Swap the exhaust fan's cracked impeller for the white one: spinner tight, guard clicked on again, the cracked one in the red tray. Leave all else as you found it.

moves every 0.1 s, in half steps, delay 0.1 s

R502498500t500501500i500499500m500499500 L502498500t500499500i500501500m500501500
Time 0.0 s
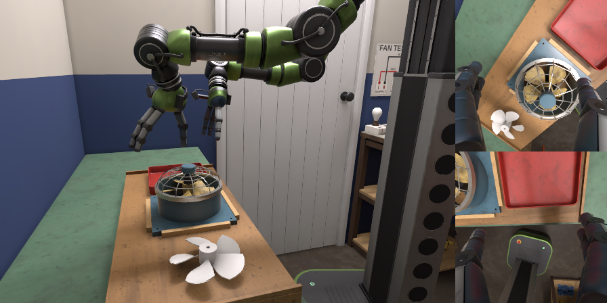C516 R490548480485598484471511595126t500425646i512574647m488574647e578495525 L461542424476597502565515575126t500575645i512426647m488426647e549478418

R492484497497498506500t500509500i500491500m500491500 L497478493503496505500t500491500i500509500m500509500
R476460488494494515500t500512500i500488500m500488500 L487450480508488513500t500488500i500512500m500512500
R453436489488492523500t500511500i500489500m500489500 L485422463513482520500t500489500i500511500m500511500
R432424496486494526500t500510499i500490499m500490499 L491406450518476527500t500489500i500511500m500511500
R417426503480498525500t500511500i500489500m500489500 L509406441522474530500t500489500i500511500m500511500
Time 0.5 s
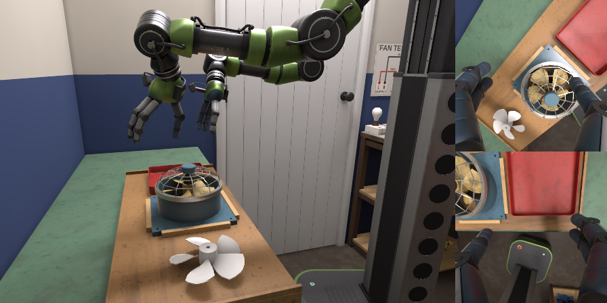C516 R485541478477595479467512594107t500437646i512561647m488561647e577495525 L458533421468595504558516580108t500563646i512438647m488438647e551479416

R406434508476504527500t500511500i500489500m500489500 L528416435525474532500t500489500i500511500m500511500
R416448491475502529500t500512500i500488500m500488500 L556436436527476533500t500489500i500511500m500511500
R439460462478500535500t500511500i500489500m500489500 L583456436527478533500t500489500i500511500m500511500
R472466429484494538500t500511500i500489500m500489500 L608480442526478530500t500489500i500511500m500511500
R500468405488490541500t500504500i500497500m500497500 L623498448526478528500t500489500i500511500m500511500
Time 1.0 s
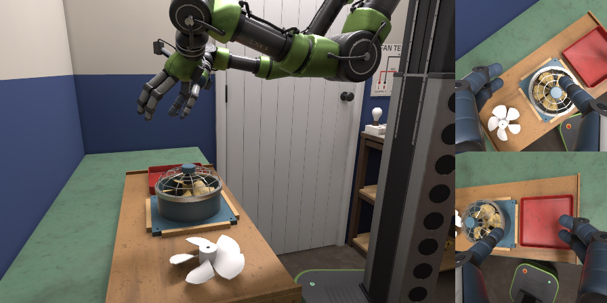C516 R467529474458584465464520591074t500454646i512545647m488545647e569491526 L467518407446583513539512591075t500547646i512454647m488454647e568490410

R523468392494486542500t500516498i500488499m500488499 L634514458524478528500t500489500i500512500m500512500
R537466388496484540500t500503500i500498500m500498500 L637522466520478525500t500488500i500512500m500512500
R549464392496484538500t500516497i500487498m500487498 L637524476518474525500t500488500i500512500m500512500
R554462397497484536500t500496500i500501500m500501500 L634520482514472524500t500487500i500513500m500513500
R561460404497484536500 L621510486512472524500t500487500i500513500m500513500
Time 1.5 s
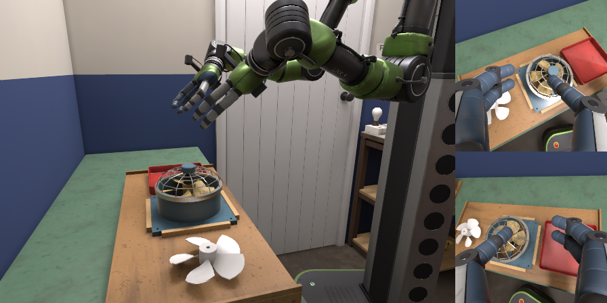C516 R472521451440567456450512586049t500468644i512534646m488534646e577494521 L495521399428568514521503598042t500530646i512471647m488471647e600502416

R564458411497484534500t500492501 L601500487507474521500t500488500i500513500m500513500
R560464426497486530500 L568496490504480515500t500494498i500505499m500505499
R549470443497488522500 L535496495501488508500t500483493i500513495m500513495
R532482462498492514500 L512498498t500494498i500505498m500505498
Lt500487495i500511496m500511496
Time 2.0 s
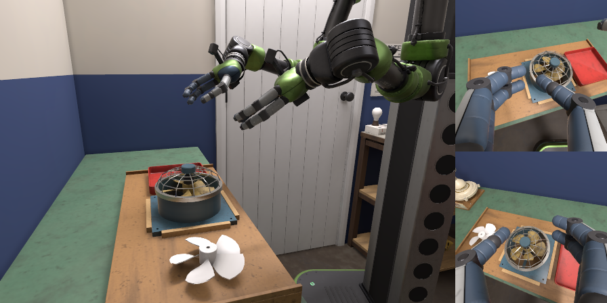C516 R484514434432553449440501580059t500461645i512537646m488537646e586497518 L511521397419558505506500600007t500512643i512487645m488487645e621503429

R507496495 Lt500507503i500495502m500495502
Lt500498500i500502500m500502500
Lt500508504i500494503m500494503
Li500497502m500497502
hold
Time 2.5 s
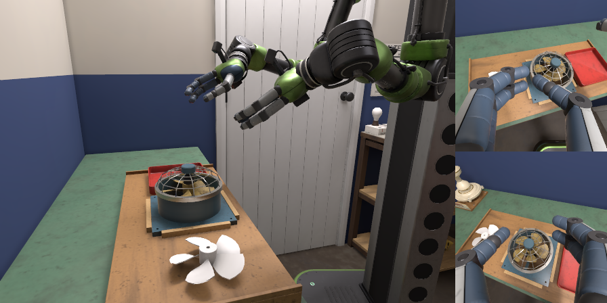C516 R485513433432551448439500579059t500461645i512537646m488537646e587498518 L511521396419558505506500600006t500512644i512488645m488488645e622503430

hold
R502498502
L504498503t500501500
hold
R504498503
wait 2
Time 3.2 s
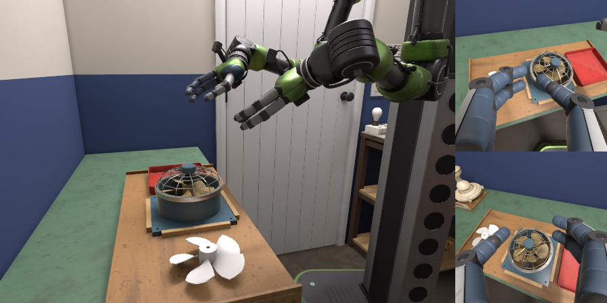C516 R485513433432551447439500579059t500461645i512537646m488537646e587498518 L511521396419558505506500600013t500516645i512486647m488486647e622503430

hold
L502500502
R502508502e500510500 L502508502e500510500
R502522502e500524500 L502524502e500526500
R502542502e500542500 L502542502e500542500
R502556502e500550500 L502556502e500550500
R502562500e500554500 L502562500e500552500
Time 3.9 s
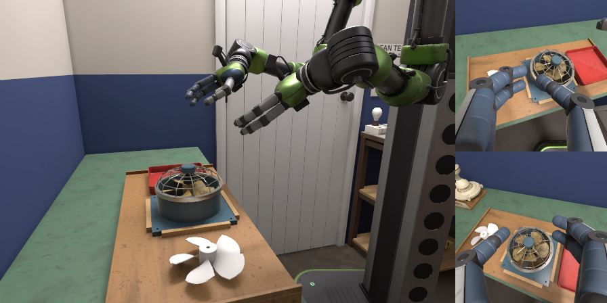C516 R485516433432551448439500579059t500461645i512537646m488537646e587501518 L511525397419558505506500600013t500516645i512486647m488486647e622506430

R502558500e500552500 L502558500e500552500
R504554501e500552500 L504554501e500552500
R504550503e500552500 L504550503e500552500
R504548503e500552500 L504548503e500552500
R502548502e498552500 L502548502e498552500
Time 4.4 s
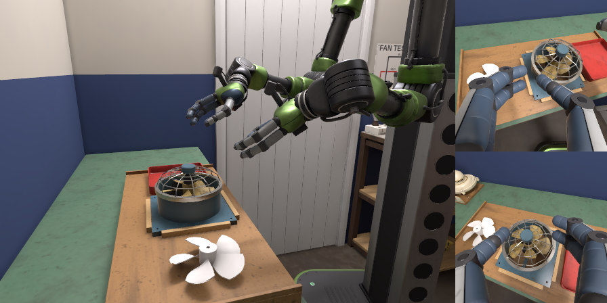C516 R485529433432551447439500579059t500461645i512537646m488537646e587512518 L511538396419558505506500600013t500516645i512486647m488486647e622517430

R502544502e498552500 L502544502e498552498
R502532502e496546499 L502532502e496548497
L502516500
hold
R502500500
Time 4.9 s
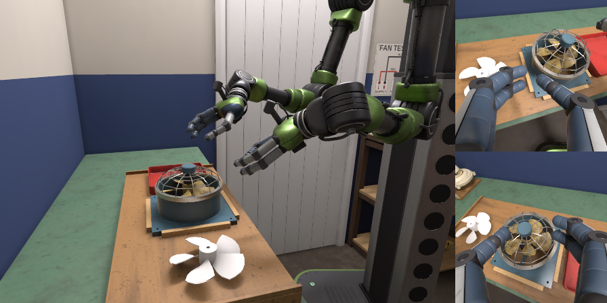C516 R485538433432551448439500579059t500461645i512537646m488537646e587522518 L511546397419558505506500600013t500516645i512486647m488486647e622527430

L502500502
hold
hold
R499500496502510490500 L496526516
R497500491503520478500 L489554531
R494502487505528470500 L483582546
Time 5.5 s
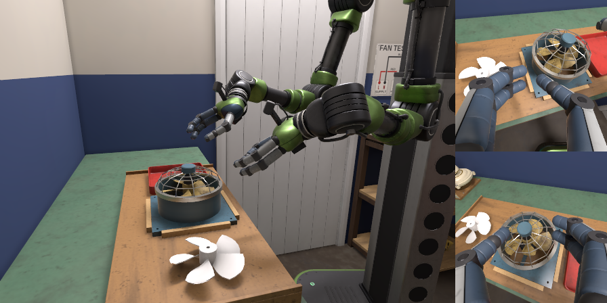C516 R485538433432552448440501580059t500461645i512537646m488537646e587522518 L511547397419558505506500600013t500516645i512486647m488486647e622528430

R492502487505532466500 L478596551
R492502487505532466500 L476600551
R492502487505532466500 L475596547
R492502487505532466500 L474584538
R492502485505530466500 L475570529
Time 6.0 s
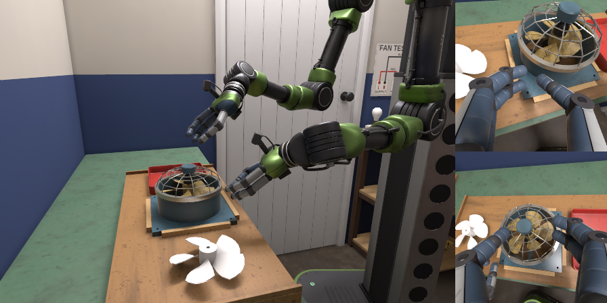C516 R483539430437570465460509591059t500461645i512537646m488537646e582520512 L506567407419558505506500600013t500516645i512486647m488486647e625527430

R492502487505530466500 L481554519
R492502487505532466500 L488542510
R492502487507532467500 L495532505
R492502487507532467500 L499526504
R492502487505530466500 L502516502
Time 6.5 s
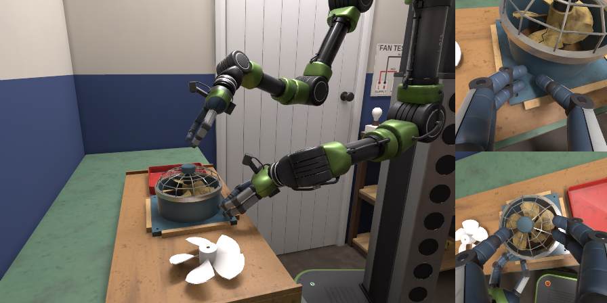C516 R481541427451585482485512598059t500461645i512537646m488537646e575514504 L502579410419558505506500600013t500516645i512486647m488486647e622528427

R490504486505530466500
R488504486505530466500 L504514503502500498500
R488506486505532466500 Lm500498502
R488504486505532466500
R490504488505532466500 Lm500497502
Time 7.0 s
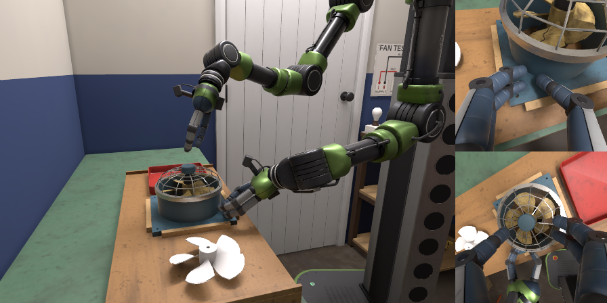C516 R480542424471596495511508599059t500461645i512537646m488537646e565504496 L501579410418557504506501600012t500516645i512486647m488487645e621528427

R488504488505530466500 Lm500496503
R490508488505530468500
R489516490504526472500
R493522493503522478500 Lm500495503
R497518495502514486500
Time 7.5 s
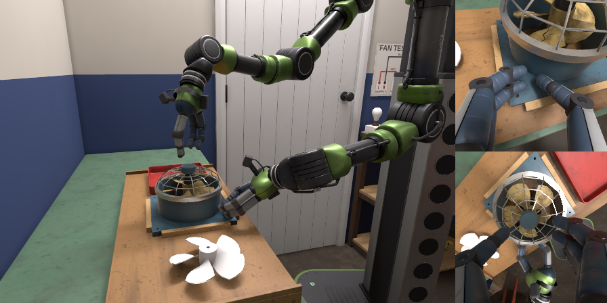C516 R478544421495600503534499594059t500461645i512537646m488537646e555491488 L501579410418557504506501600012t500516645i512486647m488487645e621528427

R498510498
R500502500500502498500 Lm500494504
hold
L503514505m500493504
hold
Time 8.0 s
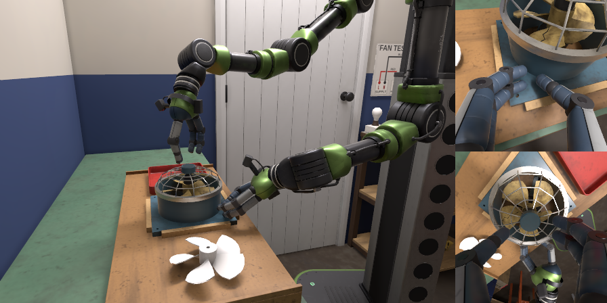C516 R477547421502600505539495592059t500461645i512537646m488537646e552486486 L501579410418557504506501600012t500516645i512486647m488487646e622528427

hold
Lm500492503
R498500500 Lm500492504
hold
Lm500492504
hold
Lm500491503
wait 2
R502520502t500505500i500495500m500495500 Lm500491504
R504540503 Lm500491504
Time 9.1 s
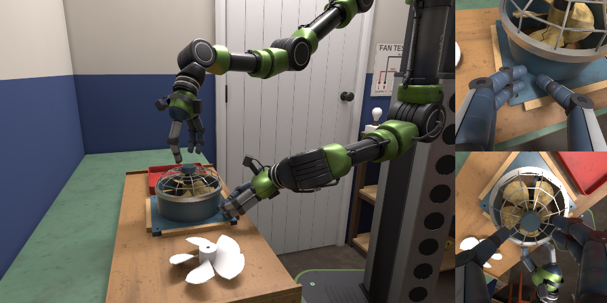C516 R477547421501600505539495592059t500461645i512537646m488537646e552485486 L501579410418557504506501600012t500516645i512486647m488486646e622528427

R504548503
R502540502t500505500i500495500m500495500 Lm500490504
R502524500t500505500i500495500m500495500
R502512500i500495500m500495500
Rt500505500i500495500m500495500
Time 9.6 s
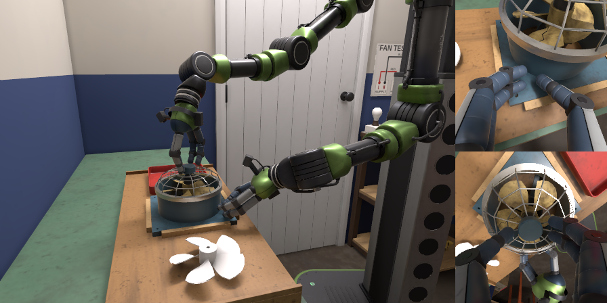C516 R478554421502600505539495592046t500468645i512531647m488531646e552485486 L501579410418557504506501600013t500516645i512486647m488486646e622528427

Rt500505500i500495500m500495500
R500500502i500495500m500495500
Rt500504500i500495500m500495500
Rt500499500i500495500m500495500 Lm500489504
Rt500499500i500495500m500495500
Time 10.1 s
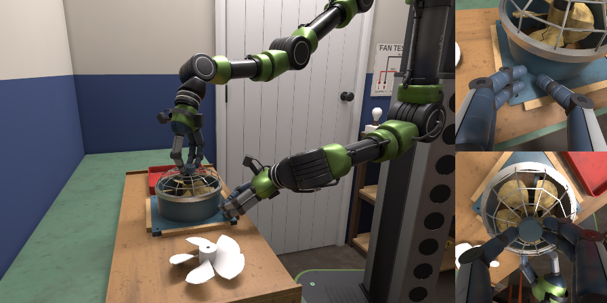C516 R478555421501600505539495592033t500473645i512524646m488524646e552485486 L501579410418557504506501600013t500516645i512486647m488486646e622528427

Rt500499500i500495500m500495500 Lm500489505
Ri500495500m500501500
Rt500501500i500499500m500499500
Rt500514496i500491497m500490497 Lm500489504
Rt500525490i500483493m500481493
Ri500482493
Rt500523491i500481493m500481493
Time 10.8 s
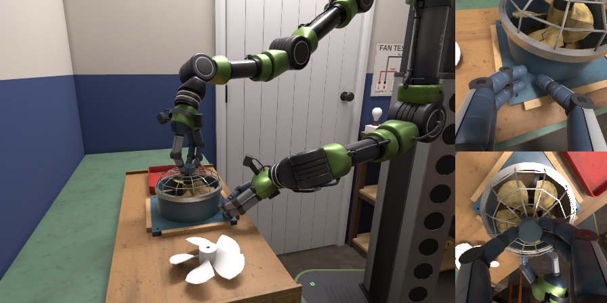C516 R478555421501600505539495592027t500475644i512519646m488520646e552485486 L502579410418557504506501600013t500516645i512486647m488486647e622528427

Rt500523491i500481492m500480492 Lm500488504
R500494500t500524491i500480492
R500488500t500525490m500479492
R500484500t500526489i500478491m500478491
R500480500t500529487i500476490m500476490 Lm500487504
R502484502t500530486i500476489m500475489
R500484500i500475489
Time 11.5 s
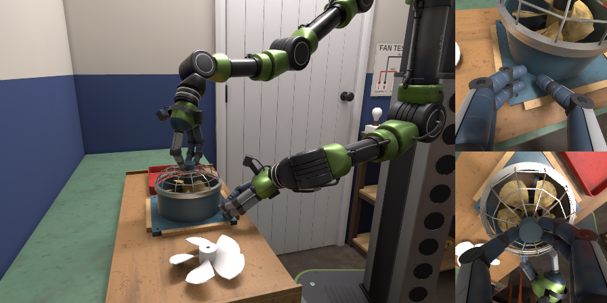C516 R478553421501600505539495592026t500476644i512519646m488519646e552485486 L502579411418557504506501600013t500516645i512486647m488486647e622528427

R500486500t500530486m500474489
hold
hold
hold
R500468502 L513488496501500496500t500504500i500495500m500483504
R501438508 L524462491501500492500t500513500i500487500m500472502
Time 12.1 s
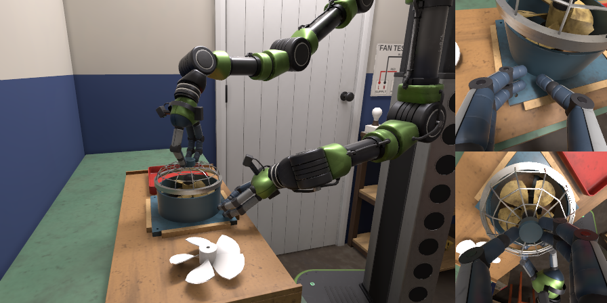C516 R478551421501600505539495592026t500476644i512519646m488519646e552486486 L502579411418557505506501600013t500516645i512486647m488486646e622528427

R508424538501498506500 L528434488501498482500t500519500i500481500m500464499
R521434574504496515500 L526418492500496472500m500484497
R530456610505494521500 L523418495498494461500m500501498
R533474628507494523500 L517424496496492457500m500510499
R532488636508494526500 L510430498496492457500
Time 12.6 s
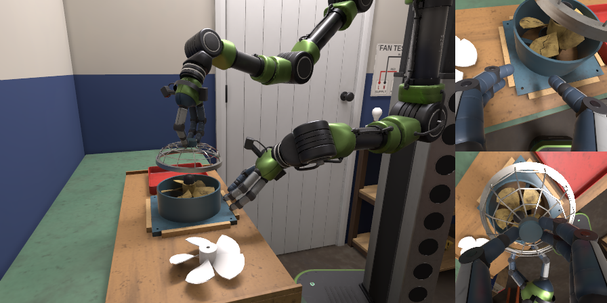C516 R479539430494600506538497593026t500476644i512519646m488519646e558498493 L506568408427569503504499600055t500534645i512468647m488457647e623528428

R530494636508494526500 L502436498498492457500m500505500
R530496636508494526500 L491444503498494457500
R530496636508494526500 L478450509498494457500
R532494636510494526500 L459460520497494455500
R529494638510494528500 L441468529497492455500
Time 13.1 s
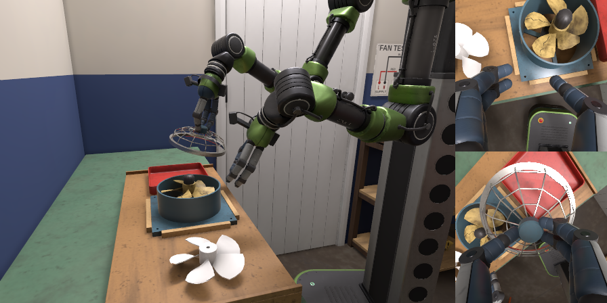C516 R485537459475596509534500594026t500476644i512519646m488519646e574515510 L506555408452588499499500600052t500535645i512466647m488466647e611528422

R529494638508494528500 L421480539497492455500
R529496638508494526500 L406488546498492457500
R530494636508494526500t500530487i500474488m500474488 L395494551498494459500
R530494636508494526500 L395498551498494461500
R532494634508494528500 L415508542499496467500
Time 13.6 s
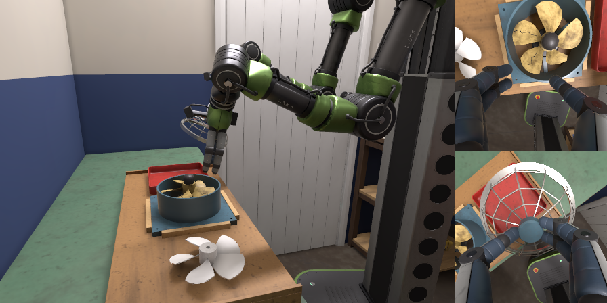C516 R490535488456589513529501596026t500476644i512519646m488519646e592525525 L490552416484599496494503600052t500535645i512466647m488466647e581522417

R532494634508494528500 L443514530499496478500
R532494634508494528500 L471514516
R532492634508494528500
R532494634508496528500 L500502502500500500500
R532494634508496526500
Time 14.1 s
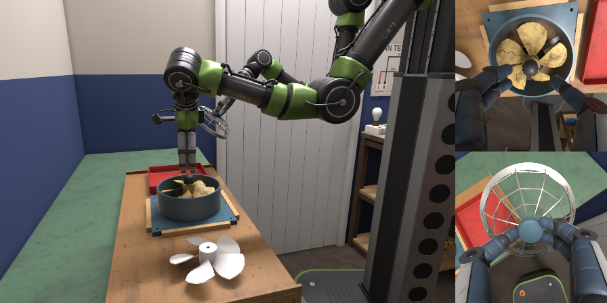C516 R495534517439578514524501597026t500476644i512519646m488519646e612528533 L478554422500600495492505600052t500535645i512466647m488466647e563514417

R530496632508496526500
R527494626508494526500
R523496601507496521500
R517496573506498515500
R513496550504498511500
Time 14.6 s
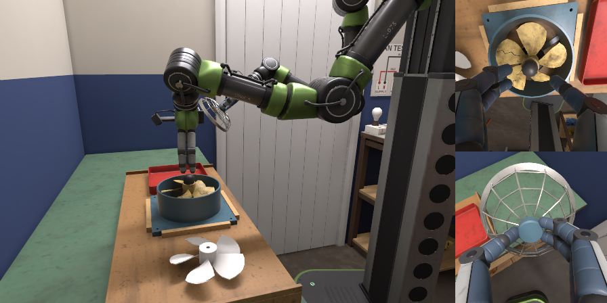C516 R500533544425564514519501598026t500476644i512519646m488519646e624528531 L478554422500600495492505600052t500535645i512466647m488466647e563513417

R510496540503500509500
R509496534503500507500
R509498532503500507500
R507498521 L502498500
hold
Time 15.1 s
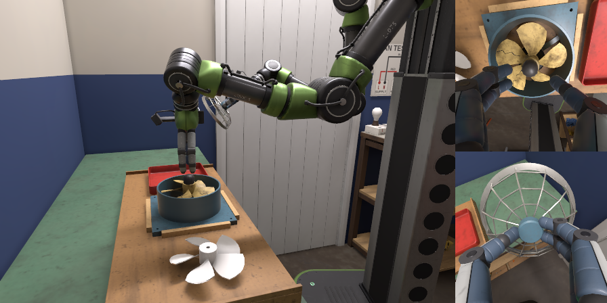C516 R502532553420559515518500598026t500476644i512519646m488519646e625528529 L478554422500600495492505600052t500535645i512466647m488466647e563513417

R504498503
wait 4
L502498498
hold
hold
L500520498t500495500i500505500m500506500
L500540500
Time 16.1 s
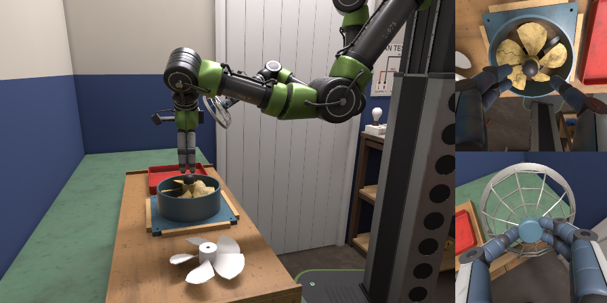C516 R503532555420558515519500598026t500476644i512519646m488519646e625528529 L478554422500600495492505600052t500535645i512466647m488466647e563513417

L502550500t500495500i500505500
L502542500t500495500i500505500m500506500
L502524500t500495500i500505500m500506500
R504498501 Lt500495500i500505500m500506500
Lt500495500i500505500m500506500
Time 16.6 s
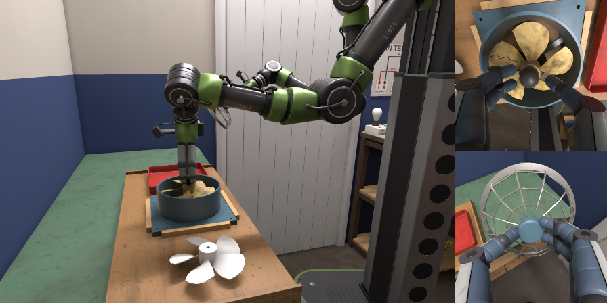C516 R503532555420558515519500598026t500476644i512519646m488519646e625528529 L477562421501600495492505600038t500528645i512473647m488474647e564514417

Lt500495500i500505500m500506500
Lt500495500i500505500m500506500
Lt500495500i500505500m500506500
Lt500495500i500505500m500501499
Lt500495500i500506500
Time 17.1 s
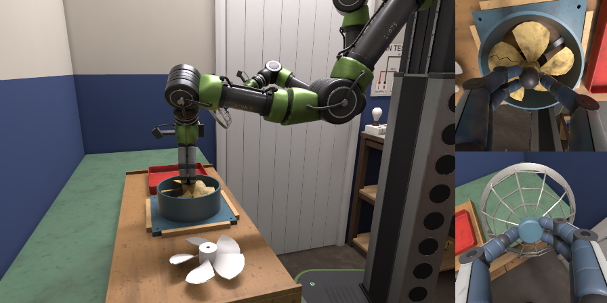C516 R503532555420558515518500598026t500476644i512519646m488519646e625528529 L477563421500600495492505600024t500521645i512480647m488480648e564514417

Lt500495498i500505498m500507497
L502498500500492500500t500484493i500513495m500517495
L500500500500458500500t500477489i500519492m500523492
L500498500500416500500t500478489m500521492
L498498500500386500500m500521492
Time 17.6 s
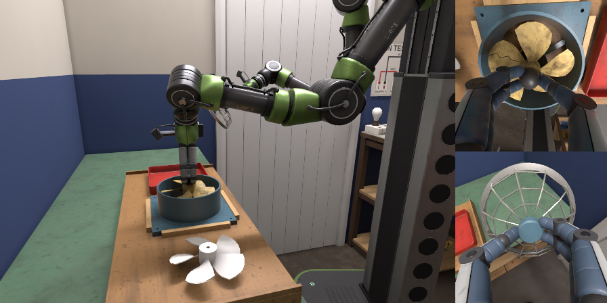C516 R503532555420558515519500598026t500476644i512519646m488519646e625528529 L477563421501600495480505598018t500517645i512482646m488482647e565514417

L498498498500374502500t500479490
L500498498500372502500t500478489i500519492m500522491
L500496498500378502500t500475487i500522490m500525489
Rt500529488i500473487m500473488 L500496500502414502500t500472485i500524489m500527488
L500496500502454502500t500471484i500525489m500528488
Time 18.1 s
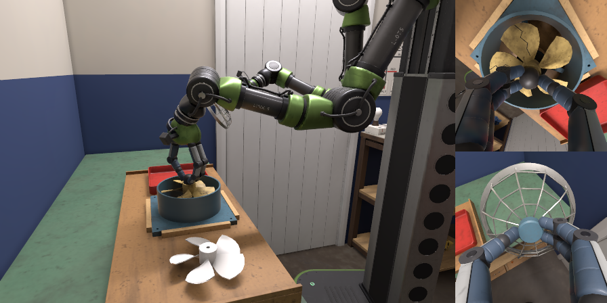C516 R503532555420558515519500598026t500476644i512518646m488519646e625528529 L477563421505600498411506545017t500517644i512483646m488482647e574520420

L500496500500484502500
hold
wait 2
L502498500t500485493i500513495m500515495
Lt500501500i500501500m500501500
L504498501t500502500i500499500m500499500
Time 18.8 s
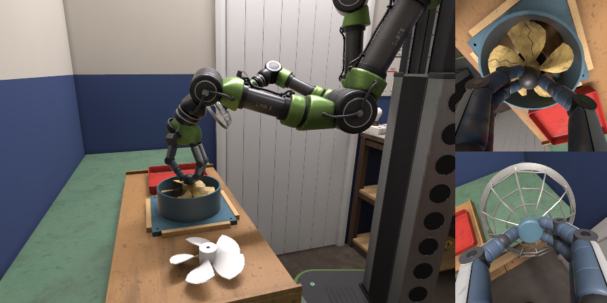C516 R503532555420558515518500598026t500476644i512518646m488519646e625528529 L477563421505600498406505533018t500517644i512482646m488482647e576520421

L507498497t500502500i500497500m500497500
L514498486500506500500t500502500
L516498472500510500500
L496498459500512500500
L474500458500512500500t500497499
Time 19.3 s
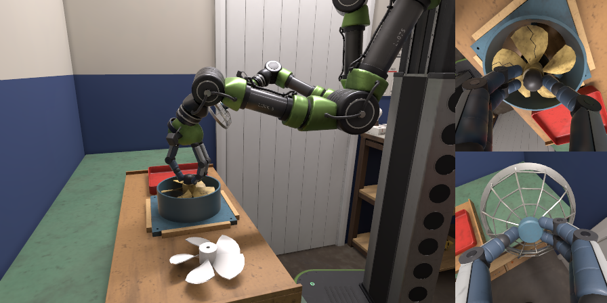C516 R503532555420558515519500598026t500476644i512518646m488519646e625528529 L478562419504600498407505537028t500524645i512479646m488479647e577521420

L464500495500512500500t500495499
L472500538500512500500t500498500i500499500m500499500
L505498576500514500500t500501501
L536498584500514500500m500502499
L558500559500514500500m500511497
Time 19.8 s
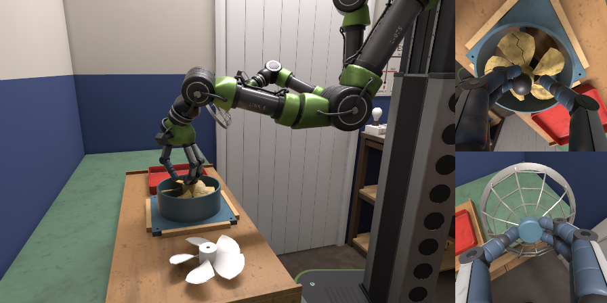C516 R503532554420558515518500598026t500476644i512518646m488519646e625528529 L474563421505600497411505545031t500521645i512477647m488469649e572518420

L560500517502512500500i500506499m500509497
L528500464502512500500i500509498m500503499
L491500428502512500500t500501500i500503499m500500501
L455498426500512500500i500501500m500499501
R501498496 L442498445500512500500
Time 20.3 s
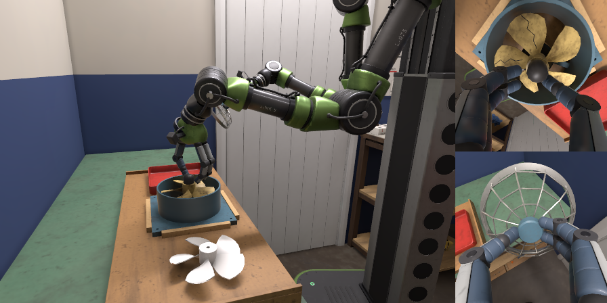C516 R503532555420558515519500598026t500476644i512518646m488519646e625528529 L479563421504600498416504554030t500526646i512479646m488478646e578521420

L455500493500512500500t500495499
L480498541500514500500t500498500
L521498574500514502500
L555496579500514500500
L568498547500512500500t500501500m500510498
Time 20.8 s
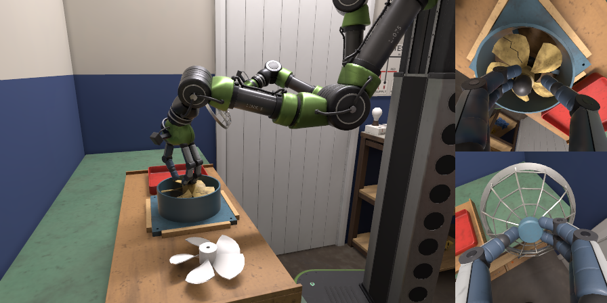C516 R503532554420558515518500598026t500476644i512518646m488519646e625528529 L474563422504600497421505562032t500522646i512477647m488469648e570518419

L560500507500512500500m500508498
L519500458500512500500i500507498m500502499
L476500434500512500500i500502499
L443498437502512500500
L434498457500512500500
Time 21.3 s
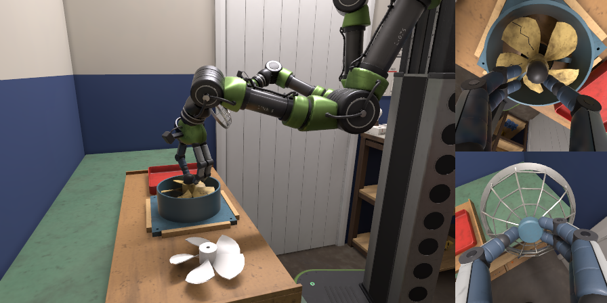C516 R503532555420558515519500598026t500476644i512518646m488519646e625528529 L479563420503600497428505569031t500527646i512479646m488479646e576520420

L455500503500514500500t500495499
L489498547500514500500t500498500
L534498570500514500500
L569498567500512500500m500503500
L574498534500512500500m500510499
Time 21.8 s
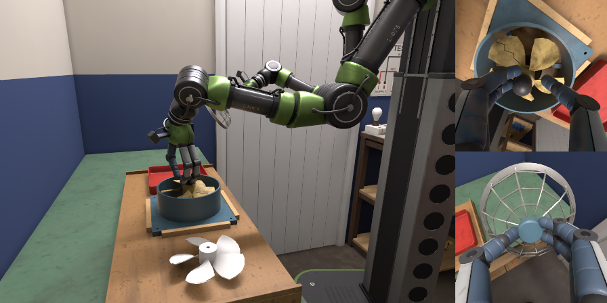C516 R502532554420558515518500598026t500476644i512518646m488519646e625528529 L475563422503600496435505576032t500523646i512477646m488469648e569517419

L561500495500512500500i500506499m500508499
L511498455500512500500i500508499m500502500
L465500438500512500500i500502500
L429498449502514500500
L425500472500514500500
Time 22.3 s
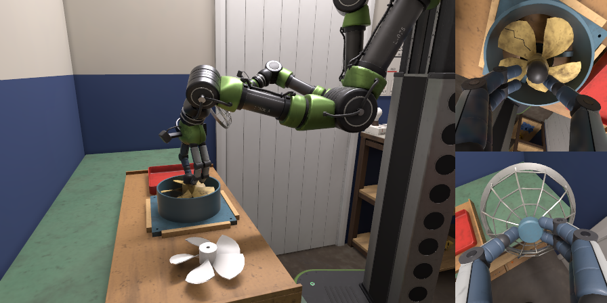C516 R503532555420558515519500598026t500476644i512518646m488519646e625528529 L479563420503600496443505582031t500527646i512479646m488479647e574519419

L458500512500512500500
L499498548500512500500
L549496562500512500500
L579498555500514500500
L580498518500512500500m500509498
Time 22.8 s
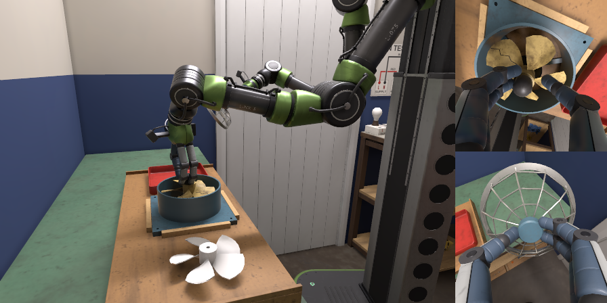C516 R502532554420558515518500598026t500476644i512518646m488519646e625528529 L475563423502600496451505587032t500523646i512477647m488470648e567516418

L557500484500512500500m500508498
L501500456500512500500i500507498m500502499
L451500448500514500500i500502500
L423500464500514498500m500499500
L420498482500512500500
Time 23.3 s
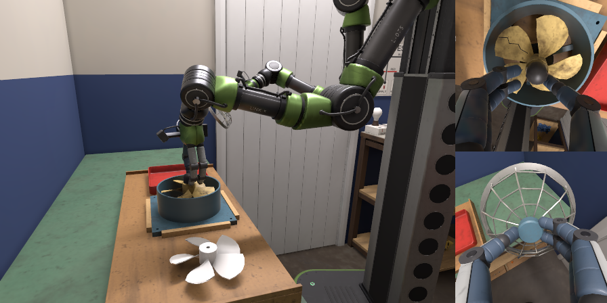C516 R503532555420558515519500598026t500476644i512518646m488519646e625528529 L479563419502600496460505591031t500526646i512478646m488479646e571518418

L446498496t500496499
L475496502
hold
hold
hold
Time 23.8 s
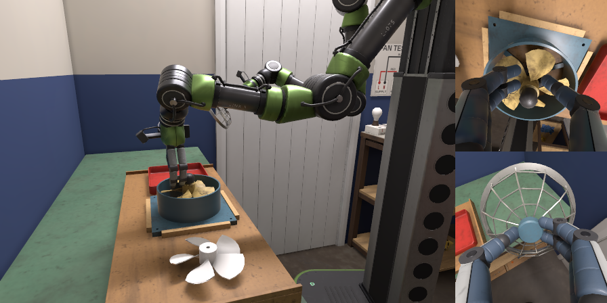C516 R503532555420558515518500598026t500476644i512518646m488519646e625528529 L470563418502600495463505593027t500523646i512478647m488478646e561512416

hold
L516502525500512500500
L537500548500522500500
L571500551500530500500
L592498532500530500500
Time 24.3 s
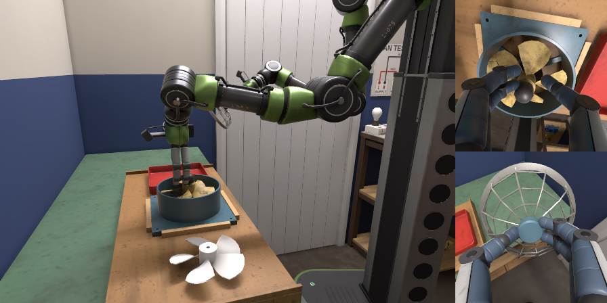C516 R502532554420558515518500598026t500476644i512518646m488519646e625528529 L472563422501600495471505595030t500523646i512478647m488473647e562513417

L582500494500532498500m500510499
L550500465500532498500i500506498m500507499
L485498455500532498500i500508498m500502500
L436500468500530498500i500502499
L415500497500530498500
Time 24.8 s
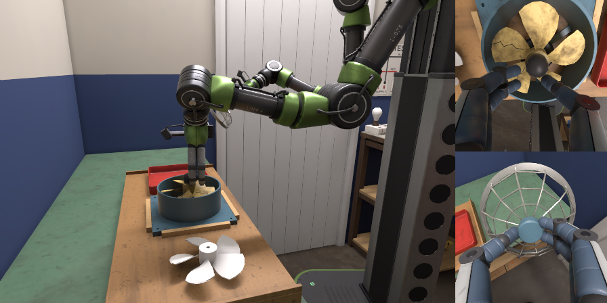C516 R503532555420558515519500598026t500476644i512518646m488519646e625528529 L482563419500600495494505600027t500523646i512478646m488479647e569517417

L420498520500528500500
L448498522500522500500
hold
L499496506500504502500
hold
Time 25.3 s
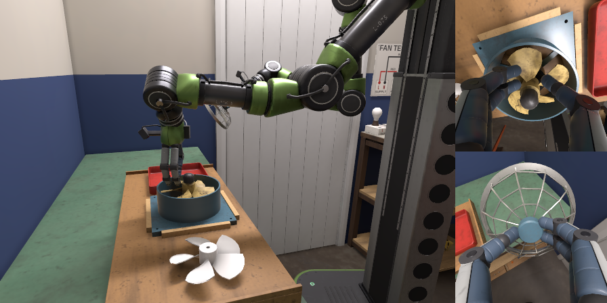C516 R502532555420558515518500598026t500476644i512518646m488519646e625528529 L469563422500600495510505599027t500523646i512478646m488479647e553506416

hold
hold
L524500516500502500500
L552500528
L584500521500504500500
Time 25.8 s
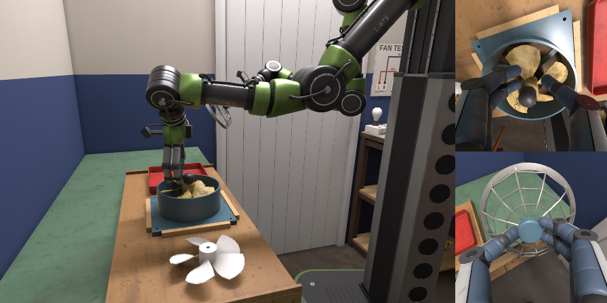C516 R503532555420558515519500598026t500476644i512518646m488519646e625528529 L471563423500600495511505599027t500523646i512478646m488479647e554507417

L598498497500504500500
L577500471500504500500m500511498
L537502455500504498500m500509498
L473498464500506498500i500509499m500502499
L430500483500506498500i500503500
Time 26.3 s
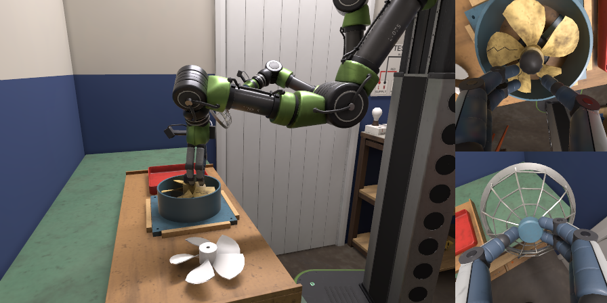C516 R503532555420558515519500598026t500476644i512518646m488519646e625528529 L484563420498600495514505599028t500523646i512477646m488479646e568516417

Rt500528489i500472486m500473487 L415498513i500501500m500499500
L428498532500504502500
L478498539500504502500
L529498537500506502500
L549496512
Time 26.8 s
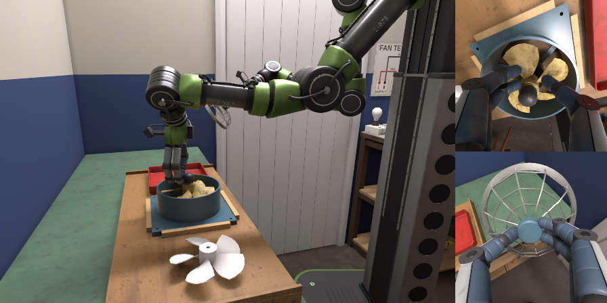C516 R502532555420558515518500598026t500475645i512517645m488518645e625528529 L471563423499600495518505598027t500523646i512479646m488478646e555507417

Rt500530487i500474487m500475488 L545498485500504500500
L528496478m500508499
L513492484m500509498
Lm500505499
L502494498m500501500
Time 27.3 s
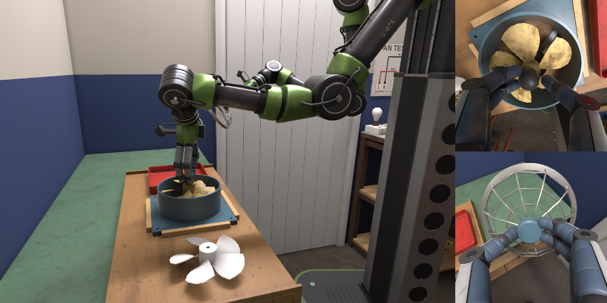C516 R503532555420558515519500598026t500475645i512517645m488518645e625528529 L478562422498600495520505598027t500523646i512478647m488479646e561512417

hold
Lm500499500
hold
hold
Lt500495500i500505500m500505500
L502496502m500504500
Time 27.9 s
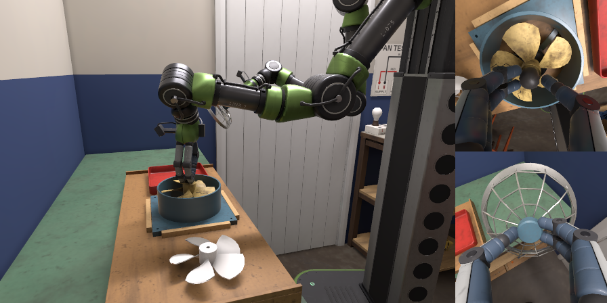C516 R503532555420558515519500598026t500475645i512517645m488518645e625528529 L478562421499600495520505598027t500523646i512478647m488479646e561512417

Lt500495500m500504500
Lt500499500i500501500m500501500
Lt500493497i500506498m500506498
L502498500500494500500t500487494i500511496m500511496
L502498500500458500500t500483493i500515495m500514495
L500498500500414500500t500485494i500514495m500514495
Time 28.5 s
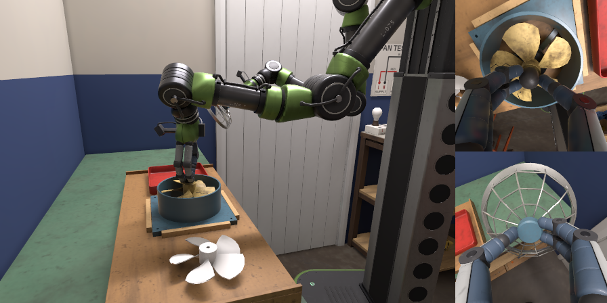C516 R503532555420558515518500598026t500475645i512517645m488518645e625528529 L478562422499600495519505598020t500518645i512481647m488481647e561512417

L500496500500382500500t500485494i500514495m500514495
L500496500500370500500
L500496500500366502500
L500496498500366502500
L500494498500366502500
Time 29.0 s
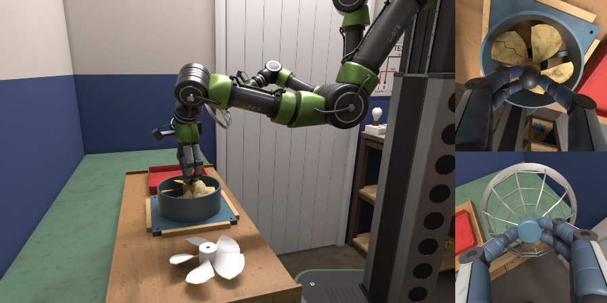C516 R503532555420558515519500598026t500475645i512517645m488518645e625528529 L477562421504600495445506583018t500517645i512482647m488482646e570517419

L500490498500374502500
L502490500499410504500
L502490500499452504500
hold
hold
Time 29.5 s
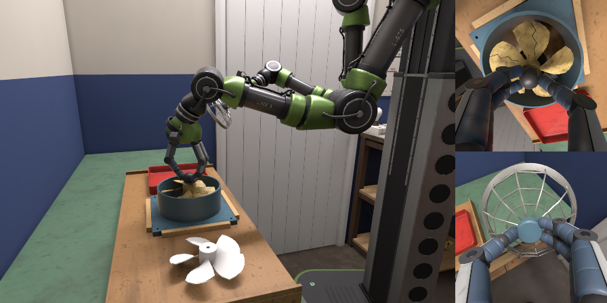C516 R503532555420558515518500598026t500475645i512517645m488518645e625528529 L477562421505600499402505520018t500518645i512482647m488482646e577521422

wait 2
L502494502t500492497i500507498m500507498
L502498502t500501500i500501500m500501500
Lt500502500i500499500m500499500
L502498502500508500500t500503500i500497500m500497500
L502498502500548498500t500503500i500496500m500496500
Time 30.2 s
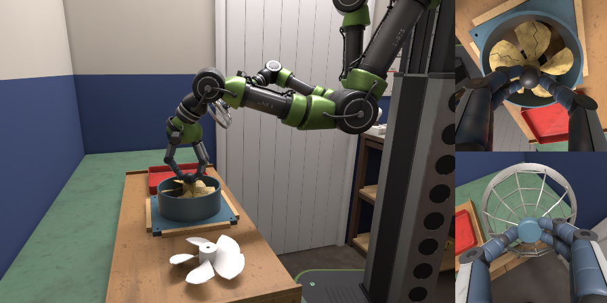C516 R503532555420558515518500598026t500475645i512517645m488518645e625527529 L477562421505600499402505519022t500520645i512481647m488481647e577521422

L504500501498596498500t500505500i500494500m500494500
L504500501500630500500t500505500i500495499
L502498500502644500500i500497500
L502498500502646500500
L504496503502640500500
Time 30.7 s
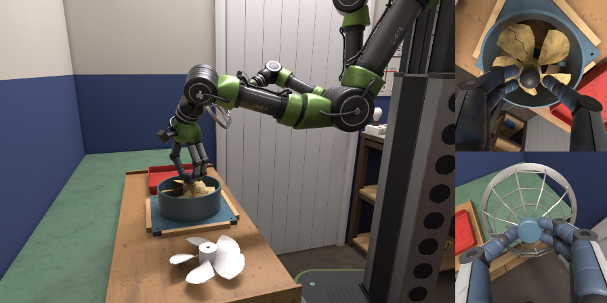C516 R503532555420558515519500598026t500475645i512517645m488518645e625528529 L477562421504600495433506574033t500525645i512474647m488475647e572518419

L504498503504600501500
hold
L502498500502518500500
Rm500475489
hold
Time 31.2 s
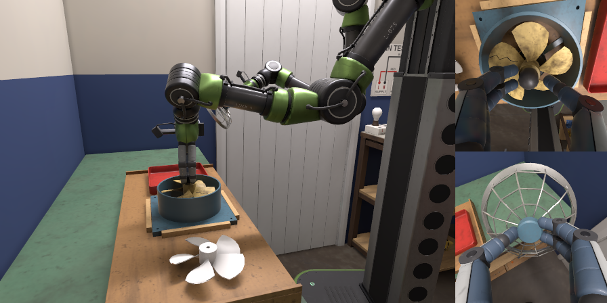C516 R503532555420558515519500598026t500475645i512517645m488518645e625528529 L477562422500600495492505600034t500526645i512474647m488474647e564514417

hold
L502498500t500496501i500506500m500505500
hold
Lt500496501i500506500m500505500
L504498501t500494500i500506500m500505500
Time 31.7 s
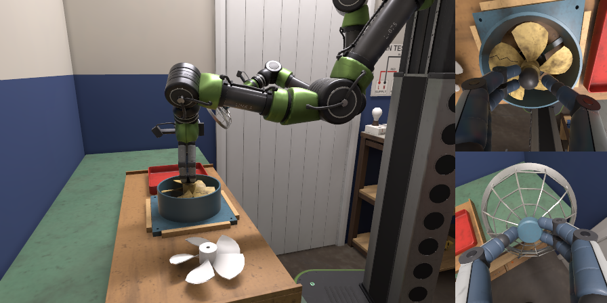C516 R503532555420558515519500598026t500475645i512517645m488518645e625528529 L477562422500600495493505600028t500523646i512479647m488478647e564514417

Lt500494500i500506500m500501500
L504498501498492498500t500494499i500501499
L502498500498452498500i500504499m500504499
L500498500498406500500t500491496i500509497m500509497
L500498498500370500500t500485493i500515495m500514495
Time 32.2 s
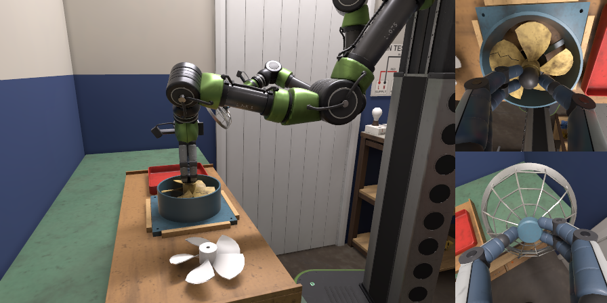C516 R503532555420558515519500598026t500475645i512517645m488518645e625528529 L477562422502600495478506597022t500518646i512480647m488479647e565514417

L500498498500356502500t500483492i500516494m500515495
L500494498500352502500
L502490498499360504500i500514495
L502490500499400504500m500512496
L502490502499446504500
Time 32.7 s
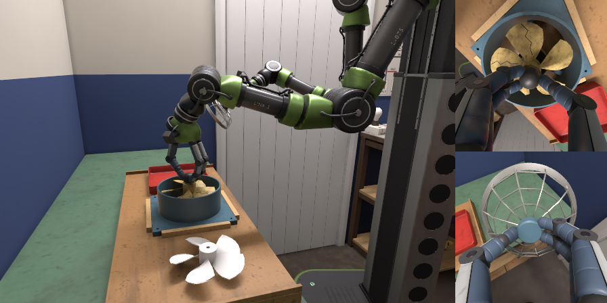C516 R503532555420558515519500598026t500475645i512517645m488518645e625528529 L477562421506600498406507533019t500518645i512483647m488482646e575520421

L502490502
hold
Lt500485494i500513495m500511496
Lt500488496i500510496m500509497
L505488497500504500500
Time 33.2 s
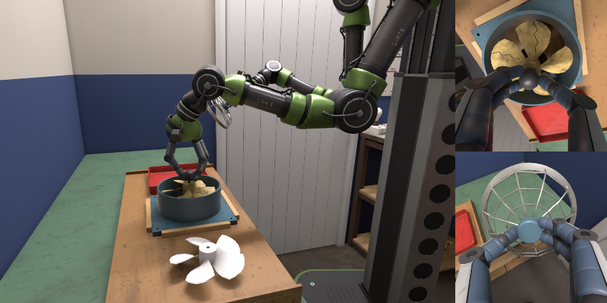C516 R503532555420558515519500598026t500475645i512517645m488518645e625528529 L477561421505600499402505519019t500518645i512482647m488481646e576520422

L512468490500514500500
L533460471500516500500i500510497
L559468442500508500500
L585484418500500500500
L597496406500494500500t500487495i500512496m500511496
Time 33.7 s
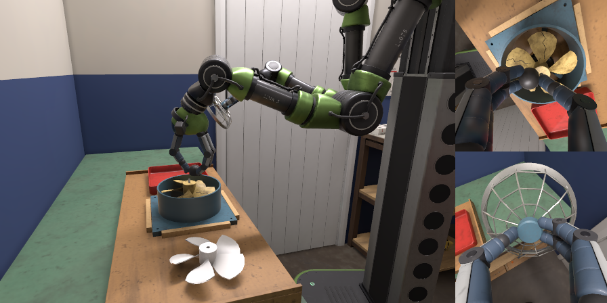C516 R503532555420558515518500598026t500475645i512517645m488518645e625528529 L483555415505600498403505525019t500518645i512482647m488481647e579522420

L602500402500492500500t500485494i500513495m500512496
L602502402500492498500t500483494i500514495m500513496
L593520411500492498500
L576552427
L552584449m500514495
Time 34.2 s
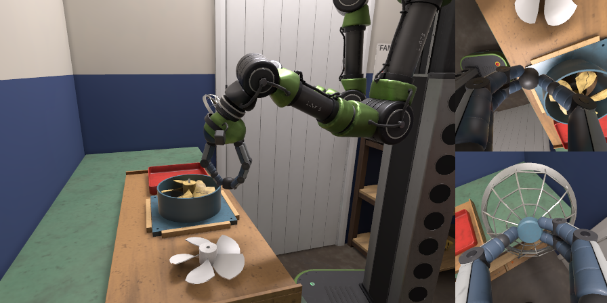C516 R503532555420558515518500598026t500475645i512517645m488518645e625528529 L504557395505600499402505520019t500517645i512482647m488481647e595526418

L531608472498498500500t500487495i500512496m500512496
L514608488
L506594499t500486494i500513495
L502570500t500484494i500514495m500514495
L502548500
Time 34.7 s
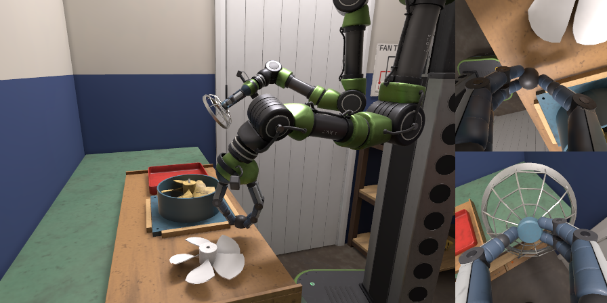C516 R503532555420558515519500598026t500475645i512517645m488518645e625528529 L509578390506600499402506519019t500517645i512482647m488481647e603528419

L502530500
hold
Rt500531487m500476490
hold
hold
Lt500492497i500507498m500507498
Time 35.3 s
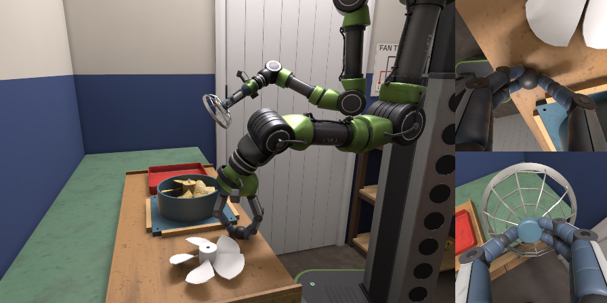C516 R503532555420558515519500598026t500475645i512517645m488518646e625528529 L509583390505600499402505519019t500517645i512482647m488481647e604528419

L502496500t500499500i500501500m500501500
Lt500502500i500499500m500498500
L502490500t500502500i500497500m500497500
L502466500t500503500i500496500m500496500
L502436500t500508500i500492500m500492500
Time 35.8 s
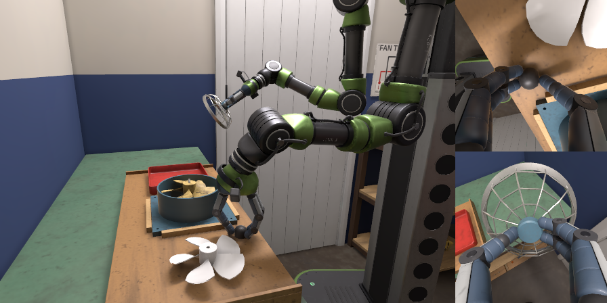C516 R503532555420558515519500598026t500475645i512517645m488518646e625528529 L509582390505600499402505519024t500520645i512480647m488478647e604528419

L500406500t500516500i500485500m500485500
L499390504t500515500m500488500
L485388516500502500500
L469398532
L445424554502506498500
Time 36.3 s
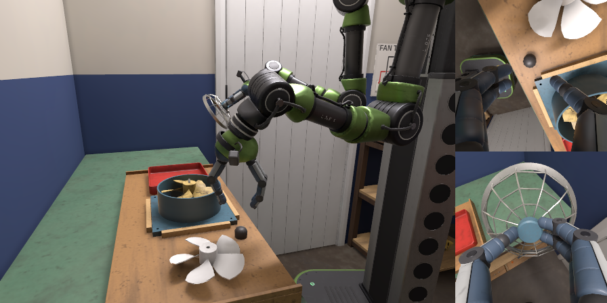C516 R503532555420558515519500598026t500475645i512517645m488518646e625528529 L508562392505600498402505519054t500536645i512465647m488465647e602527419

L426452574502508498500
L416478588500510498500
L411490594500510500500
L409496595500510502500
L411498592502510502500
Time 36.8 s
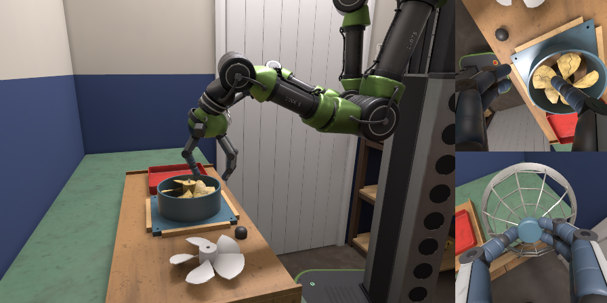C516 R503532555420558515519500598026t500475645i512517645m488518646e625528529 L491554408506600498403506525056t500537645i512464647m488464647e587524418

L428506576502508502500
L447512557502506502500
L471512532
L488506514500502500500
hold
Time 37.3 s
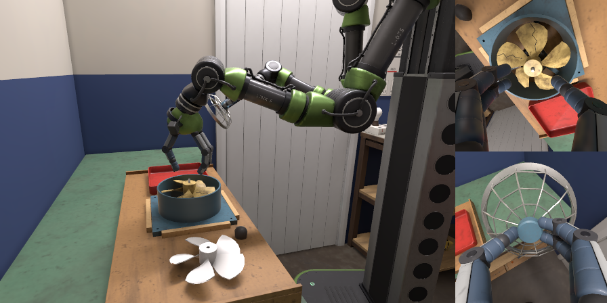C516 R503532555420558515519500598026t500475645i512517645m488518646e625528529 L478556421505600498405506530056t500537645i512464647m488464647e576520421

hold
hold
L502514498t500496500i500505500m500505500
L502530498500500502500t500495500
L502544498t500495500i500506500m500505500
L502544498t500495500i500506499m500506499
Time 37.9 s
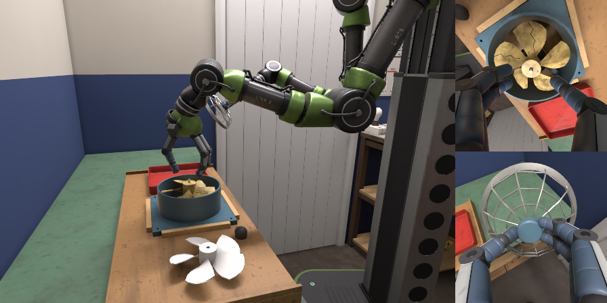C516 R503532555420558515519500598026t500475645i512517645m488518646e625528529 L477559421505600498405506530050t500535645i512467647m488467647e576520421

L502536498t500495500i500506499m500506499
L502526500t500495500i500506500m500506500
L502516500t500495500i500505500m500505500
Lt500495500i500505500m500504500
Lt500495500i500505500m500505500
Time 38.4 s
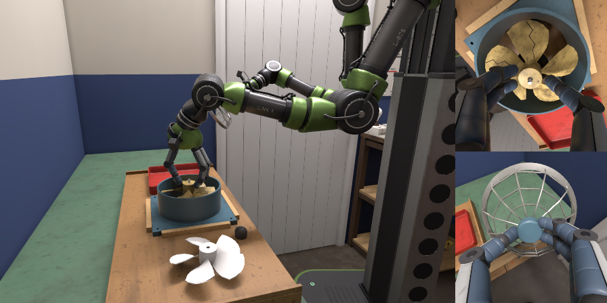C516 R503532555420558515519500598026t500475645i512517645m488518646e625528529 L477566421505600498405505530035t500527645i512475647m488475647e577521421

Lt500495500i500505500m500505500
Lt500495500i500505500m500505500
Lt500500499i500500499m500505500
Lt500496499i500504499m500502499
Lt500488496i500510497m500508497
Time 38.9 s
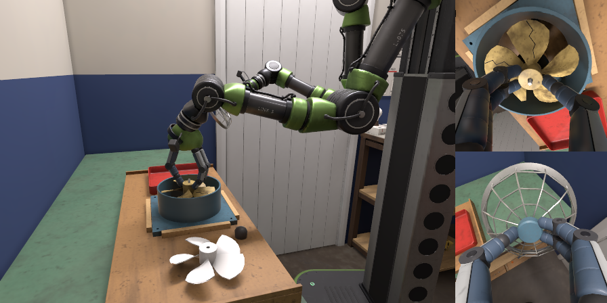C516 R503532555420558515519500598026t500475645i512517645m488518646e625528529 L477566421505600498405505530027t500523646i512479647m488480647e577521421

Lt500480493i500516495m500513495
Lt500484494i500513496m500511496
hold
Lt500486495
L502490500
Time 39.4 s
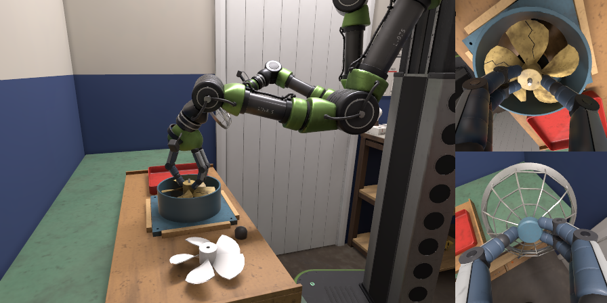C516 R503532555420558515519500598026t500475645i512517645m488518646e625528529 L477567421505600498405505530024t500521645i512479647m488480646e577521421

L502476500
L502454500
L502436500
L500426512502502500500
L493426531502506500500
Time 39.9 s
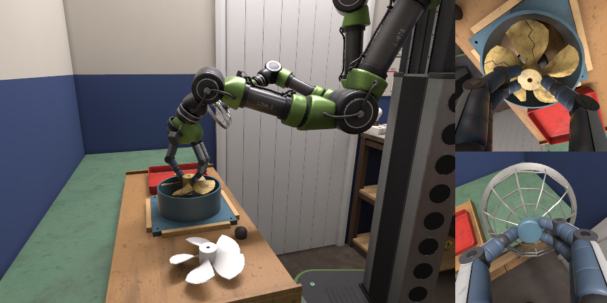C516 R503532555420558515519500598026t500475645i512517645m488518646e625528529 L477561421505600498405505530024t500521645i512479647m488480646e576521421

L486442563500510500500
L478464594500516500500
L472484617500520500500
L470494627500522500500
L468496629500522500500t500485495i500514496m500512496
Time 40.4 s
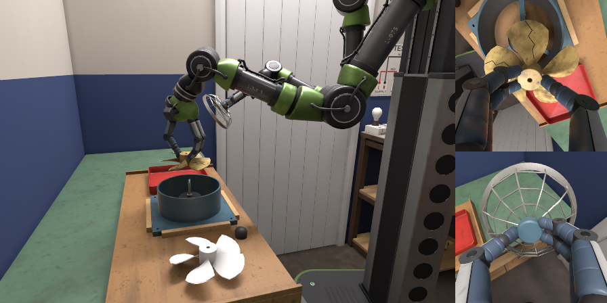C516 R503532555420558515519500598026t500475645i512517645m488518646e625528529 L474550435504600498408505538024t500521645i512479647m488480646e570518425

L470498629500522500500t500483494i500515495m500514496
L470500627502522500500t500481493i500517494m500515495
L470504627502522500500t500480492i500518493m500516494
L473526609502520500500
L482560580502514502500
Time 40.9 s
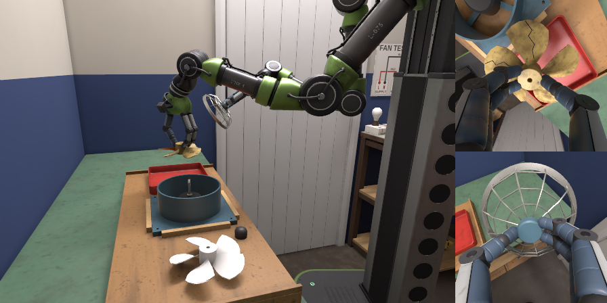C516 R503532555420558515519500598026t500475645i512517645m488518646e625528529 L466550463505600497415506553023t500520645i512480647m488481646e561511436

L491592547502508502500
L497610520
L499604504
L502586498
L503562496
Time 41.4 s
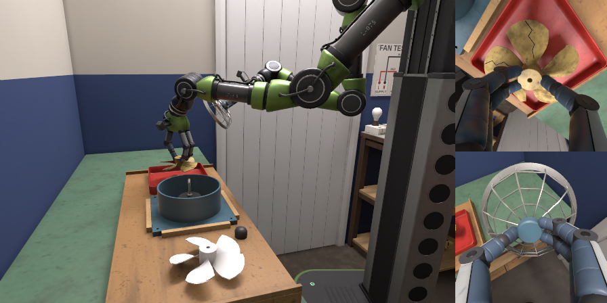C516 R503532555420558515519500598026t500475645i512517645m488518646e625528529 L463568474504600497419505558023t500521645i512480646m488481646e558508440

L503544496
L503528496t500483494i500516495m500514495
Lt500487495i500513496m500511496
hold
hold
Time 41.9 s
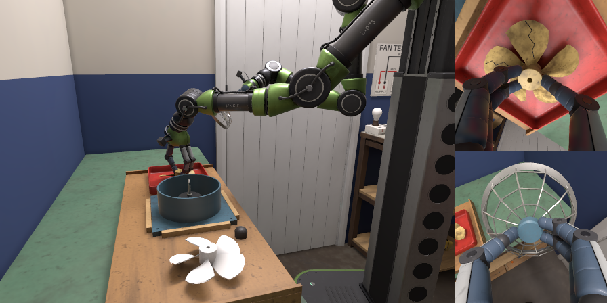C516 R503532555420558515519500598026t500475645i512517645m488518646e625528529 L463578474504600497419505558023t500521645i512480647m488481646e557508440

Rt500531486i500475488m500476491
hold
Lt500490497i500510497m500508497
Lt500496499i500503499m500503499
L502496500t500501500i500499500m500499500
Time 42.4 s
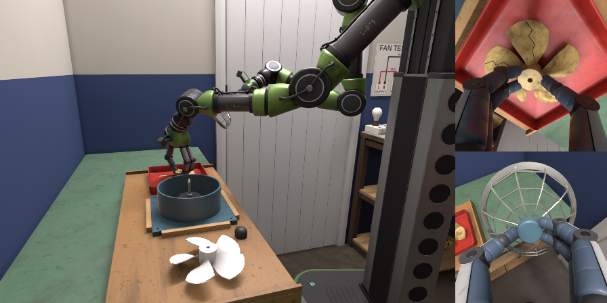C516 R503532555420558515519500598026t500475645i512518646m488519646e625528529 L463578474504600497419505558024t500521645i512480647m488481646e558508440

Lt500502500i500498500m500498500
L502488500t500503500i500497500m500497500
L502464498t500504500i500496500m500496500
L503434496t500512500i500487500m500487500
L505406491498502502500t500512500m500487500
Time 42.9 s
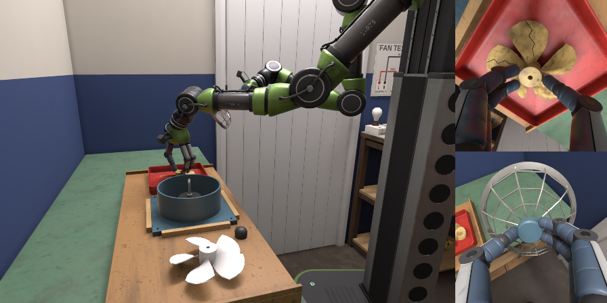C516 R503532555420558515519500598026t500475645i512518646m488519646e625528529 L463575474504600498419504558032t500526645i512475647m488477646e558508440

L507394481493504507500
L515404458485510516500
L522428433480514523500
L529454415475516529500
L530472409473518530500
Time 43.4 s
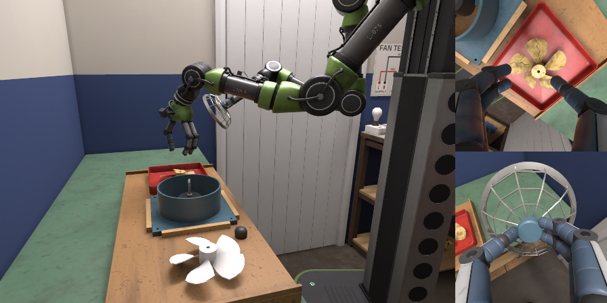C516 R503532555420558515518500598026t500475645i512518646m488519646e625528529 L465556466493599489422501563055t500537645i512465647m488465646e564513438

L530482409471518532500
L528488409471518532500
L530490409471518532500
L531492406473518532500
L532492394473516530500
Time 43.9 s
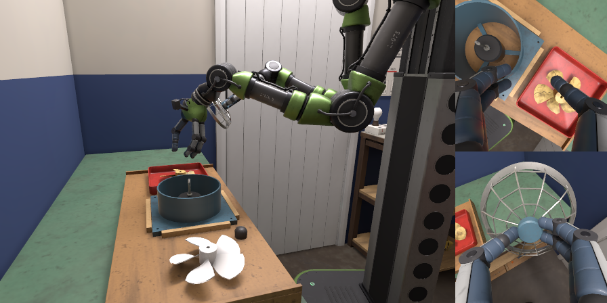C516 R503532555420558515518500598026t500475645i512518646m488519646e625528529 L471552446468591472431498573055t500537645i512465647m488465646e581522431

L534492384477512529500
L535494376482506524500
L536496372490498515500
L536498370499490506500
L534500372509484497500
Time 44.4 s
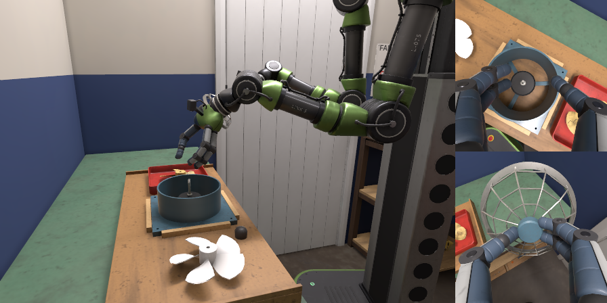C516 R503532555420558515518500598026t500475645i512518646m488519646e625528529 L478551421452579463436497577055t500537645i512465647m488465646e599527424

L531504375516478488500
L528504383521474481500
L524504394524472477500
L523506404526472476500
L521506412528472476500
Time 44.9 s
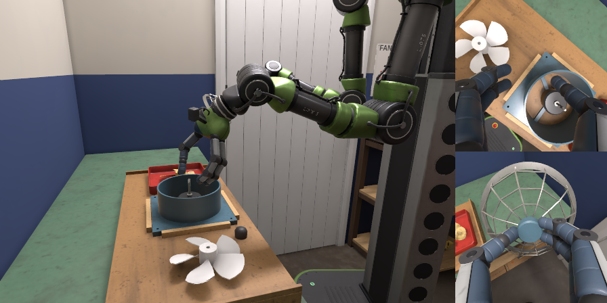C516 R503532555420558515518500598026t500475645i512518646m488519646e625528529 L484552396466588468424494564055t500537645i512465647m488465646e599527420

L521506416528472476500
L521504418528472474500
L518506420526472474500
L518506420526472474500
L518510420526472476500
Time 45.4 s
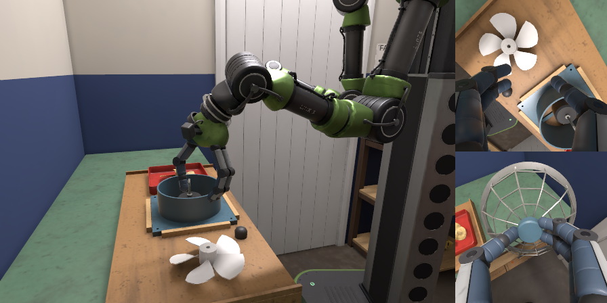C516 R503532555420558515518500598026t500475645i512518646m488519646e625528529 L489554378488598483411498546055t500537645i512465647m488465646e588524413

L517522426526474478500
L516538436521478481500
Rm500475489 L513552457514484488500
L507554479
L505540495
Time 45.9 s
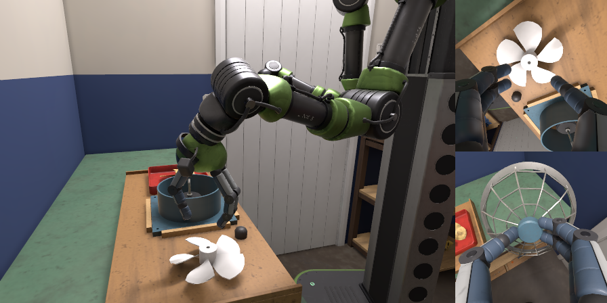C516 R503532554420558515518500598026t500475645i512518646m488518646e625528529 L492562365504600498405504531055t500537645i512465647m488465646e580520404

hold
L502504502
hold
hold
hold
L502516500t500495500i500505500m500505500
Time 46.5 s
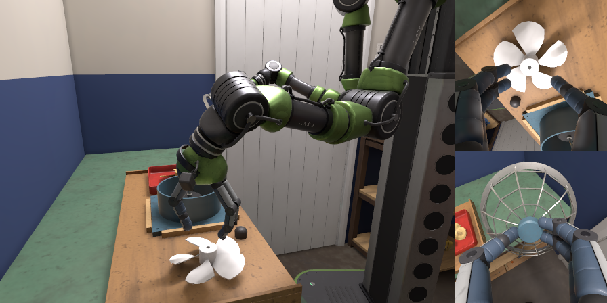C516 R503532555420558515519500598026t500475645i512518646m488518646e625528529 L492566365504600499405504531055t500537645i512465647m488465646e581520404

L504532499500502498500
L506544499i500505500
L506544499t500496500i500505500m500505500
L504538501t500496500i500505499m500505500
L504528501t500496500i500506499
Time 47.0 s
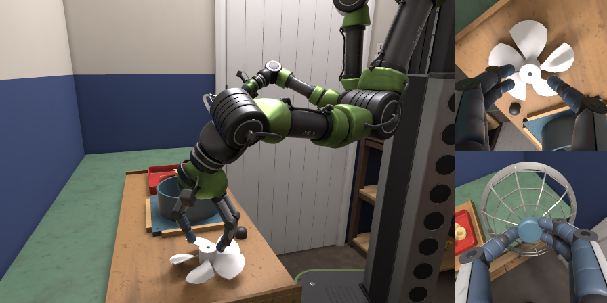C516 R503532555420558515519500598026t500475645i512518646m488518646e625528529 L493573365505600499405505532044t500531645i512470647m488470646e581520404

L502516500t500496500i500505500m500505500
Lt500496500i500504500m500505500
Lt500496500i500504500
Lt500496500i500505500m500504500
Lt500496500m500504500
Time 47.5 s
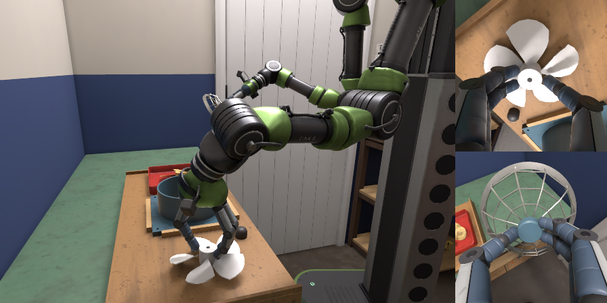C516 R503532555420558515519500598026t500475645i512518646m488518646e625528529 L493576364505600499405505532031t500525645i512477646m488477646e581520404

Lt500496500i500504500m500504500
Lt500501500i500499500m500504500
Lt500497499i500503499m500502499
Lt500489496i500509497m500508497
Lt500484494i500513496m500510496
Lt500486495m500510497
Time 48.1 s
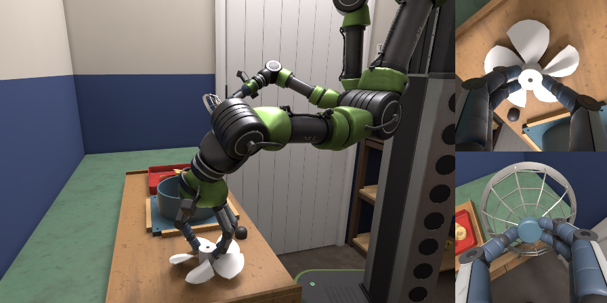C516 R503532555420558515519500598026t500475645i512518646m488518646e625528529 L493576364505600499405505532025t500522645i512479646m488480646e581520404

Lm500510497
L502488500
L502470500
L502442500
L502416500
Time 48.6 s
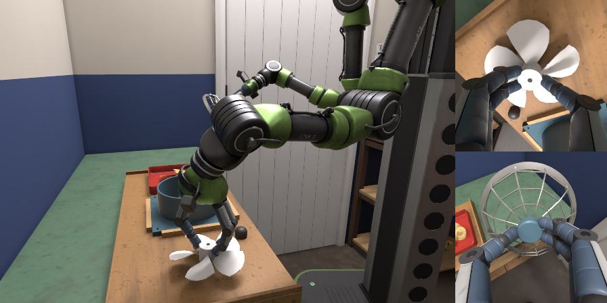C516 R503532555420558515519500598026t500475645i512518646m488518646e625528529 L493573364505600499405505532024t500521644i512479646m488480646e581520404

L500400512t500486495i500512496m500511496
L495398530t500487496m500510497
L487414559t500485495i500513496m500512496
L479440588500502500500t500483494i500515495m500514495
L473466609t500488496i500512496m500510497
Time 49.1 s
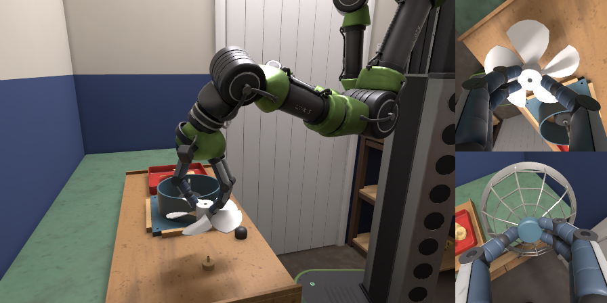C516 R503532554420558515519500598026t500475645i512518646m488518646e625528529 L491555370505600498405505532024t500521644i512479646m488480646e579520404

L471484621500504500500
L471492625
L470496627
L469498625500502500500
L469498625
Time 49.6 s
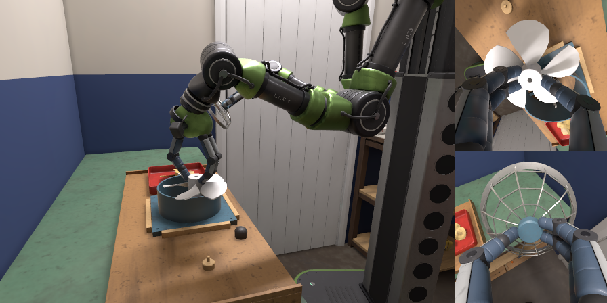C516 R503532555420558515519500598026t500475645i512518646m488518646e625528529 L484552396505600498406505533024t500521644i512479646m488480646e578521412

L471498621502504500500
L473498613
Ri500476489 L480506590
L489516557
L496518528
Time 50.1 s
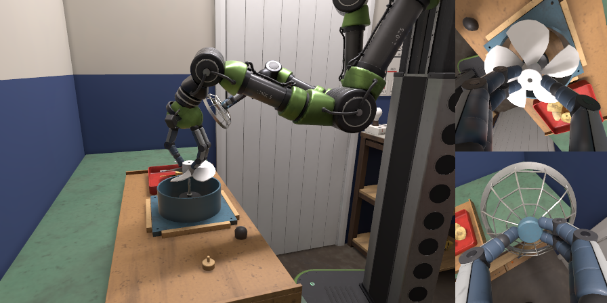C516 R503532555420558515519500598026t500475645i512518646m488518646e625528529 L478552419505600498407506535024t500521644i512479646m488480646e575520420

L501512508
hold
hold
hold
L502500500
L502502500498500500500
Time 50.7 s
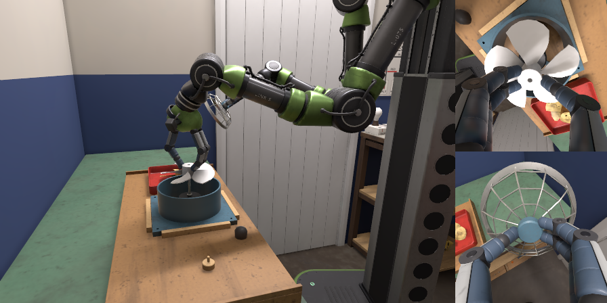C516 R503532555420558515519500598026t500475645i512518646m488518646e625528529 L477555421505600499407505535024t500521644i512479646m488480646e575520421

L502506500496500499500
L502508502
L502510500
L502512500
L502514498
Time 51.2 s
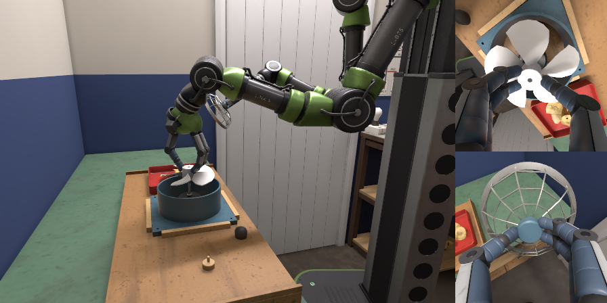C516 R503532555420558515519500598026t500475645i512518646m488518646e625528529 L477556422505600497407506535024t500521644i512479646m488480646e575520421

L502514500
L502514500
L502512500
L502512500
L502512500
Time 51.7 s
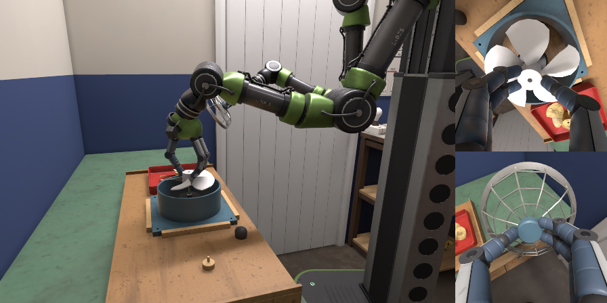C516 R503532555420558515519500598026t500475645i512518646m488518646e625528529 L477560421505600497407506535024t500521644i512479646m488480646e576520421

L502514500
L502514500
L502514500
L502512500
L502512500
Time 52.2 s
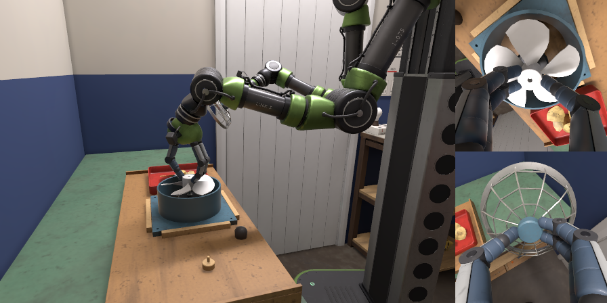C516 R503532555420558515519500598026t500475645i512518646m488518646e625528529 L477563421505600497407506535024t500521644i512479646m488480646e576520421

L502512500
L502512500
L502512500
L502512500
L502510502
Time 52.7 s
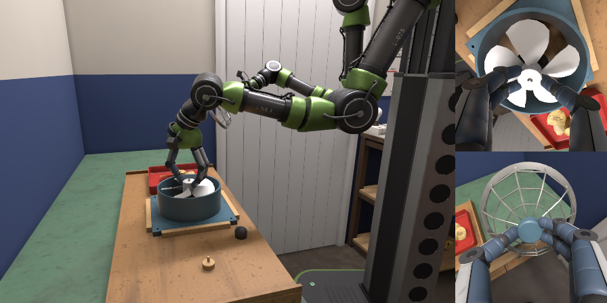C516 R503532555420558515519500598026t500475645i512518646m488518646e625528529 L477566421505600497407506535024t500521644i512479646m488480646e576521421

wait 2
Lt500487496i500513496m500512496
Lt500494498i500506498m500506498
L502498500t500501500i500499500m500499500
Lt500502500i500498500m500498500
L504492501t500503500i500497500m500497500
L509464495t500504500i500497500m500496500
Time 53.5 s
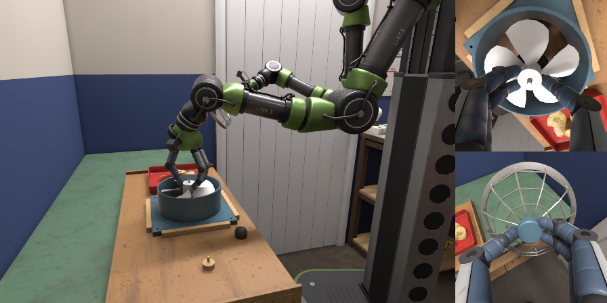C516 R503532555420558515519500598026t500475645i512518646m488518646e625528529 L477567421505600497407506535028t500523644i512477646m488479646e577521421

L517438484t500509500i500491500m500490500
L541432460500498500500t500511501i500490500m500489500
L567450435500494500500t500508501
L588472414502492500500
L597488406502492500500t500502500
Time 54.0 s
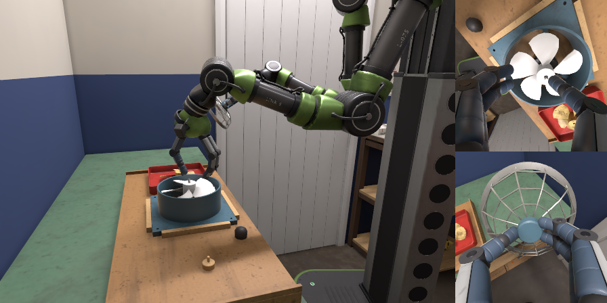C516 R503532555420558515518500598026t500475645i512518646m488518646e625528529 L485556414505600497406506533049t500534645i512467646m488467646e580522420

L600496404502492500500t500501500
L597502406500494498500
L586520416500494498500
L571540432
L545562456500496500500
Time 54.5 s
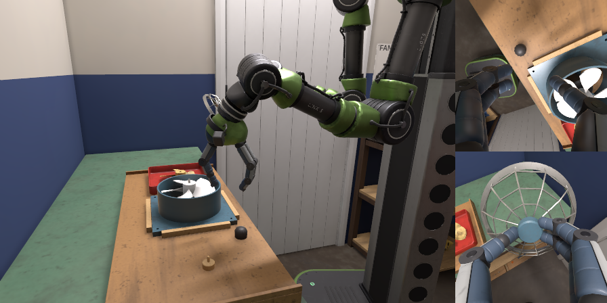C516 R503532555420558515518500598026t500475645i512518646m488518646e625528529 L505557395505600499404505529051t500535645i512466646m488466646e596526417

L524574477
L509576491
L505566497
L504544501
hold
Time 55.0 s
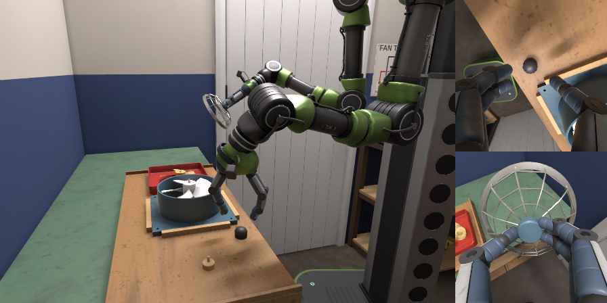C516 R503532555420558515519500598026t500475645i512518646m488518646e625528529 L509572390505600499404505527051t500535645i512466646m488466646e602527419

hold
hold
hold
L500522500t500495500i500505500m500504500
L500544500
L502554500m500504500
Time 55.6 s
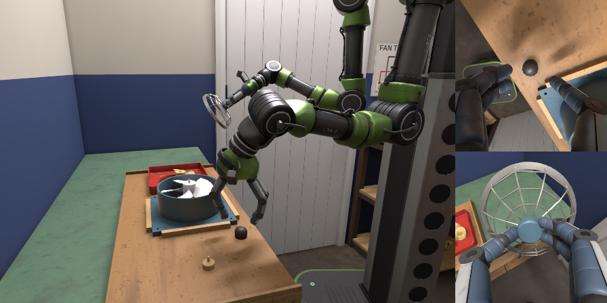C516 R503532555420558515519500598026t500475645i512518646m488518646e625528529 L509574391505600499404505527050t500534645i512467646m488467646e603527419

Ri500476490m500474488 L502546500t500495500i500505500m500504500
L502528500t500495500i500505500m500504500
Li500505500m500504500
Lt500495500i500505500m500504500
Lt500496500i500505500m500504500
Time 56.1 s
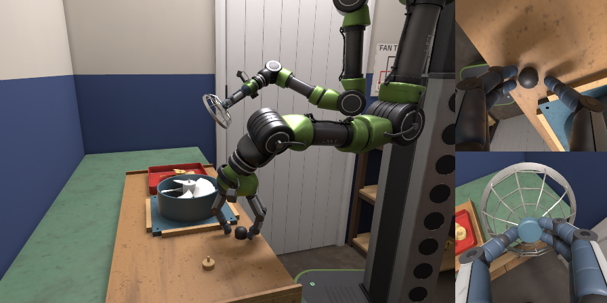C516 R503532555420558515519500598026t500475645i512518646m488519646e625528529 L509583391505600499404505527036t500526645i512474646m488473646e603528419

Lt500496500i500505500m500504500
Lt500496500i500505500m500504500
Lt500496500i500505500m500504500
Lt500496500i500505500m500504500
Lt500498500i500505500m500504500
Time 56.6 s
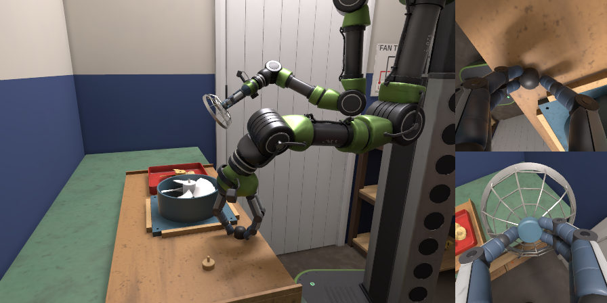C516 R503532555420558515519500598026t500475645i512518646m488519646e625528529 L509583391505600499404505527024t500521645i512481647m488478646e603528419

Lt500501500i500499500m500504501
Lt500497499i500503499m500501500
Lt500490496i500507497m500505498
L502500500t500484494i500512496m500508496
Lt500488496i500509497m500507497
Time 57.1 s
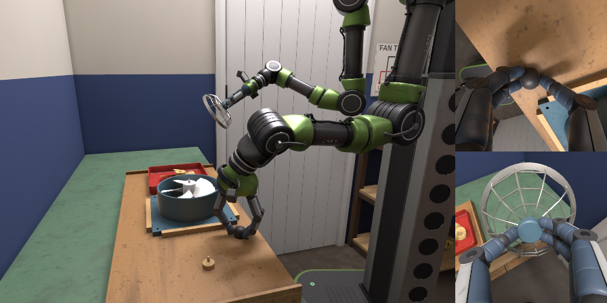C516 R503532555420558515519500598026t500475645i512518646m488519646e625528529 L509583391505600499404505527020t500519645i512482647m488481646e603528419

L502484500t500490497
L502456500i500510497
L502426500
L502402500
L497392508
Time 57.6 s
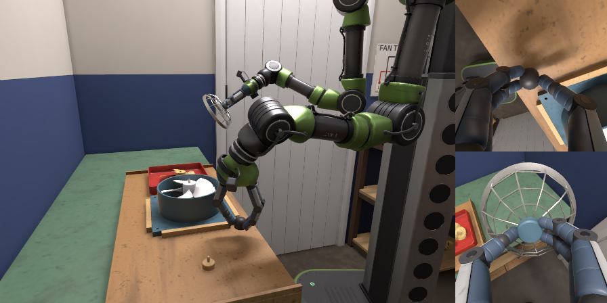C516 R503532555420558515519500598026t500475645i512518646m488519646e625528529 L509575391504600499404505527019t500518645i512482647m488481646e603528419

L485392516m500508498
L466410535500502500500t500488495i500511496m500509497
L443438558t500486495i500512496m500510497
L424466575500504500500t500490497i500509497m500507498
L414484586500504498500t500491497
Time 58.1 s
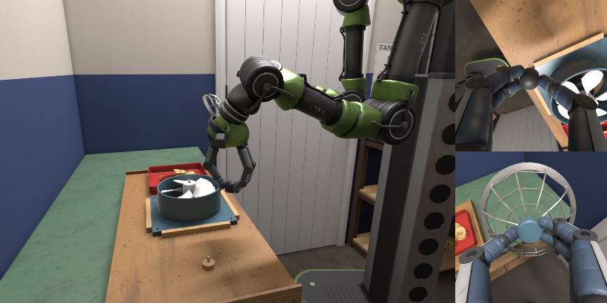C516 R503532555420558515519500598026t500475645i512518646m488519646e625528529 L502557397504600498404504528019t500518644i512483647m488481646e597526418

L412494588500504500500
L411496590500504500500t500490497i500510497m500508498
L416498584500504502500t500488496i500511496m500509497
L424500575500504502500t500486495i500512496m500510497
L445508556i500513495m500511496
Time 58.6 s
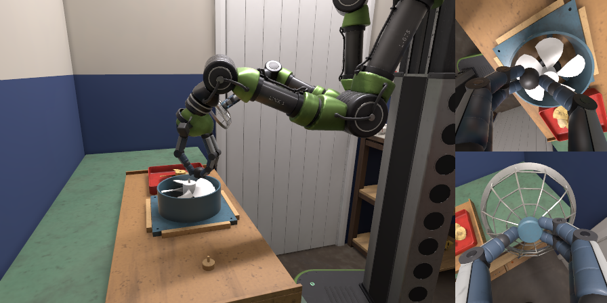C516 R503532555420558515519500598026t500475645i512518646m488519646e625528529 L483556415505600498405506531019t500518645i512483647m488481646e581522419

L469518534
L488520514
L497514504t500491497i500509497m500507498
L502506500
hold
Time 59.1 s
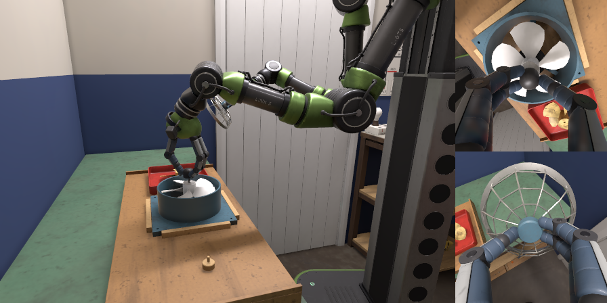C516 R503532555420558515519500598026t500475645i512518646m488519646e625528529 L477559421505600498405505532019t500518645i512483646m488481646e575520421

hold
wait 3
L504500501
L504504501
L504506501
L502506498
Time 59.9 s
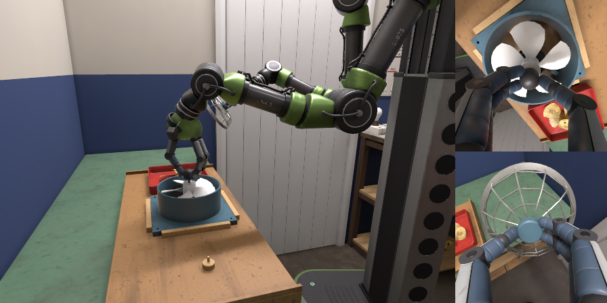C516 R503532555420558515519500598026t500475645i512518646m488519646e625528529 L477560421504600498405505532019t500518645i512483646m488481646e576520421

L502506498
L502508498
L502508500
Lt500490496i500510497m500508497
Lt500489496m500509497
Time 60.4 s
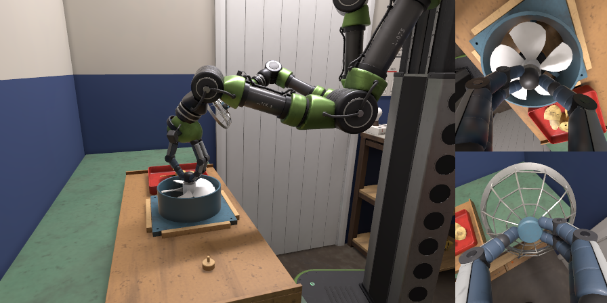C516 R503532555420558515518500598026t500475645i512518646m488519646e625528529 L477562421505600498405505532019t500518645i512483646m488481646e576520421

Lt500487496i500512496m500510497
Lt500486494i500513495m500511496
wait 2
L504498503500550500500t500486495
L503498505500598500500
L503500505500636500500
L505500505502648500500
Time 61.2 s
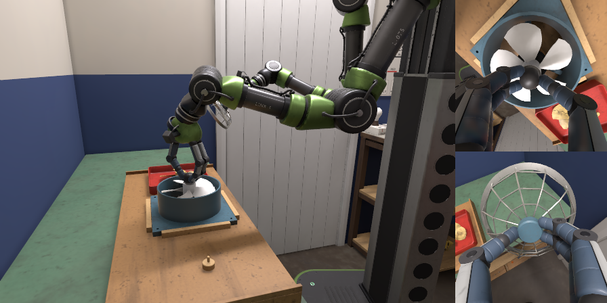C516 R503532555420558515519500598026t500475645i512518646m488519646e625528529 L477562421504600496415506552019t500518645i512483646m488482646e575520420

L506500503502650500500
L506498503502642498500
L504494503502600498500
L504490503502554498500
hold
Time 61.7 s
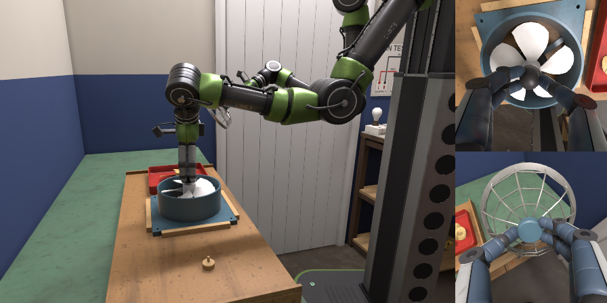C516 R503532555420558515519500598026t500475645i512518646m488519646e625528529 L478562422499600494500506600019t500518645i512483646m488481646e564514417

hold
hold
Lt500490496i500510496m500508497
L502496500t500497499i500504499m500503499
L502498498t500501500i500499500m500499500
L500502500t500502500i500498500m500498500
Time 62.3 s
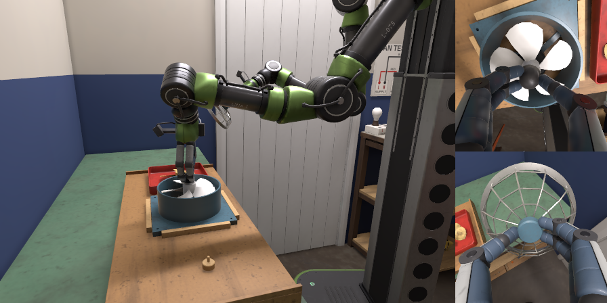C516 R503532555420558515519500598026t500475645i512518646m488519646e625528529 L478562422500600495509505599020t500518645i512482647m488481646e562513417

L494504515t500502500i500498500m500498500
L481504530500496500500
L461502514500496500500
L449500490500496500500
L475500468500496502500m500509498
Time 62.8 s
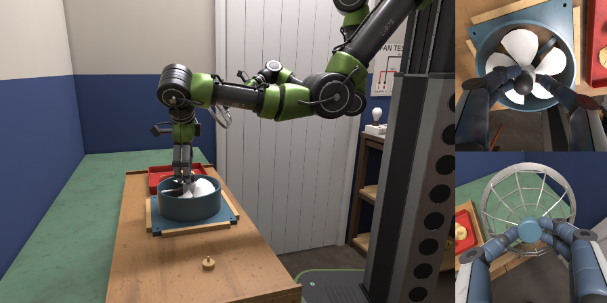C516 R503532554420558515518500598026t500475645i512518646m488519646e625528529 L474563424500600495507505600029t500521645i512479647m488471647e560511418

L520498461500494502500m500508498
L569498470t500501500i500499500m500503500
L593496490500496500500t500502500m500500501
L578498518500496498500
L541498539
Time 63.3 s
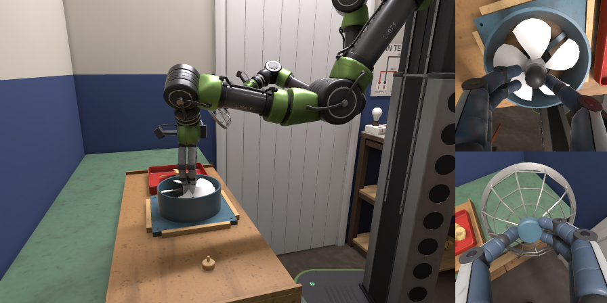C516 R503532555420558515519500598026t500475645i512518646m488519646e625528529 L481563419500600495504505600029t500525646i512478647m488479646e564514416

L479500545500496500500
L433502530
L413500503500496500500
L420498480i500511498
L465496464502498502500i500509498
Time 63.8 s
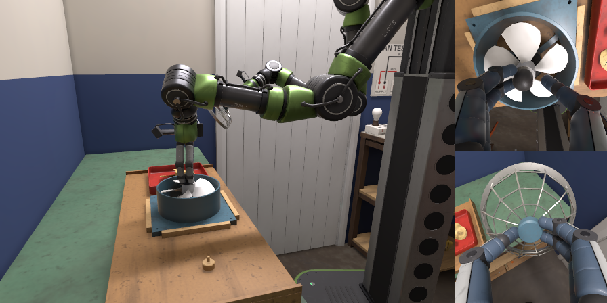C516 R503532554420558515518500598026t500475645i512518646m488519646e625528529 L475563423500600495501505600033t500523645i512475647m488471648e562512418

L520498461500496502500i500503499m500508498
L571498474i500499500m500502499
L594496494500496502500i500498500
L578498522
L538500542500496498500m500499501
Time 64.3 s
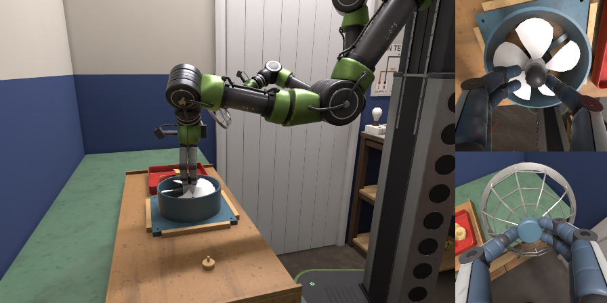C516 R503532555420558515519500598026t500475645i512518646m488519646e625528529 L481562419499600495499505600030t500525646i512478646m488479646e565515416

L475500545
L429500528500496498500
L411498497i500504500
L423500474502498502500i500511499
L467498463502498502500i500509499m500507498
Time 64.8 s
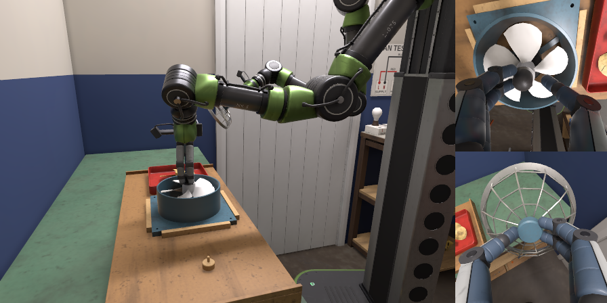C516 R503532554420558515518500598026t500475645i512518646m488519646e625528529 L474563423501600495496505600033t500523645i512475647m488471648e562512418

L524498463500496502500i500503499m500507498
L572496479500496502500i500500499m500502499
L593496498500496502500i500499500
L575498526500496500500
L536500544i500499501
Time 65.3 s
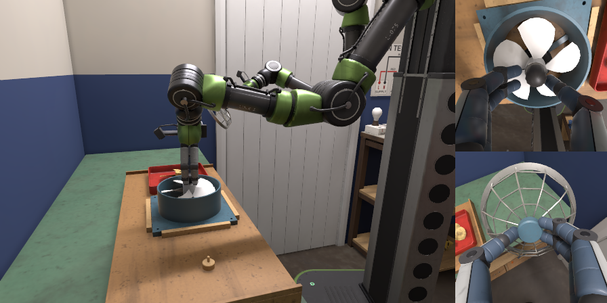C516 R503532555420558515519500598026t500475645i512518646m488519646e625528529 L481562419500600495493505600030t500525646i512479646m488478646e566515416

L473500542500496498500
L430502524
L412498493500496500500
L424500470i500511498
L470498461502498502500i500509498
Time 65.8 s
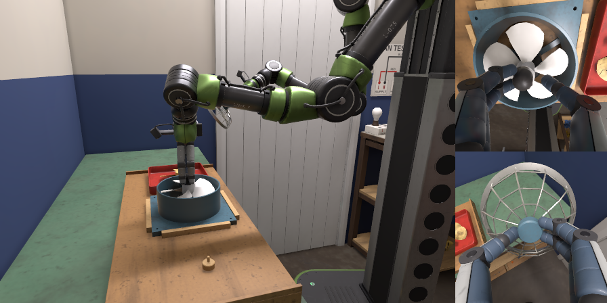C516 R503532554420558515518500598026t500475645i512518646m488519646e625528529 L474563423501600495490505599033t500523645i512475647m488471647e563513418

L524498463500498500500i500503499m500508499
L573496483500496502500i500499500m500502500
L592496504500496502500i500498500
L574498530500496500500
L534500546
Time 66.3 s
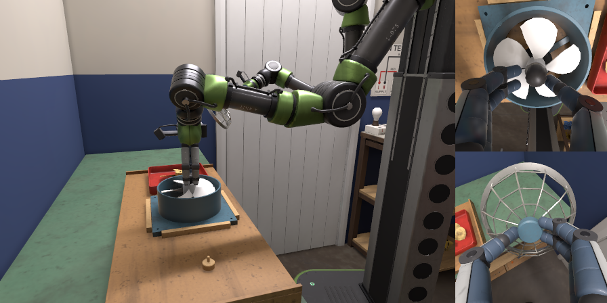C516 R503532555420558515519500598026t500475645i512518646m488519646e625528529 L481563420500600495488505599030t500525646i512478646m488478646e567516417

L472500540500496498500
L428500521500496498500
L411498488500496500500i500504500
L420498468i500511499
L446498468i500509499m500507499
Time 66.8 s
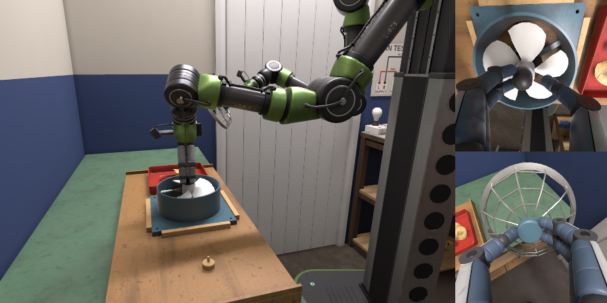C516 R503532554420558515518500598026t500475645i512518646m488519646e625528529 L474563423502600495484505599033t500523645i512474647m488470648e563513418

Li500503500m500508499
L497496491i500500499m500503500
Li500499500m500501500
L504496499
Lm500499500
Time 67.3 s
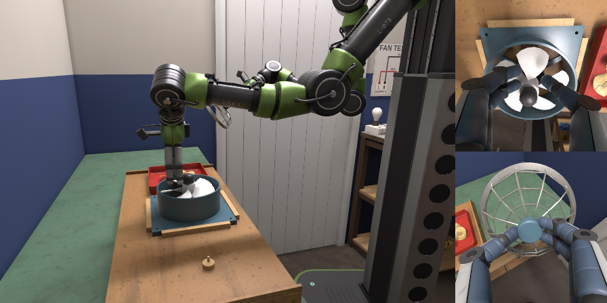C516 R503532555420558515519500598026t500475645i512518646m488519646e625528529 L469562420501600495485505599027t500523645i512479646m488479647e557509416

L515500494500496500500
L539500486500494500500
L567500486500490500500
L591500502500490500500
L581498525500490500500
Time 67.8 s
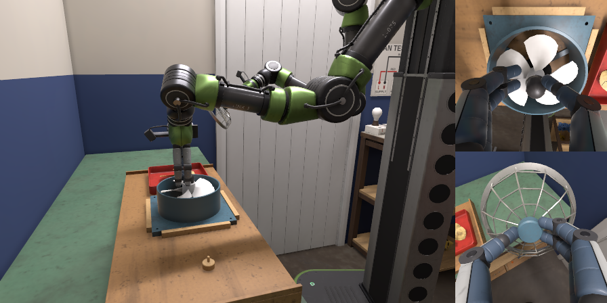C516 R502532555420558515519500598026t500475645i512518646m488519646e625528529 L475562418500600495481505598030t500525646i512478647m488478647e563513416

L554500547500490498500
L497498546500490500500
L443500526500490500500t500499500
L418500494500490500500
L417498463502490500500
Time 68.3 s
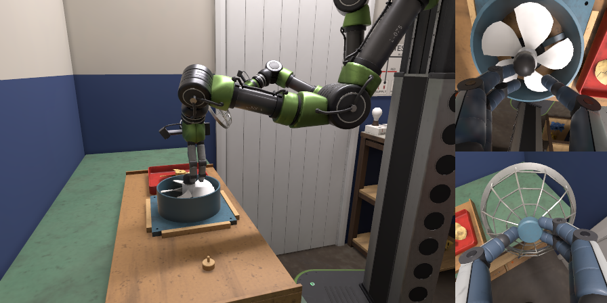C516 R503532555420558515518500598026t500475645i512518646m488519646e625528529 L479563424501600495473506596032t500523645i512469648m488478647e570517419

L455498453502490502500i500511498
L506498458502490502500i500504499m500508498
L557498482500490502500i500501500m500504499
L587496511500490502500
L577498538500490500500
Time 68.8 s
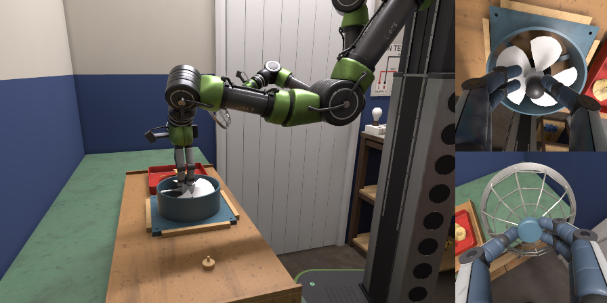C516 R502532555420558515519500598026t500475645i512518646m488519646e625528529 L476563418501600496466504594029t500525646i512479646m488478646e565515416

L544500553500490498500
L489500545500490500500
L439500517500490500500m500499500
L420500480500488500500
L425498450500490500500
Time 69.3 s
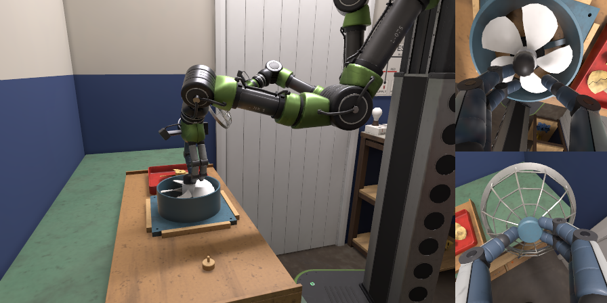C516 R503532555420558515518500598026t500475645i512518646m488519646e625528529 L479563425502600495458505591033t500523645i512468648m488478646e572518419

L462498444500490502500i500512497m500502500
L510498459500490502500i500505499m500509499
L558498491500490502500i500501500m500504500
L585496525500490502500
L571498549500490500500
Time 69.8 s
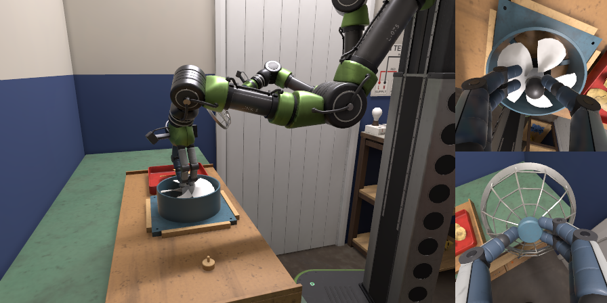C516 R502532555420558515519500598026t500475645i512518646m488519646e625528529 L476563418502600496451505587029t500525646i512479646m488478647e568516417

L537500560500490498500
L481500542500490500500
L436500506500490500500
L424500468500490500500
L433498437502490500500
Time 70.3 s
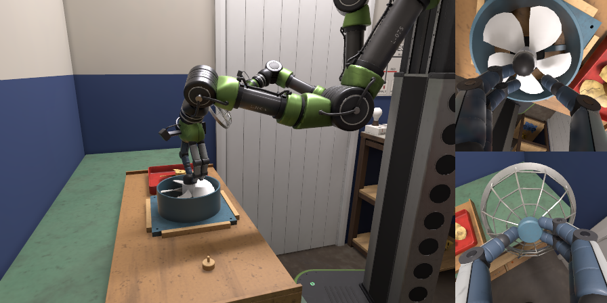C516 R503532555420558515518500598026t500475645i512518646m488519646e625528529 L478563425503600495444505583033t500523645i512468648m488478647e573519420

L457500437502492502500i500512497
L476498456i500505499m500509498
Li500501500
Lm500501499
hold
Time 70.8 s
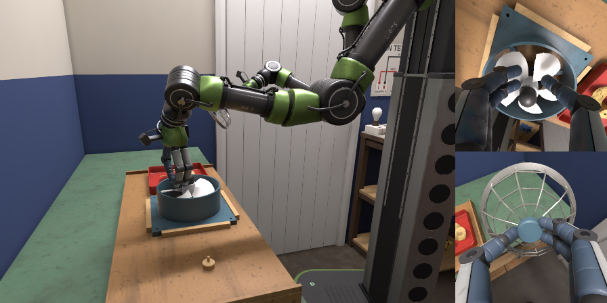C516 R502532555420558515519500598026t500475645i512518646m488519646e625528529 L470563416503600497441504580027t500523645i512479646m488478646e565514416

Lm500499500
L506500499
L528500502498494500500
L555500508498488500500
L576498532500482500500
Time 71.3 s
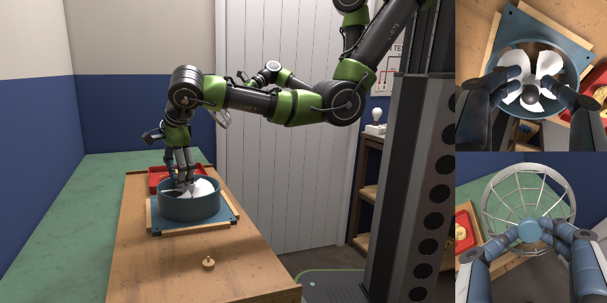C516 R503532555420558515519500598026t500475645i512518646m488519646e625528529 L473563416503600496439505579028t500523645i512478647m488478646e566515416

L575498554500480500500
L544500567500480498500
L501500557500482498500t500494499
L453498515500482500500
L432500471500480500500
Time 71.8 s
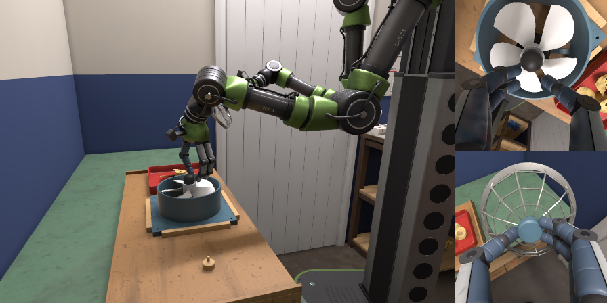C516 R503532555420558515519500598026t500475645i512518646m488519646e625528529 L481563426503600496429505570028t500523645i512478647m488478646e578521421

L441498434500480500500
L465496422502480502500i500510498
L501496456499482504500t500501500i500511498m500503500
L531500507500484502500i500504499m500507499
L538498532500488500500i500500499m500503500
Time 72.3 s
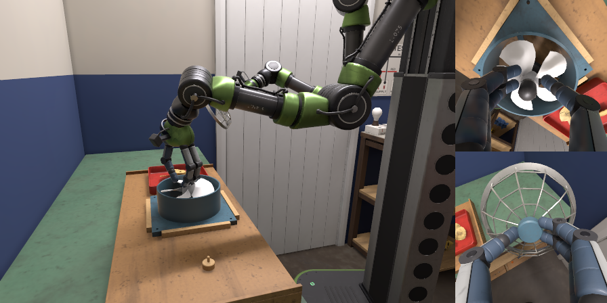C516 R502532555420558515518500598026t500475645i512518646m488519646e625528529 L474563417504600498419505559028t500523645i512479647m488477647e570517418

L527496524i500498500m500501500
Rt500530487i500475489m500473487
L504500503t500499500
hold
hold
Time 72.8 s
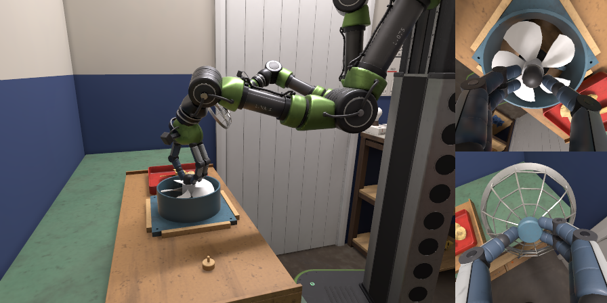C516 R503532555420558515519500598026t500475645i512518646m488518646e625528529 L478563421504600497417505555028t500524645i512478646m488478647e575520420

hold
L500498500i500504500m500504500
L498500502t500501500m500505500
L496500501t500501500i500505500m500505500
L498498500t500501500i500505500m500505500
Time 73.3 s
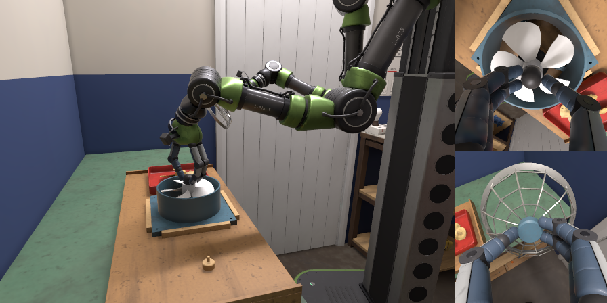C516 R503532555420558515519500598026t500475645i512518646m488518646e625528529 L477563421505600498417505555025t500524645i512481646m488482647e575520420

Lt500499500i500501500m500501500
L500496500500502502500t500491498i500506498m500507498
L500496502500516502500t500480492i500514494m500515493
L500498502500532502500t500471486i500523490m500523489
L500496502500544500500t500471485i500525489m500525488
L500496500500550500500i500526488m500525488
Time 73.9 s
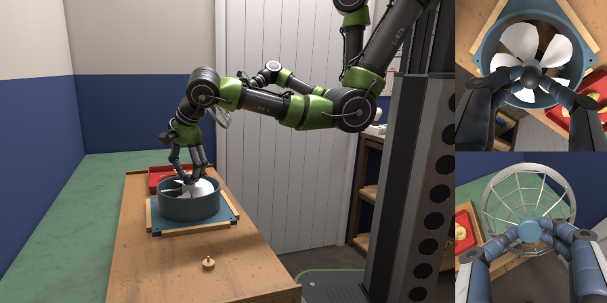C516 R503532555420558515519500598026t500475645i512518646m488518646e625528529 L477563421504600497421505561018t500519644i512482646m488484646e574519420

L500494500500552500500
L500496500500552502500m500524489
L498496500500552502500i500527488
L498496500500552502500
L498496500500552500500
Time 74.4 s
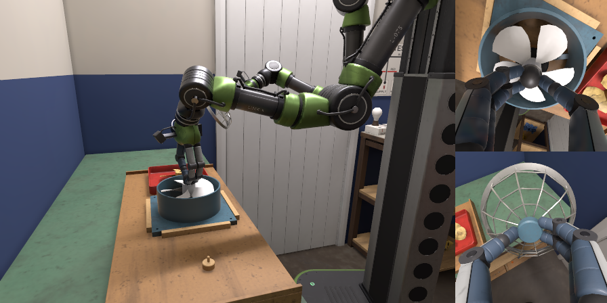C516 R503532555420558515519500598026t500475645i512518646m488518646e625528529 L478563421503600495448506585017t500518643i512482646m488486646e571518418

L498496500500550500500
L498496502502536500500
L498496502502522500500
hold
hold
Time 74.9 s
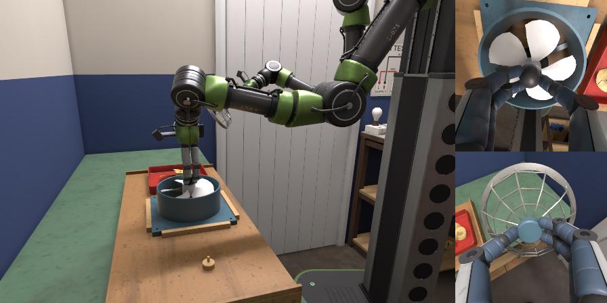C516 R503532555420558515518500598026t500475645i512518646m488518646e625528529 L478563421502600495474505596017t500518643i512481647m488486646e567516418

Li500529486m500522489
L494496501500502502500
L494494501t500486495i500515495m500511496
Lt500501500i500501500m500500501
L494492501t500502500i500499500m500499500
Lt500503500i500498500m500498499
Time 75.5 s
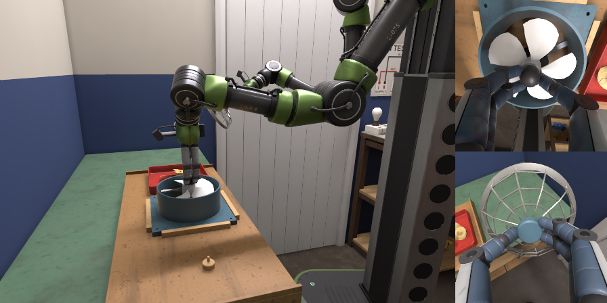C516 R503532555420558515519500598026t500475645i512518646m488518646e625528529 L478563421502600495476505597019t500519644i512480647m488485647e567515418

L494494499500484502500t500503500i500497500m500497499
L496498497500456502500t500505500i500496499m500492499
L498500498500430502500t500505501i500496499m500492499
L500500498500416500500m500492499
L502500498500410500500t500502501i500499500m500496500
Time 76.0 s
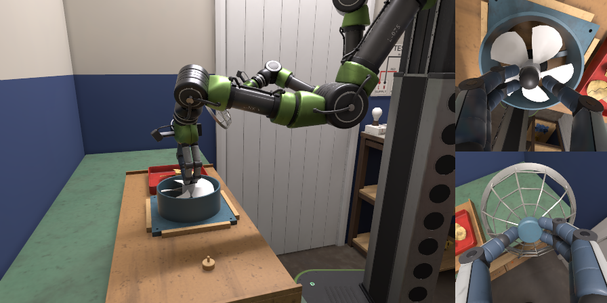C516 R503532555420558515519500598026t500475645i512518646m488518646e625528529 L477563421503600495451505587032t500525644i512475646m488476646e569517418

L502498498500408502500t500501501m500499501
L502498498500424502500t500501501
L500498500500454502500
hold
hold
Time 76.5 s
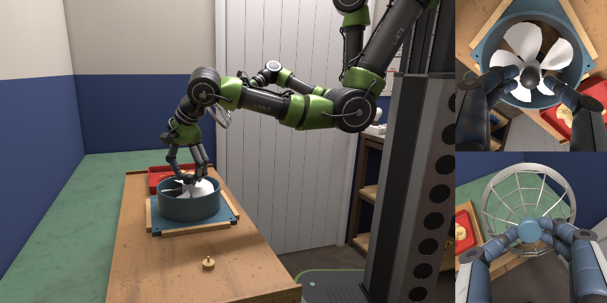C516 R503532555420558515519500598026t500475645i512518646m488518646e625528529 L477563421504600497414505550035t500526645i512474647m488474647e575520420

hold
hold
L504500501t500495500i500505500m500505500
hold
Lt500495500i500505500m500505500
L502498498t500495500i500505500m500505500
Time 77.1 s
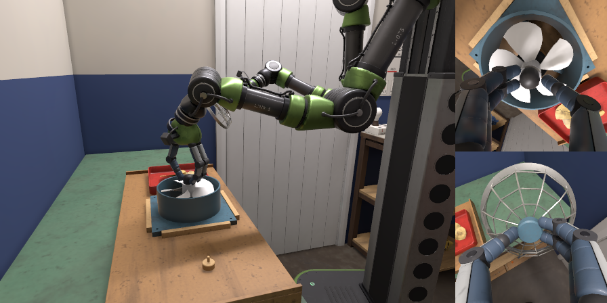C516 R503532555420558515519500598026t500475645i512518646m488518646e625528529 L477563421504600497413505549027t500523645i512478647m488478647e575520420

Lt500495500i500505500m500505500
Lt500495500i500505500m500505500
Lt500499500i500501500m500501500
L502498500500502500500t500487494i500509496m500510496
L502498500500516500500t500475488i500519492m500519492
L502498500500532500500t500468481i500525488m500526488
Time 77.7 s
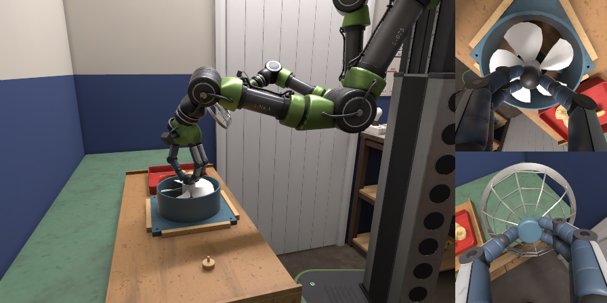C516 R503532555420558515519500598026t500475645i512518646m488518646e625528529 L477563421504600497414505550019t500518645i512482646m488482647e575520420

L504496501500544500500t500470483
L504496501502550500500i500525489
L504496501502552500500
L502496500502552502500i500526488
L502496500500552502500
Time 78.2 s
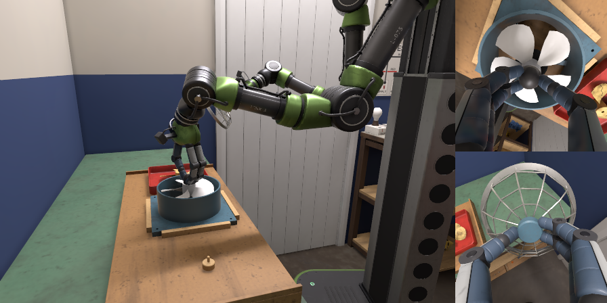C516 R503532555420558515519500598026t500475645i512518646m488518646e625528529 L477563421504600496434505575017t500517644i512482646m488483646e573519419

L502496500500552500500
L502496500500554500500
L502496500500550500500
L498496498500536500500i500529487m500521490
hold
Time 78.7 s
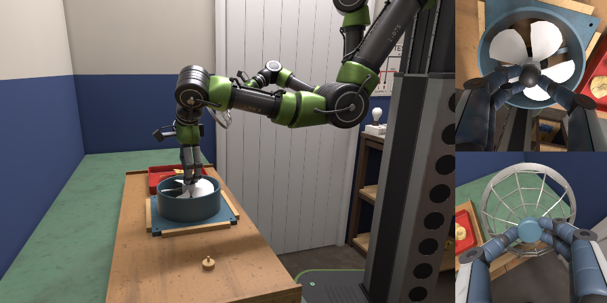C516 R503532555420558515519500598026t500475645i512518646m488518646e625528529 L478563422502600495464505593016t500516644i512480647m488486646e569517418

hold
hold
hold
R499498482498500498500 L496494497t500485494i500516495m500510496
R494500463497500493500 Lt500500501i500501500m500501500
R490500444498502490500 L496492497t500502500i500499500m500499500
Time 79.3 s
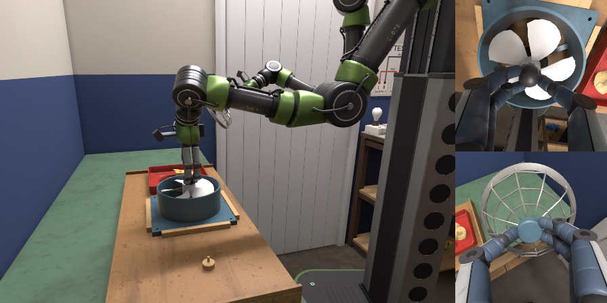C516 R503532554420558515519500598026t500475645i512518646m488518646e625528529 L478563422502600495469506595016t500516644i512480647m488486646e568516418

R488500433498502488500 L496488497t500502500i500498500m500497500
R485500413496504483500 L496462497500502502500t500503499i500497499m500496499
R480500392493504479500 L499436492499502506500t500508500i500493500m500489500
R476500377493506477500 L516424474496500516500t500519501i500485500m500479500
R477502371491506476500 L535430455492498527500t500525501i500479500m500474501
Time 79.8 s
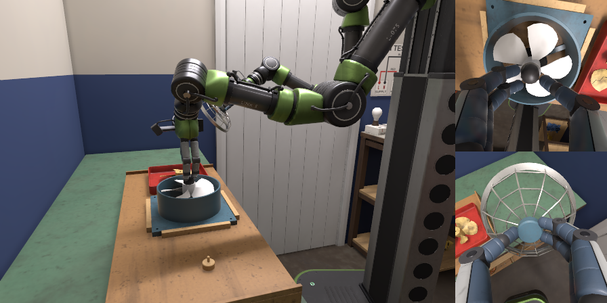C516 R500533539427567515521500598026t500475645i512518646m488518646e623528532 L477558421501600495470505595026t500521644i512476647m488481646e567516418

R478500369491506476500 L552444439489496535500t500528501i500475499m500472500
R478500369492506474500 L557458430488496539500t500519500i500482499
R476500369492504474500 L558472428488496541500
R475502371492504474500 L554478425485496542500
R475502371492506474500 L554480427485496542500i500498500m500498500
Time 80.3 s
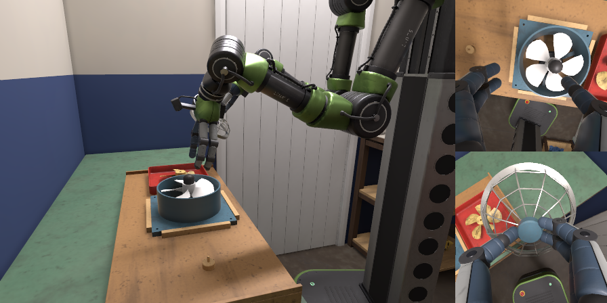C516 R495534511442580515526501597026t500475645i512518646m488518646e608528532 L486546409477596487467504594087t500553645i512449646m488449646e583523417

R475502371494506475500 L554480427485496542500
R475500371494506475500 L556478428485496542500
R475500371492504474500 L556478428485496542500
R475500371492506474500 L556480428485496542500
R475502371492506474500 L554482427485496542500
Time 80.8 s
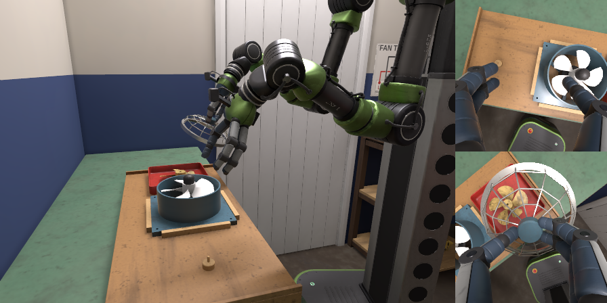C516 R489535483459590514530499595026t500475645i512518646m488518646e588524522 L496542393449583477463503593089t500554645i512447646m488447646e606528420

R475502373492506474500 L551482431486496540500
R475502373491506476500 L548482435488496539500
R475502373491506476500 L540484449489496531500
R475502371491506476500 L530490464492496523500
R475502373492504474500 L517492480
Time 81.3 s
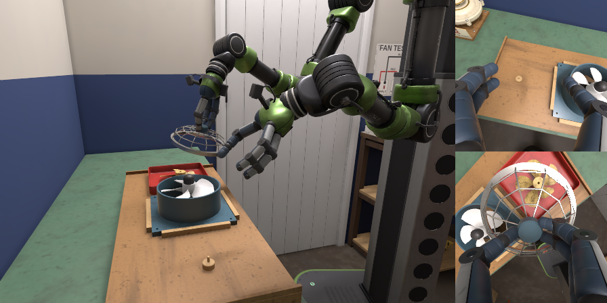C516 R484537455478597510535498594026t500475645i512518646m488518646e572513507 L506538378428563469460500592090t500554645i512447646m488447646e620528428

R475502373492504474500
R474506377491506476500
R477512385491506478500
R485530415492504485500
R491548450495502491500
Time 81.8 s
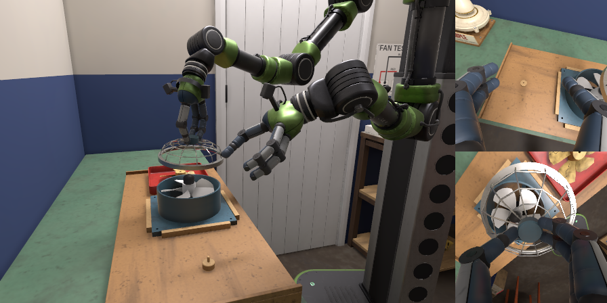C516 R479539427497600507538495592026t500475645i512518646m488518646e557494491 L508537375426558467459500591090t500554645i512447646m488447646e622528430

R499558482
R500556498
R501536504
R501518504
hold
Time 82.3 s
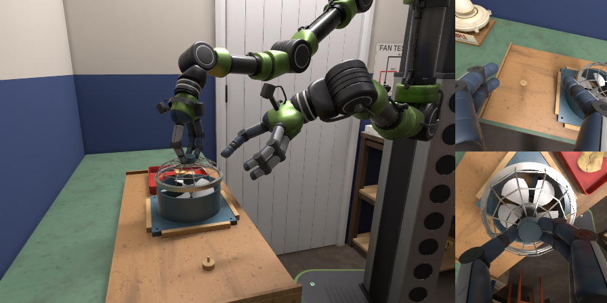C516 R478549421502600505539495592026t500475645i512518646m488518646e553487486 L508537375426558467459500591090t500554645i512447646m488447646e622528430

hold
hold
L502498502
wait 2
R503496505 L501498504
hold
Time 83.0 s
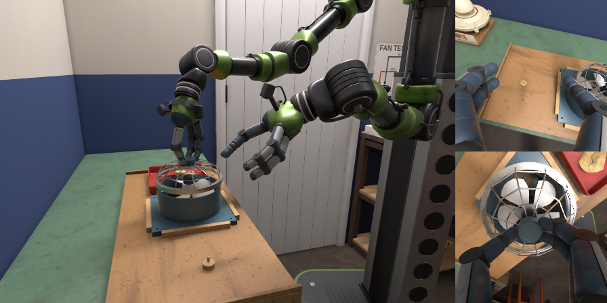C516 R478550421501600505539495592026t500475645i512518646m488518646e553487487 L508537375426558467459500591090t500554645i512447646m488447646e622528430

hold
hold
R502506502498500500500
R502514502
R502518502
R502516502
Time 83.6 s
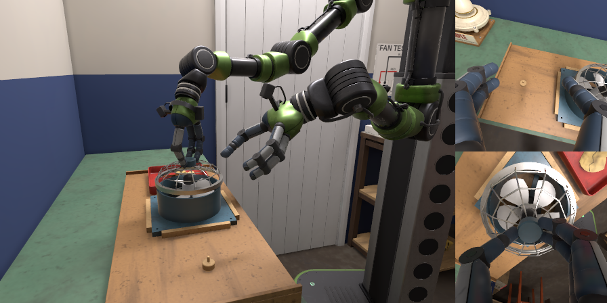C516 R478551421502600504539496592026t500475645i512518646m488518646e553488487 L508537376426558467459500591090t500554645i512447646m488447646e622528430

R502512502 L502498502
R504510503
R504510503
R502510502
R504512503
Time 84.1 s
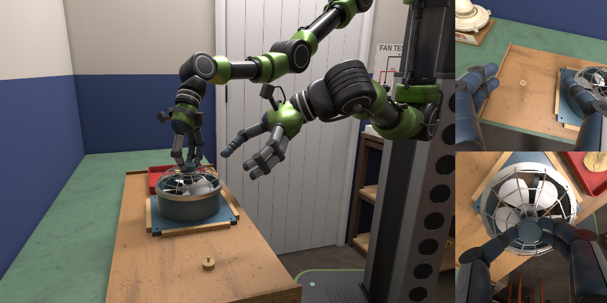C516 R478554421501600504539496592026t500475645i512518646m488518646e553487487 L508537376426558467459500591090t500554645i512447646m488447646e622528430

R504516503
R504520503
R504524503500500500500
hold
Rt500531485i500476489m500475489
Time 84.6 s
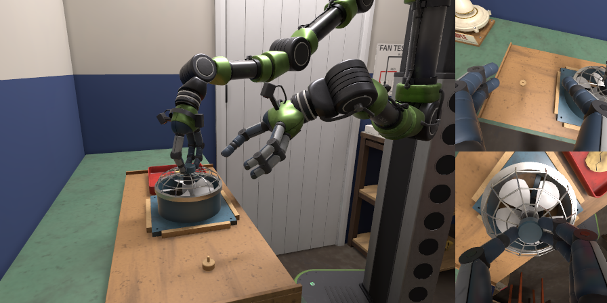C516 R478555421501600503539497592026t500476644i512518646m488519646e552485486 L508537376426558467459500591090t500554645i512447646m488447646e622527430

hold
hold
hold
R506508503
R504498503
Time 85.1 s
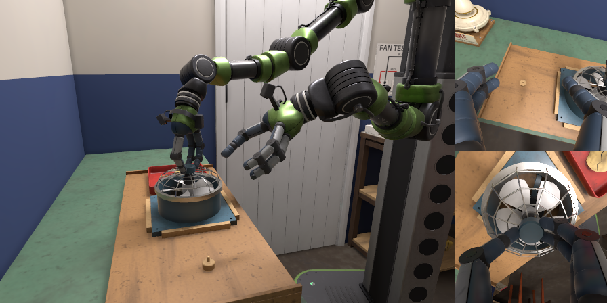C516 R477556421501600503539497592026t500477643i512519645m488520645e552485486 L508537376426558467459500591090t500554645i512447646m488447646e622528430

R504492503
R504488501
R504488501
hold
hold
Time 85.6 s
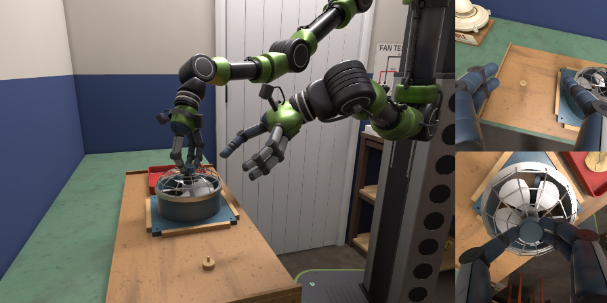C516 R477555421502600504539495592026t500476644i512519646m488520646e552486486 L508537376426558467459500591090t500554645i512447646m488447646e622528430

hold
R504492501t500523491i500481493m500480493
R504494503t500508497i500493498m500493498
Rt500499500i500501500m500501500
R504490503t500498500i500502500m500502500
R507464505499498504500t500497500i500503500m500503500
R513438510499492508500t500496500i500503500m500503500
R523434522498484516500t500487501i500515500m500514500
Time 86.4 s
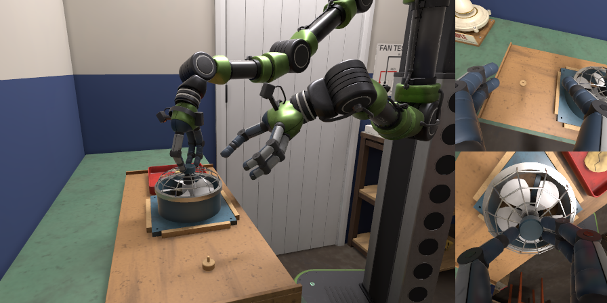C516 R478553421501600504538496592031t500474644i512522646m488522646e553487487 L508537376426558467459500591090t500554645i512447646m488447646e622527430

R535444534496476524500t500479501i500523500m500522500
R544462541495470530500t500478501i500525500m500525500
R546472543495468534500t500486500
R546480541495466534500
R544484541495466534500t500498500i500504500
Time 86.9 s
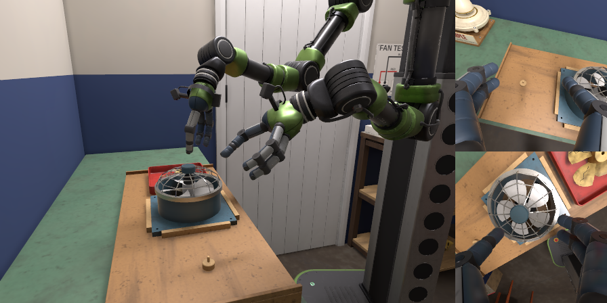C516 R484542426483599499522505597079t500451645i512547647m488547647e565504496 L508537376426558467459500591090t500554645i512447646m488447646e622528430

R544488541497466534500
R544488543495468534500
R544488541495468534500
R544486541495468534500
R544486541495466534500
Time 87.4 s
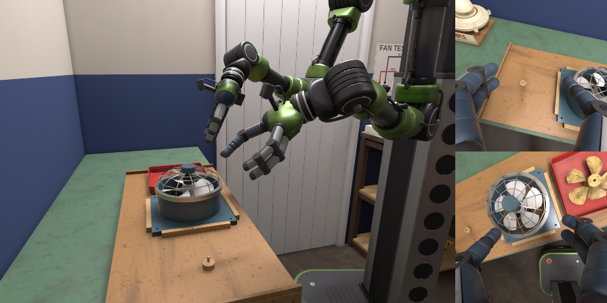C516 R492539435460591488496511599085t500449645i512550647m488550646e580517508 L508537376426558467459500591090t500554645i512447646m488447646e622528430

R542486543495466534500
R542488543495466534500
R542488543495468534500
R542488543495468534500
R542486541495468534500
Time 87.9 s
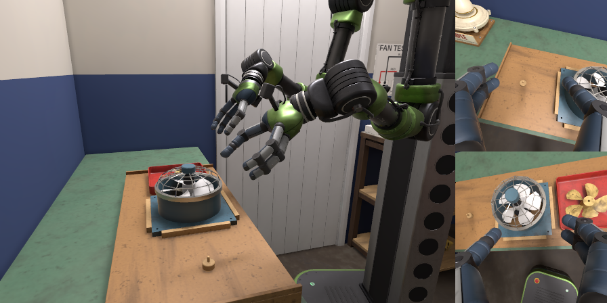C516 R500536443444578472468511594085t500449645i512550647m488550646e594525520 L508537376426558467459500591090t500554645i512447646m488447646e622528430

R542486541495468534500
R540488541495468534500
R537490538495470532500
R532490531496474526500
R521492521497484518500
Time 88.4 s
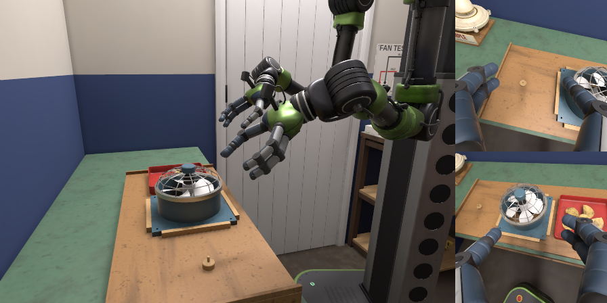C516 R509533451435561455445504584085t500449645i512550647m488550646e607528530 L508537376426558467459500591090t500554645i512447646m488447646e622528430

R511496510499492508500
hold
hold
hold
hold
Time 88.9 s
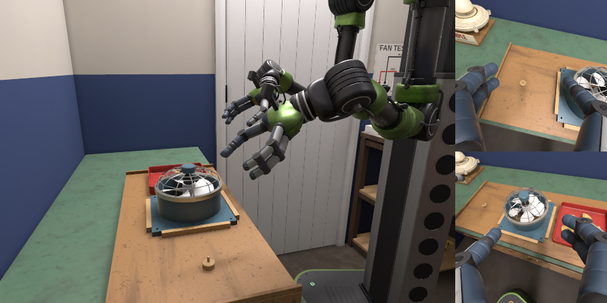C516 R511532453434556449439500579085t500449645i512550647m488550646e611528532 L508537376426558467459500591090t500554645i512447646m488447646e622528430

hold
hold
R502500500
hold
hold
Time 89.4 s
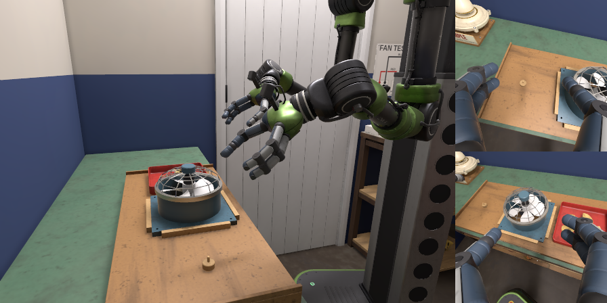C516 R511532453434556449439500579085t500449645i512550647m488550646e611528532 L508537376426558467459500591090t500554645i512447646m488447646e622528430

hold
hold
hold
hold
hold
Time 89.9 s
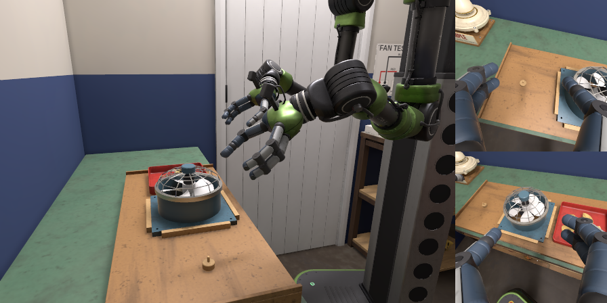C516 R511532453434556449439500579085t500449645i512550647m488550646e611528532 L508537376426558467459500591090t500554645i512447646m488447646e622528430

done
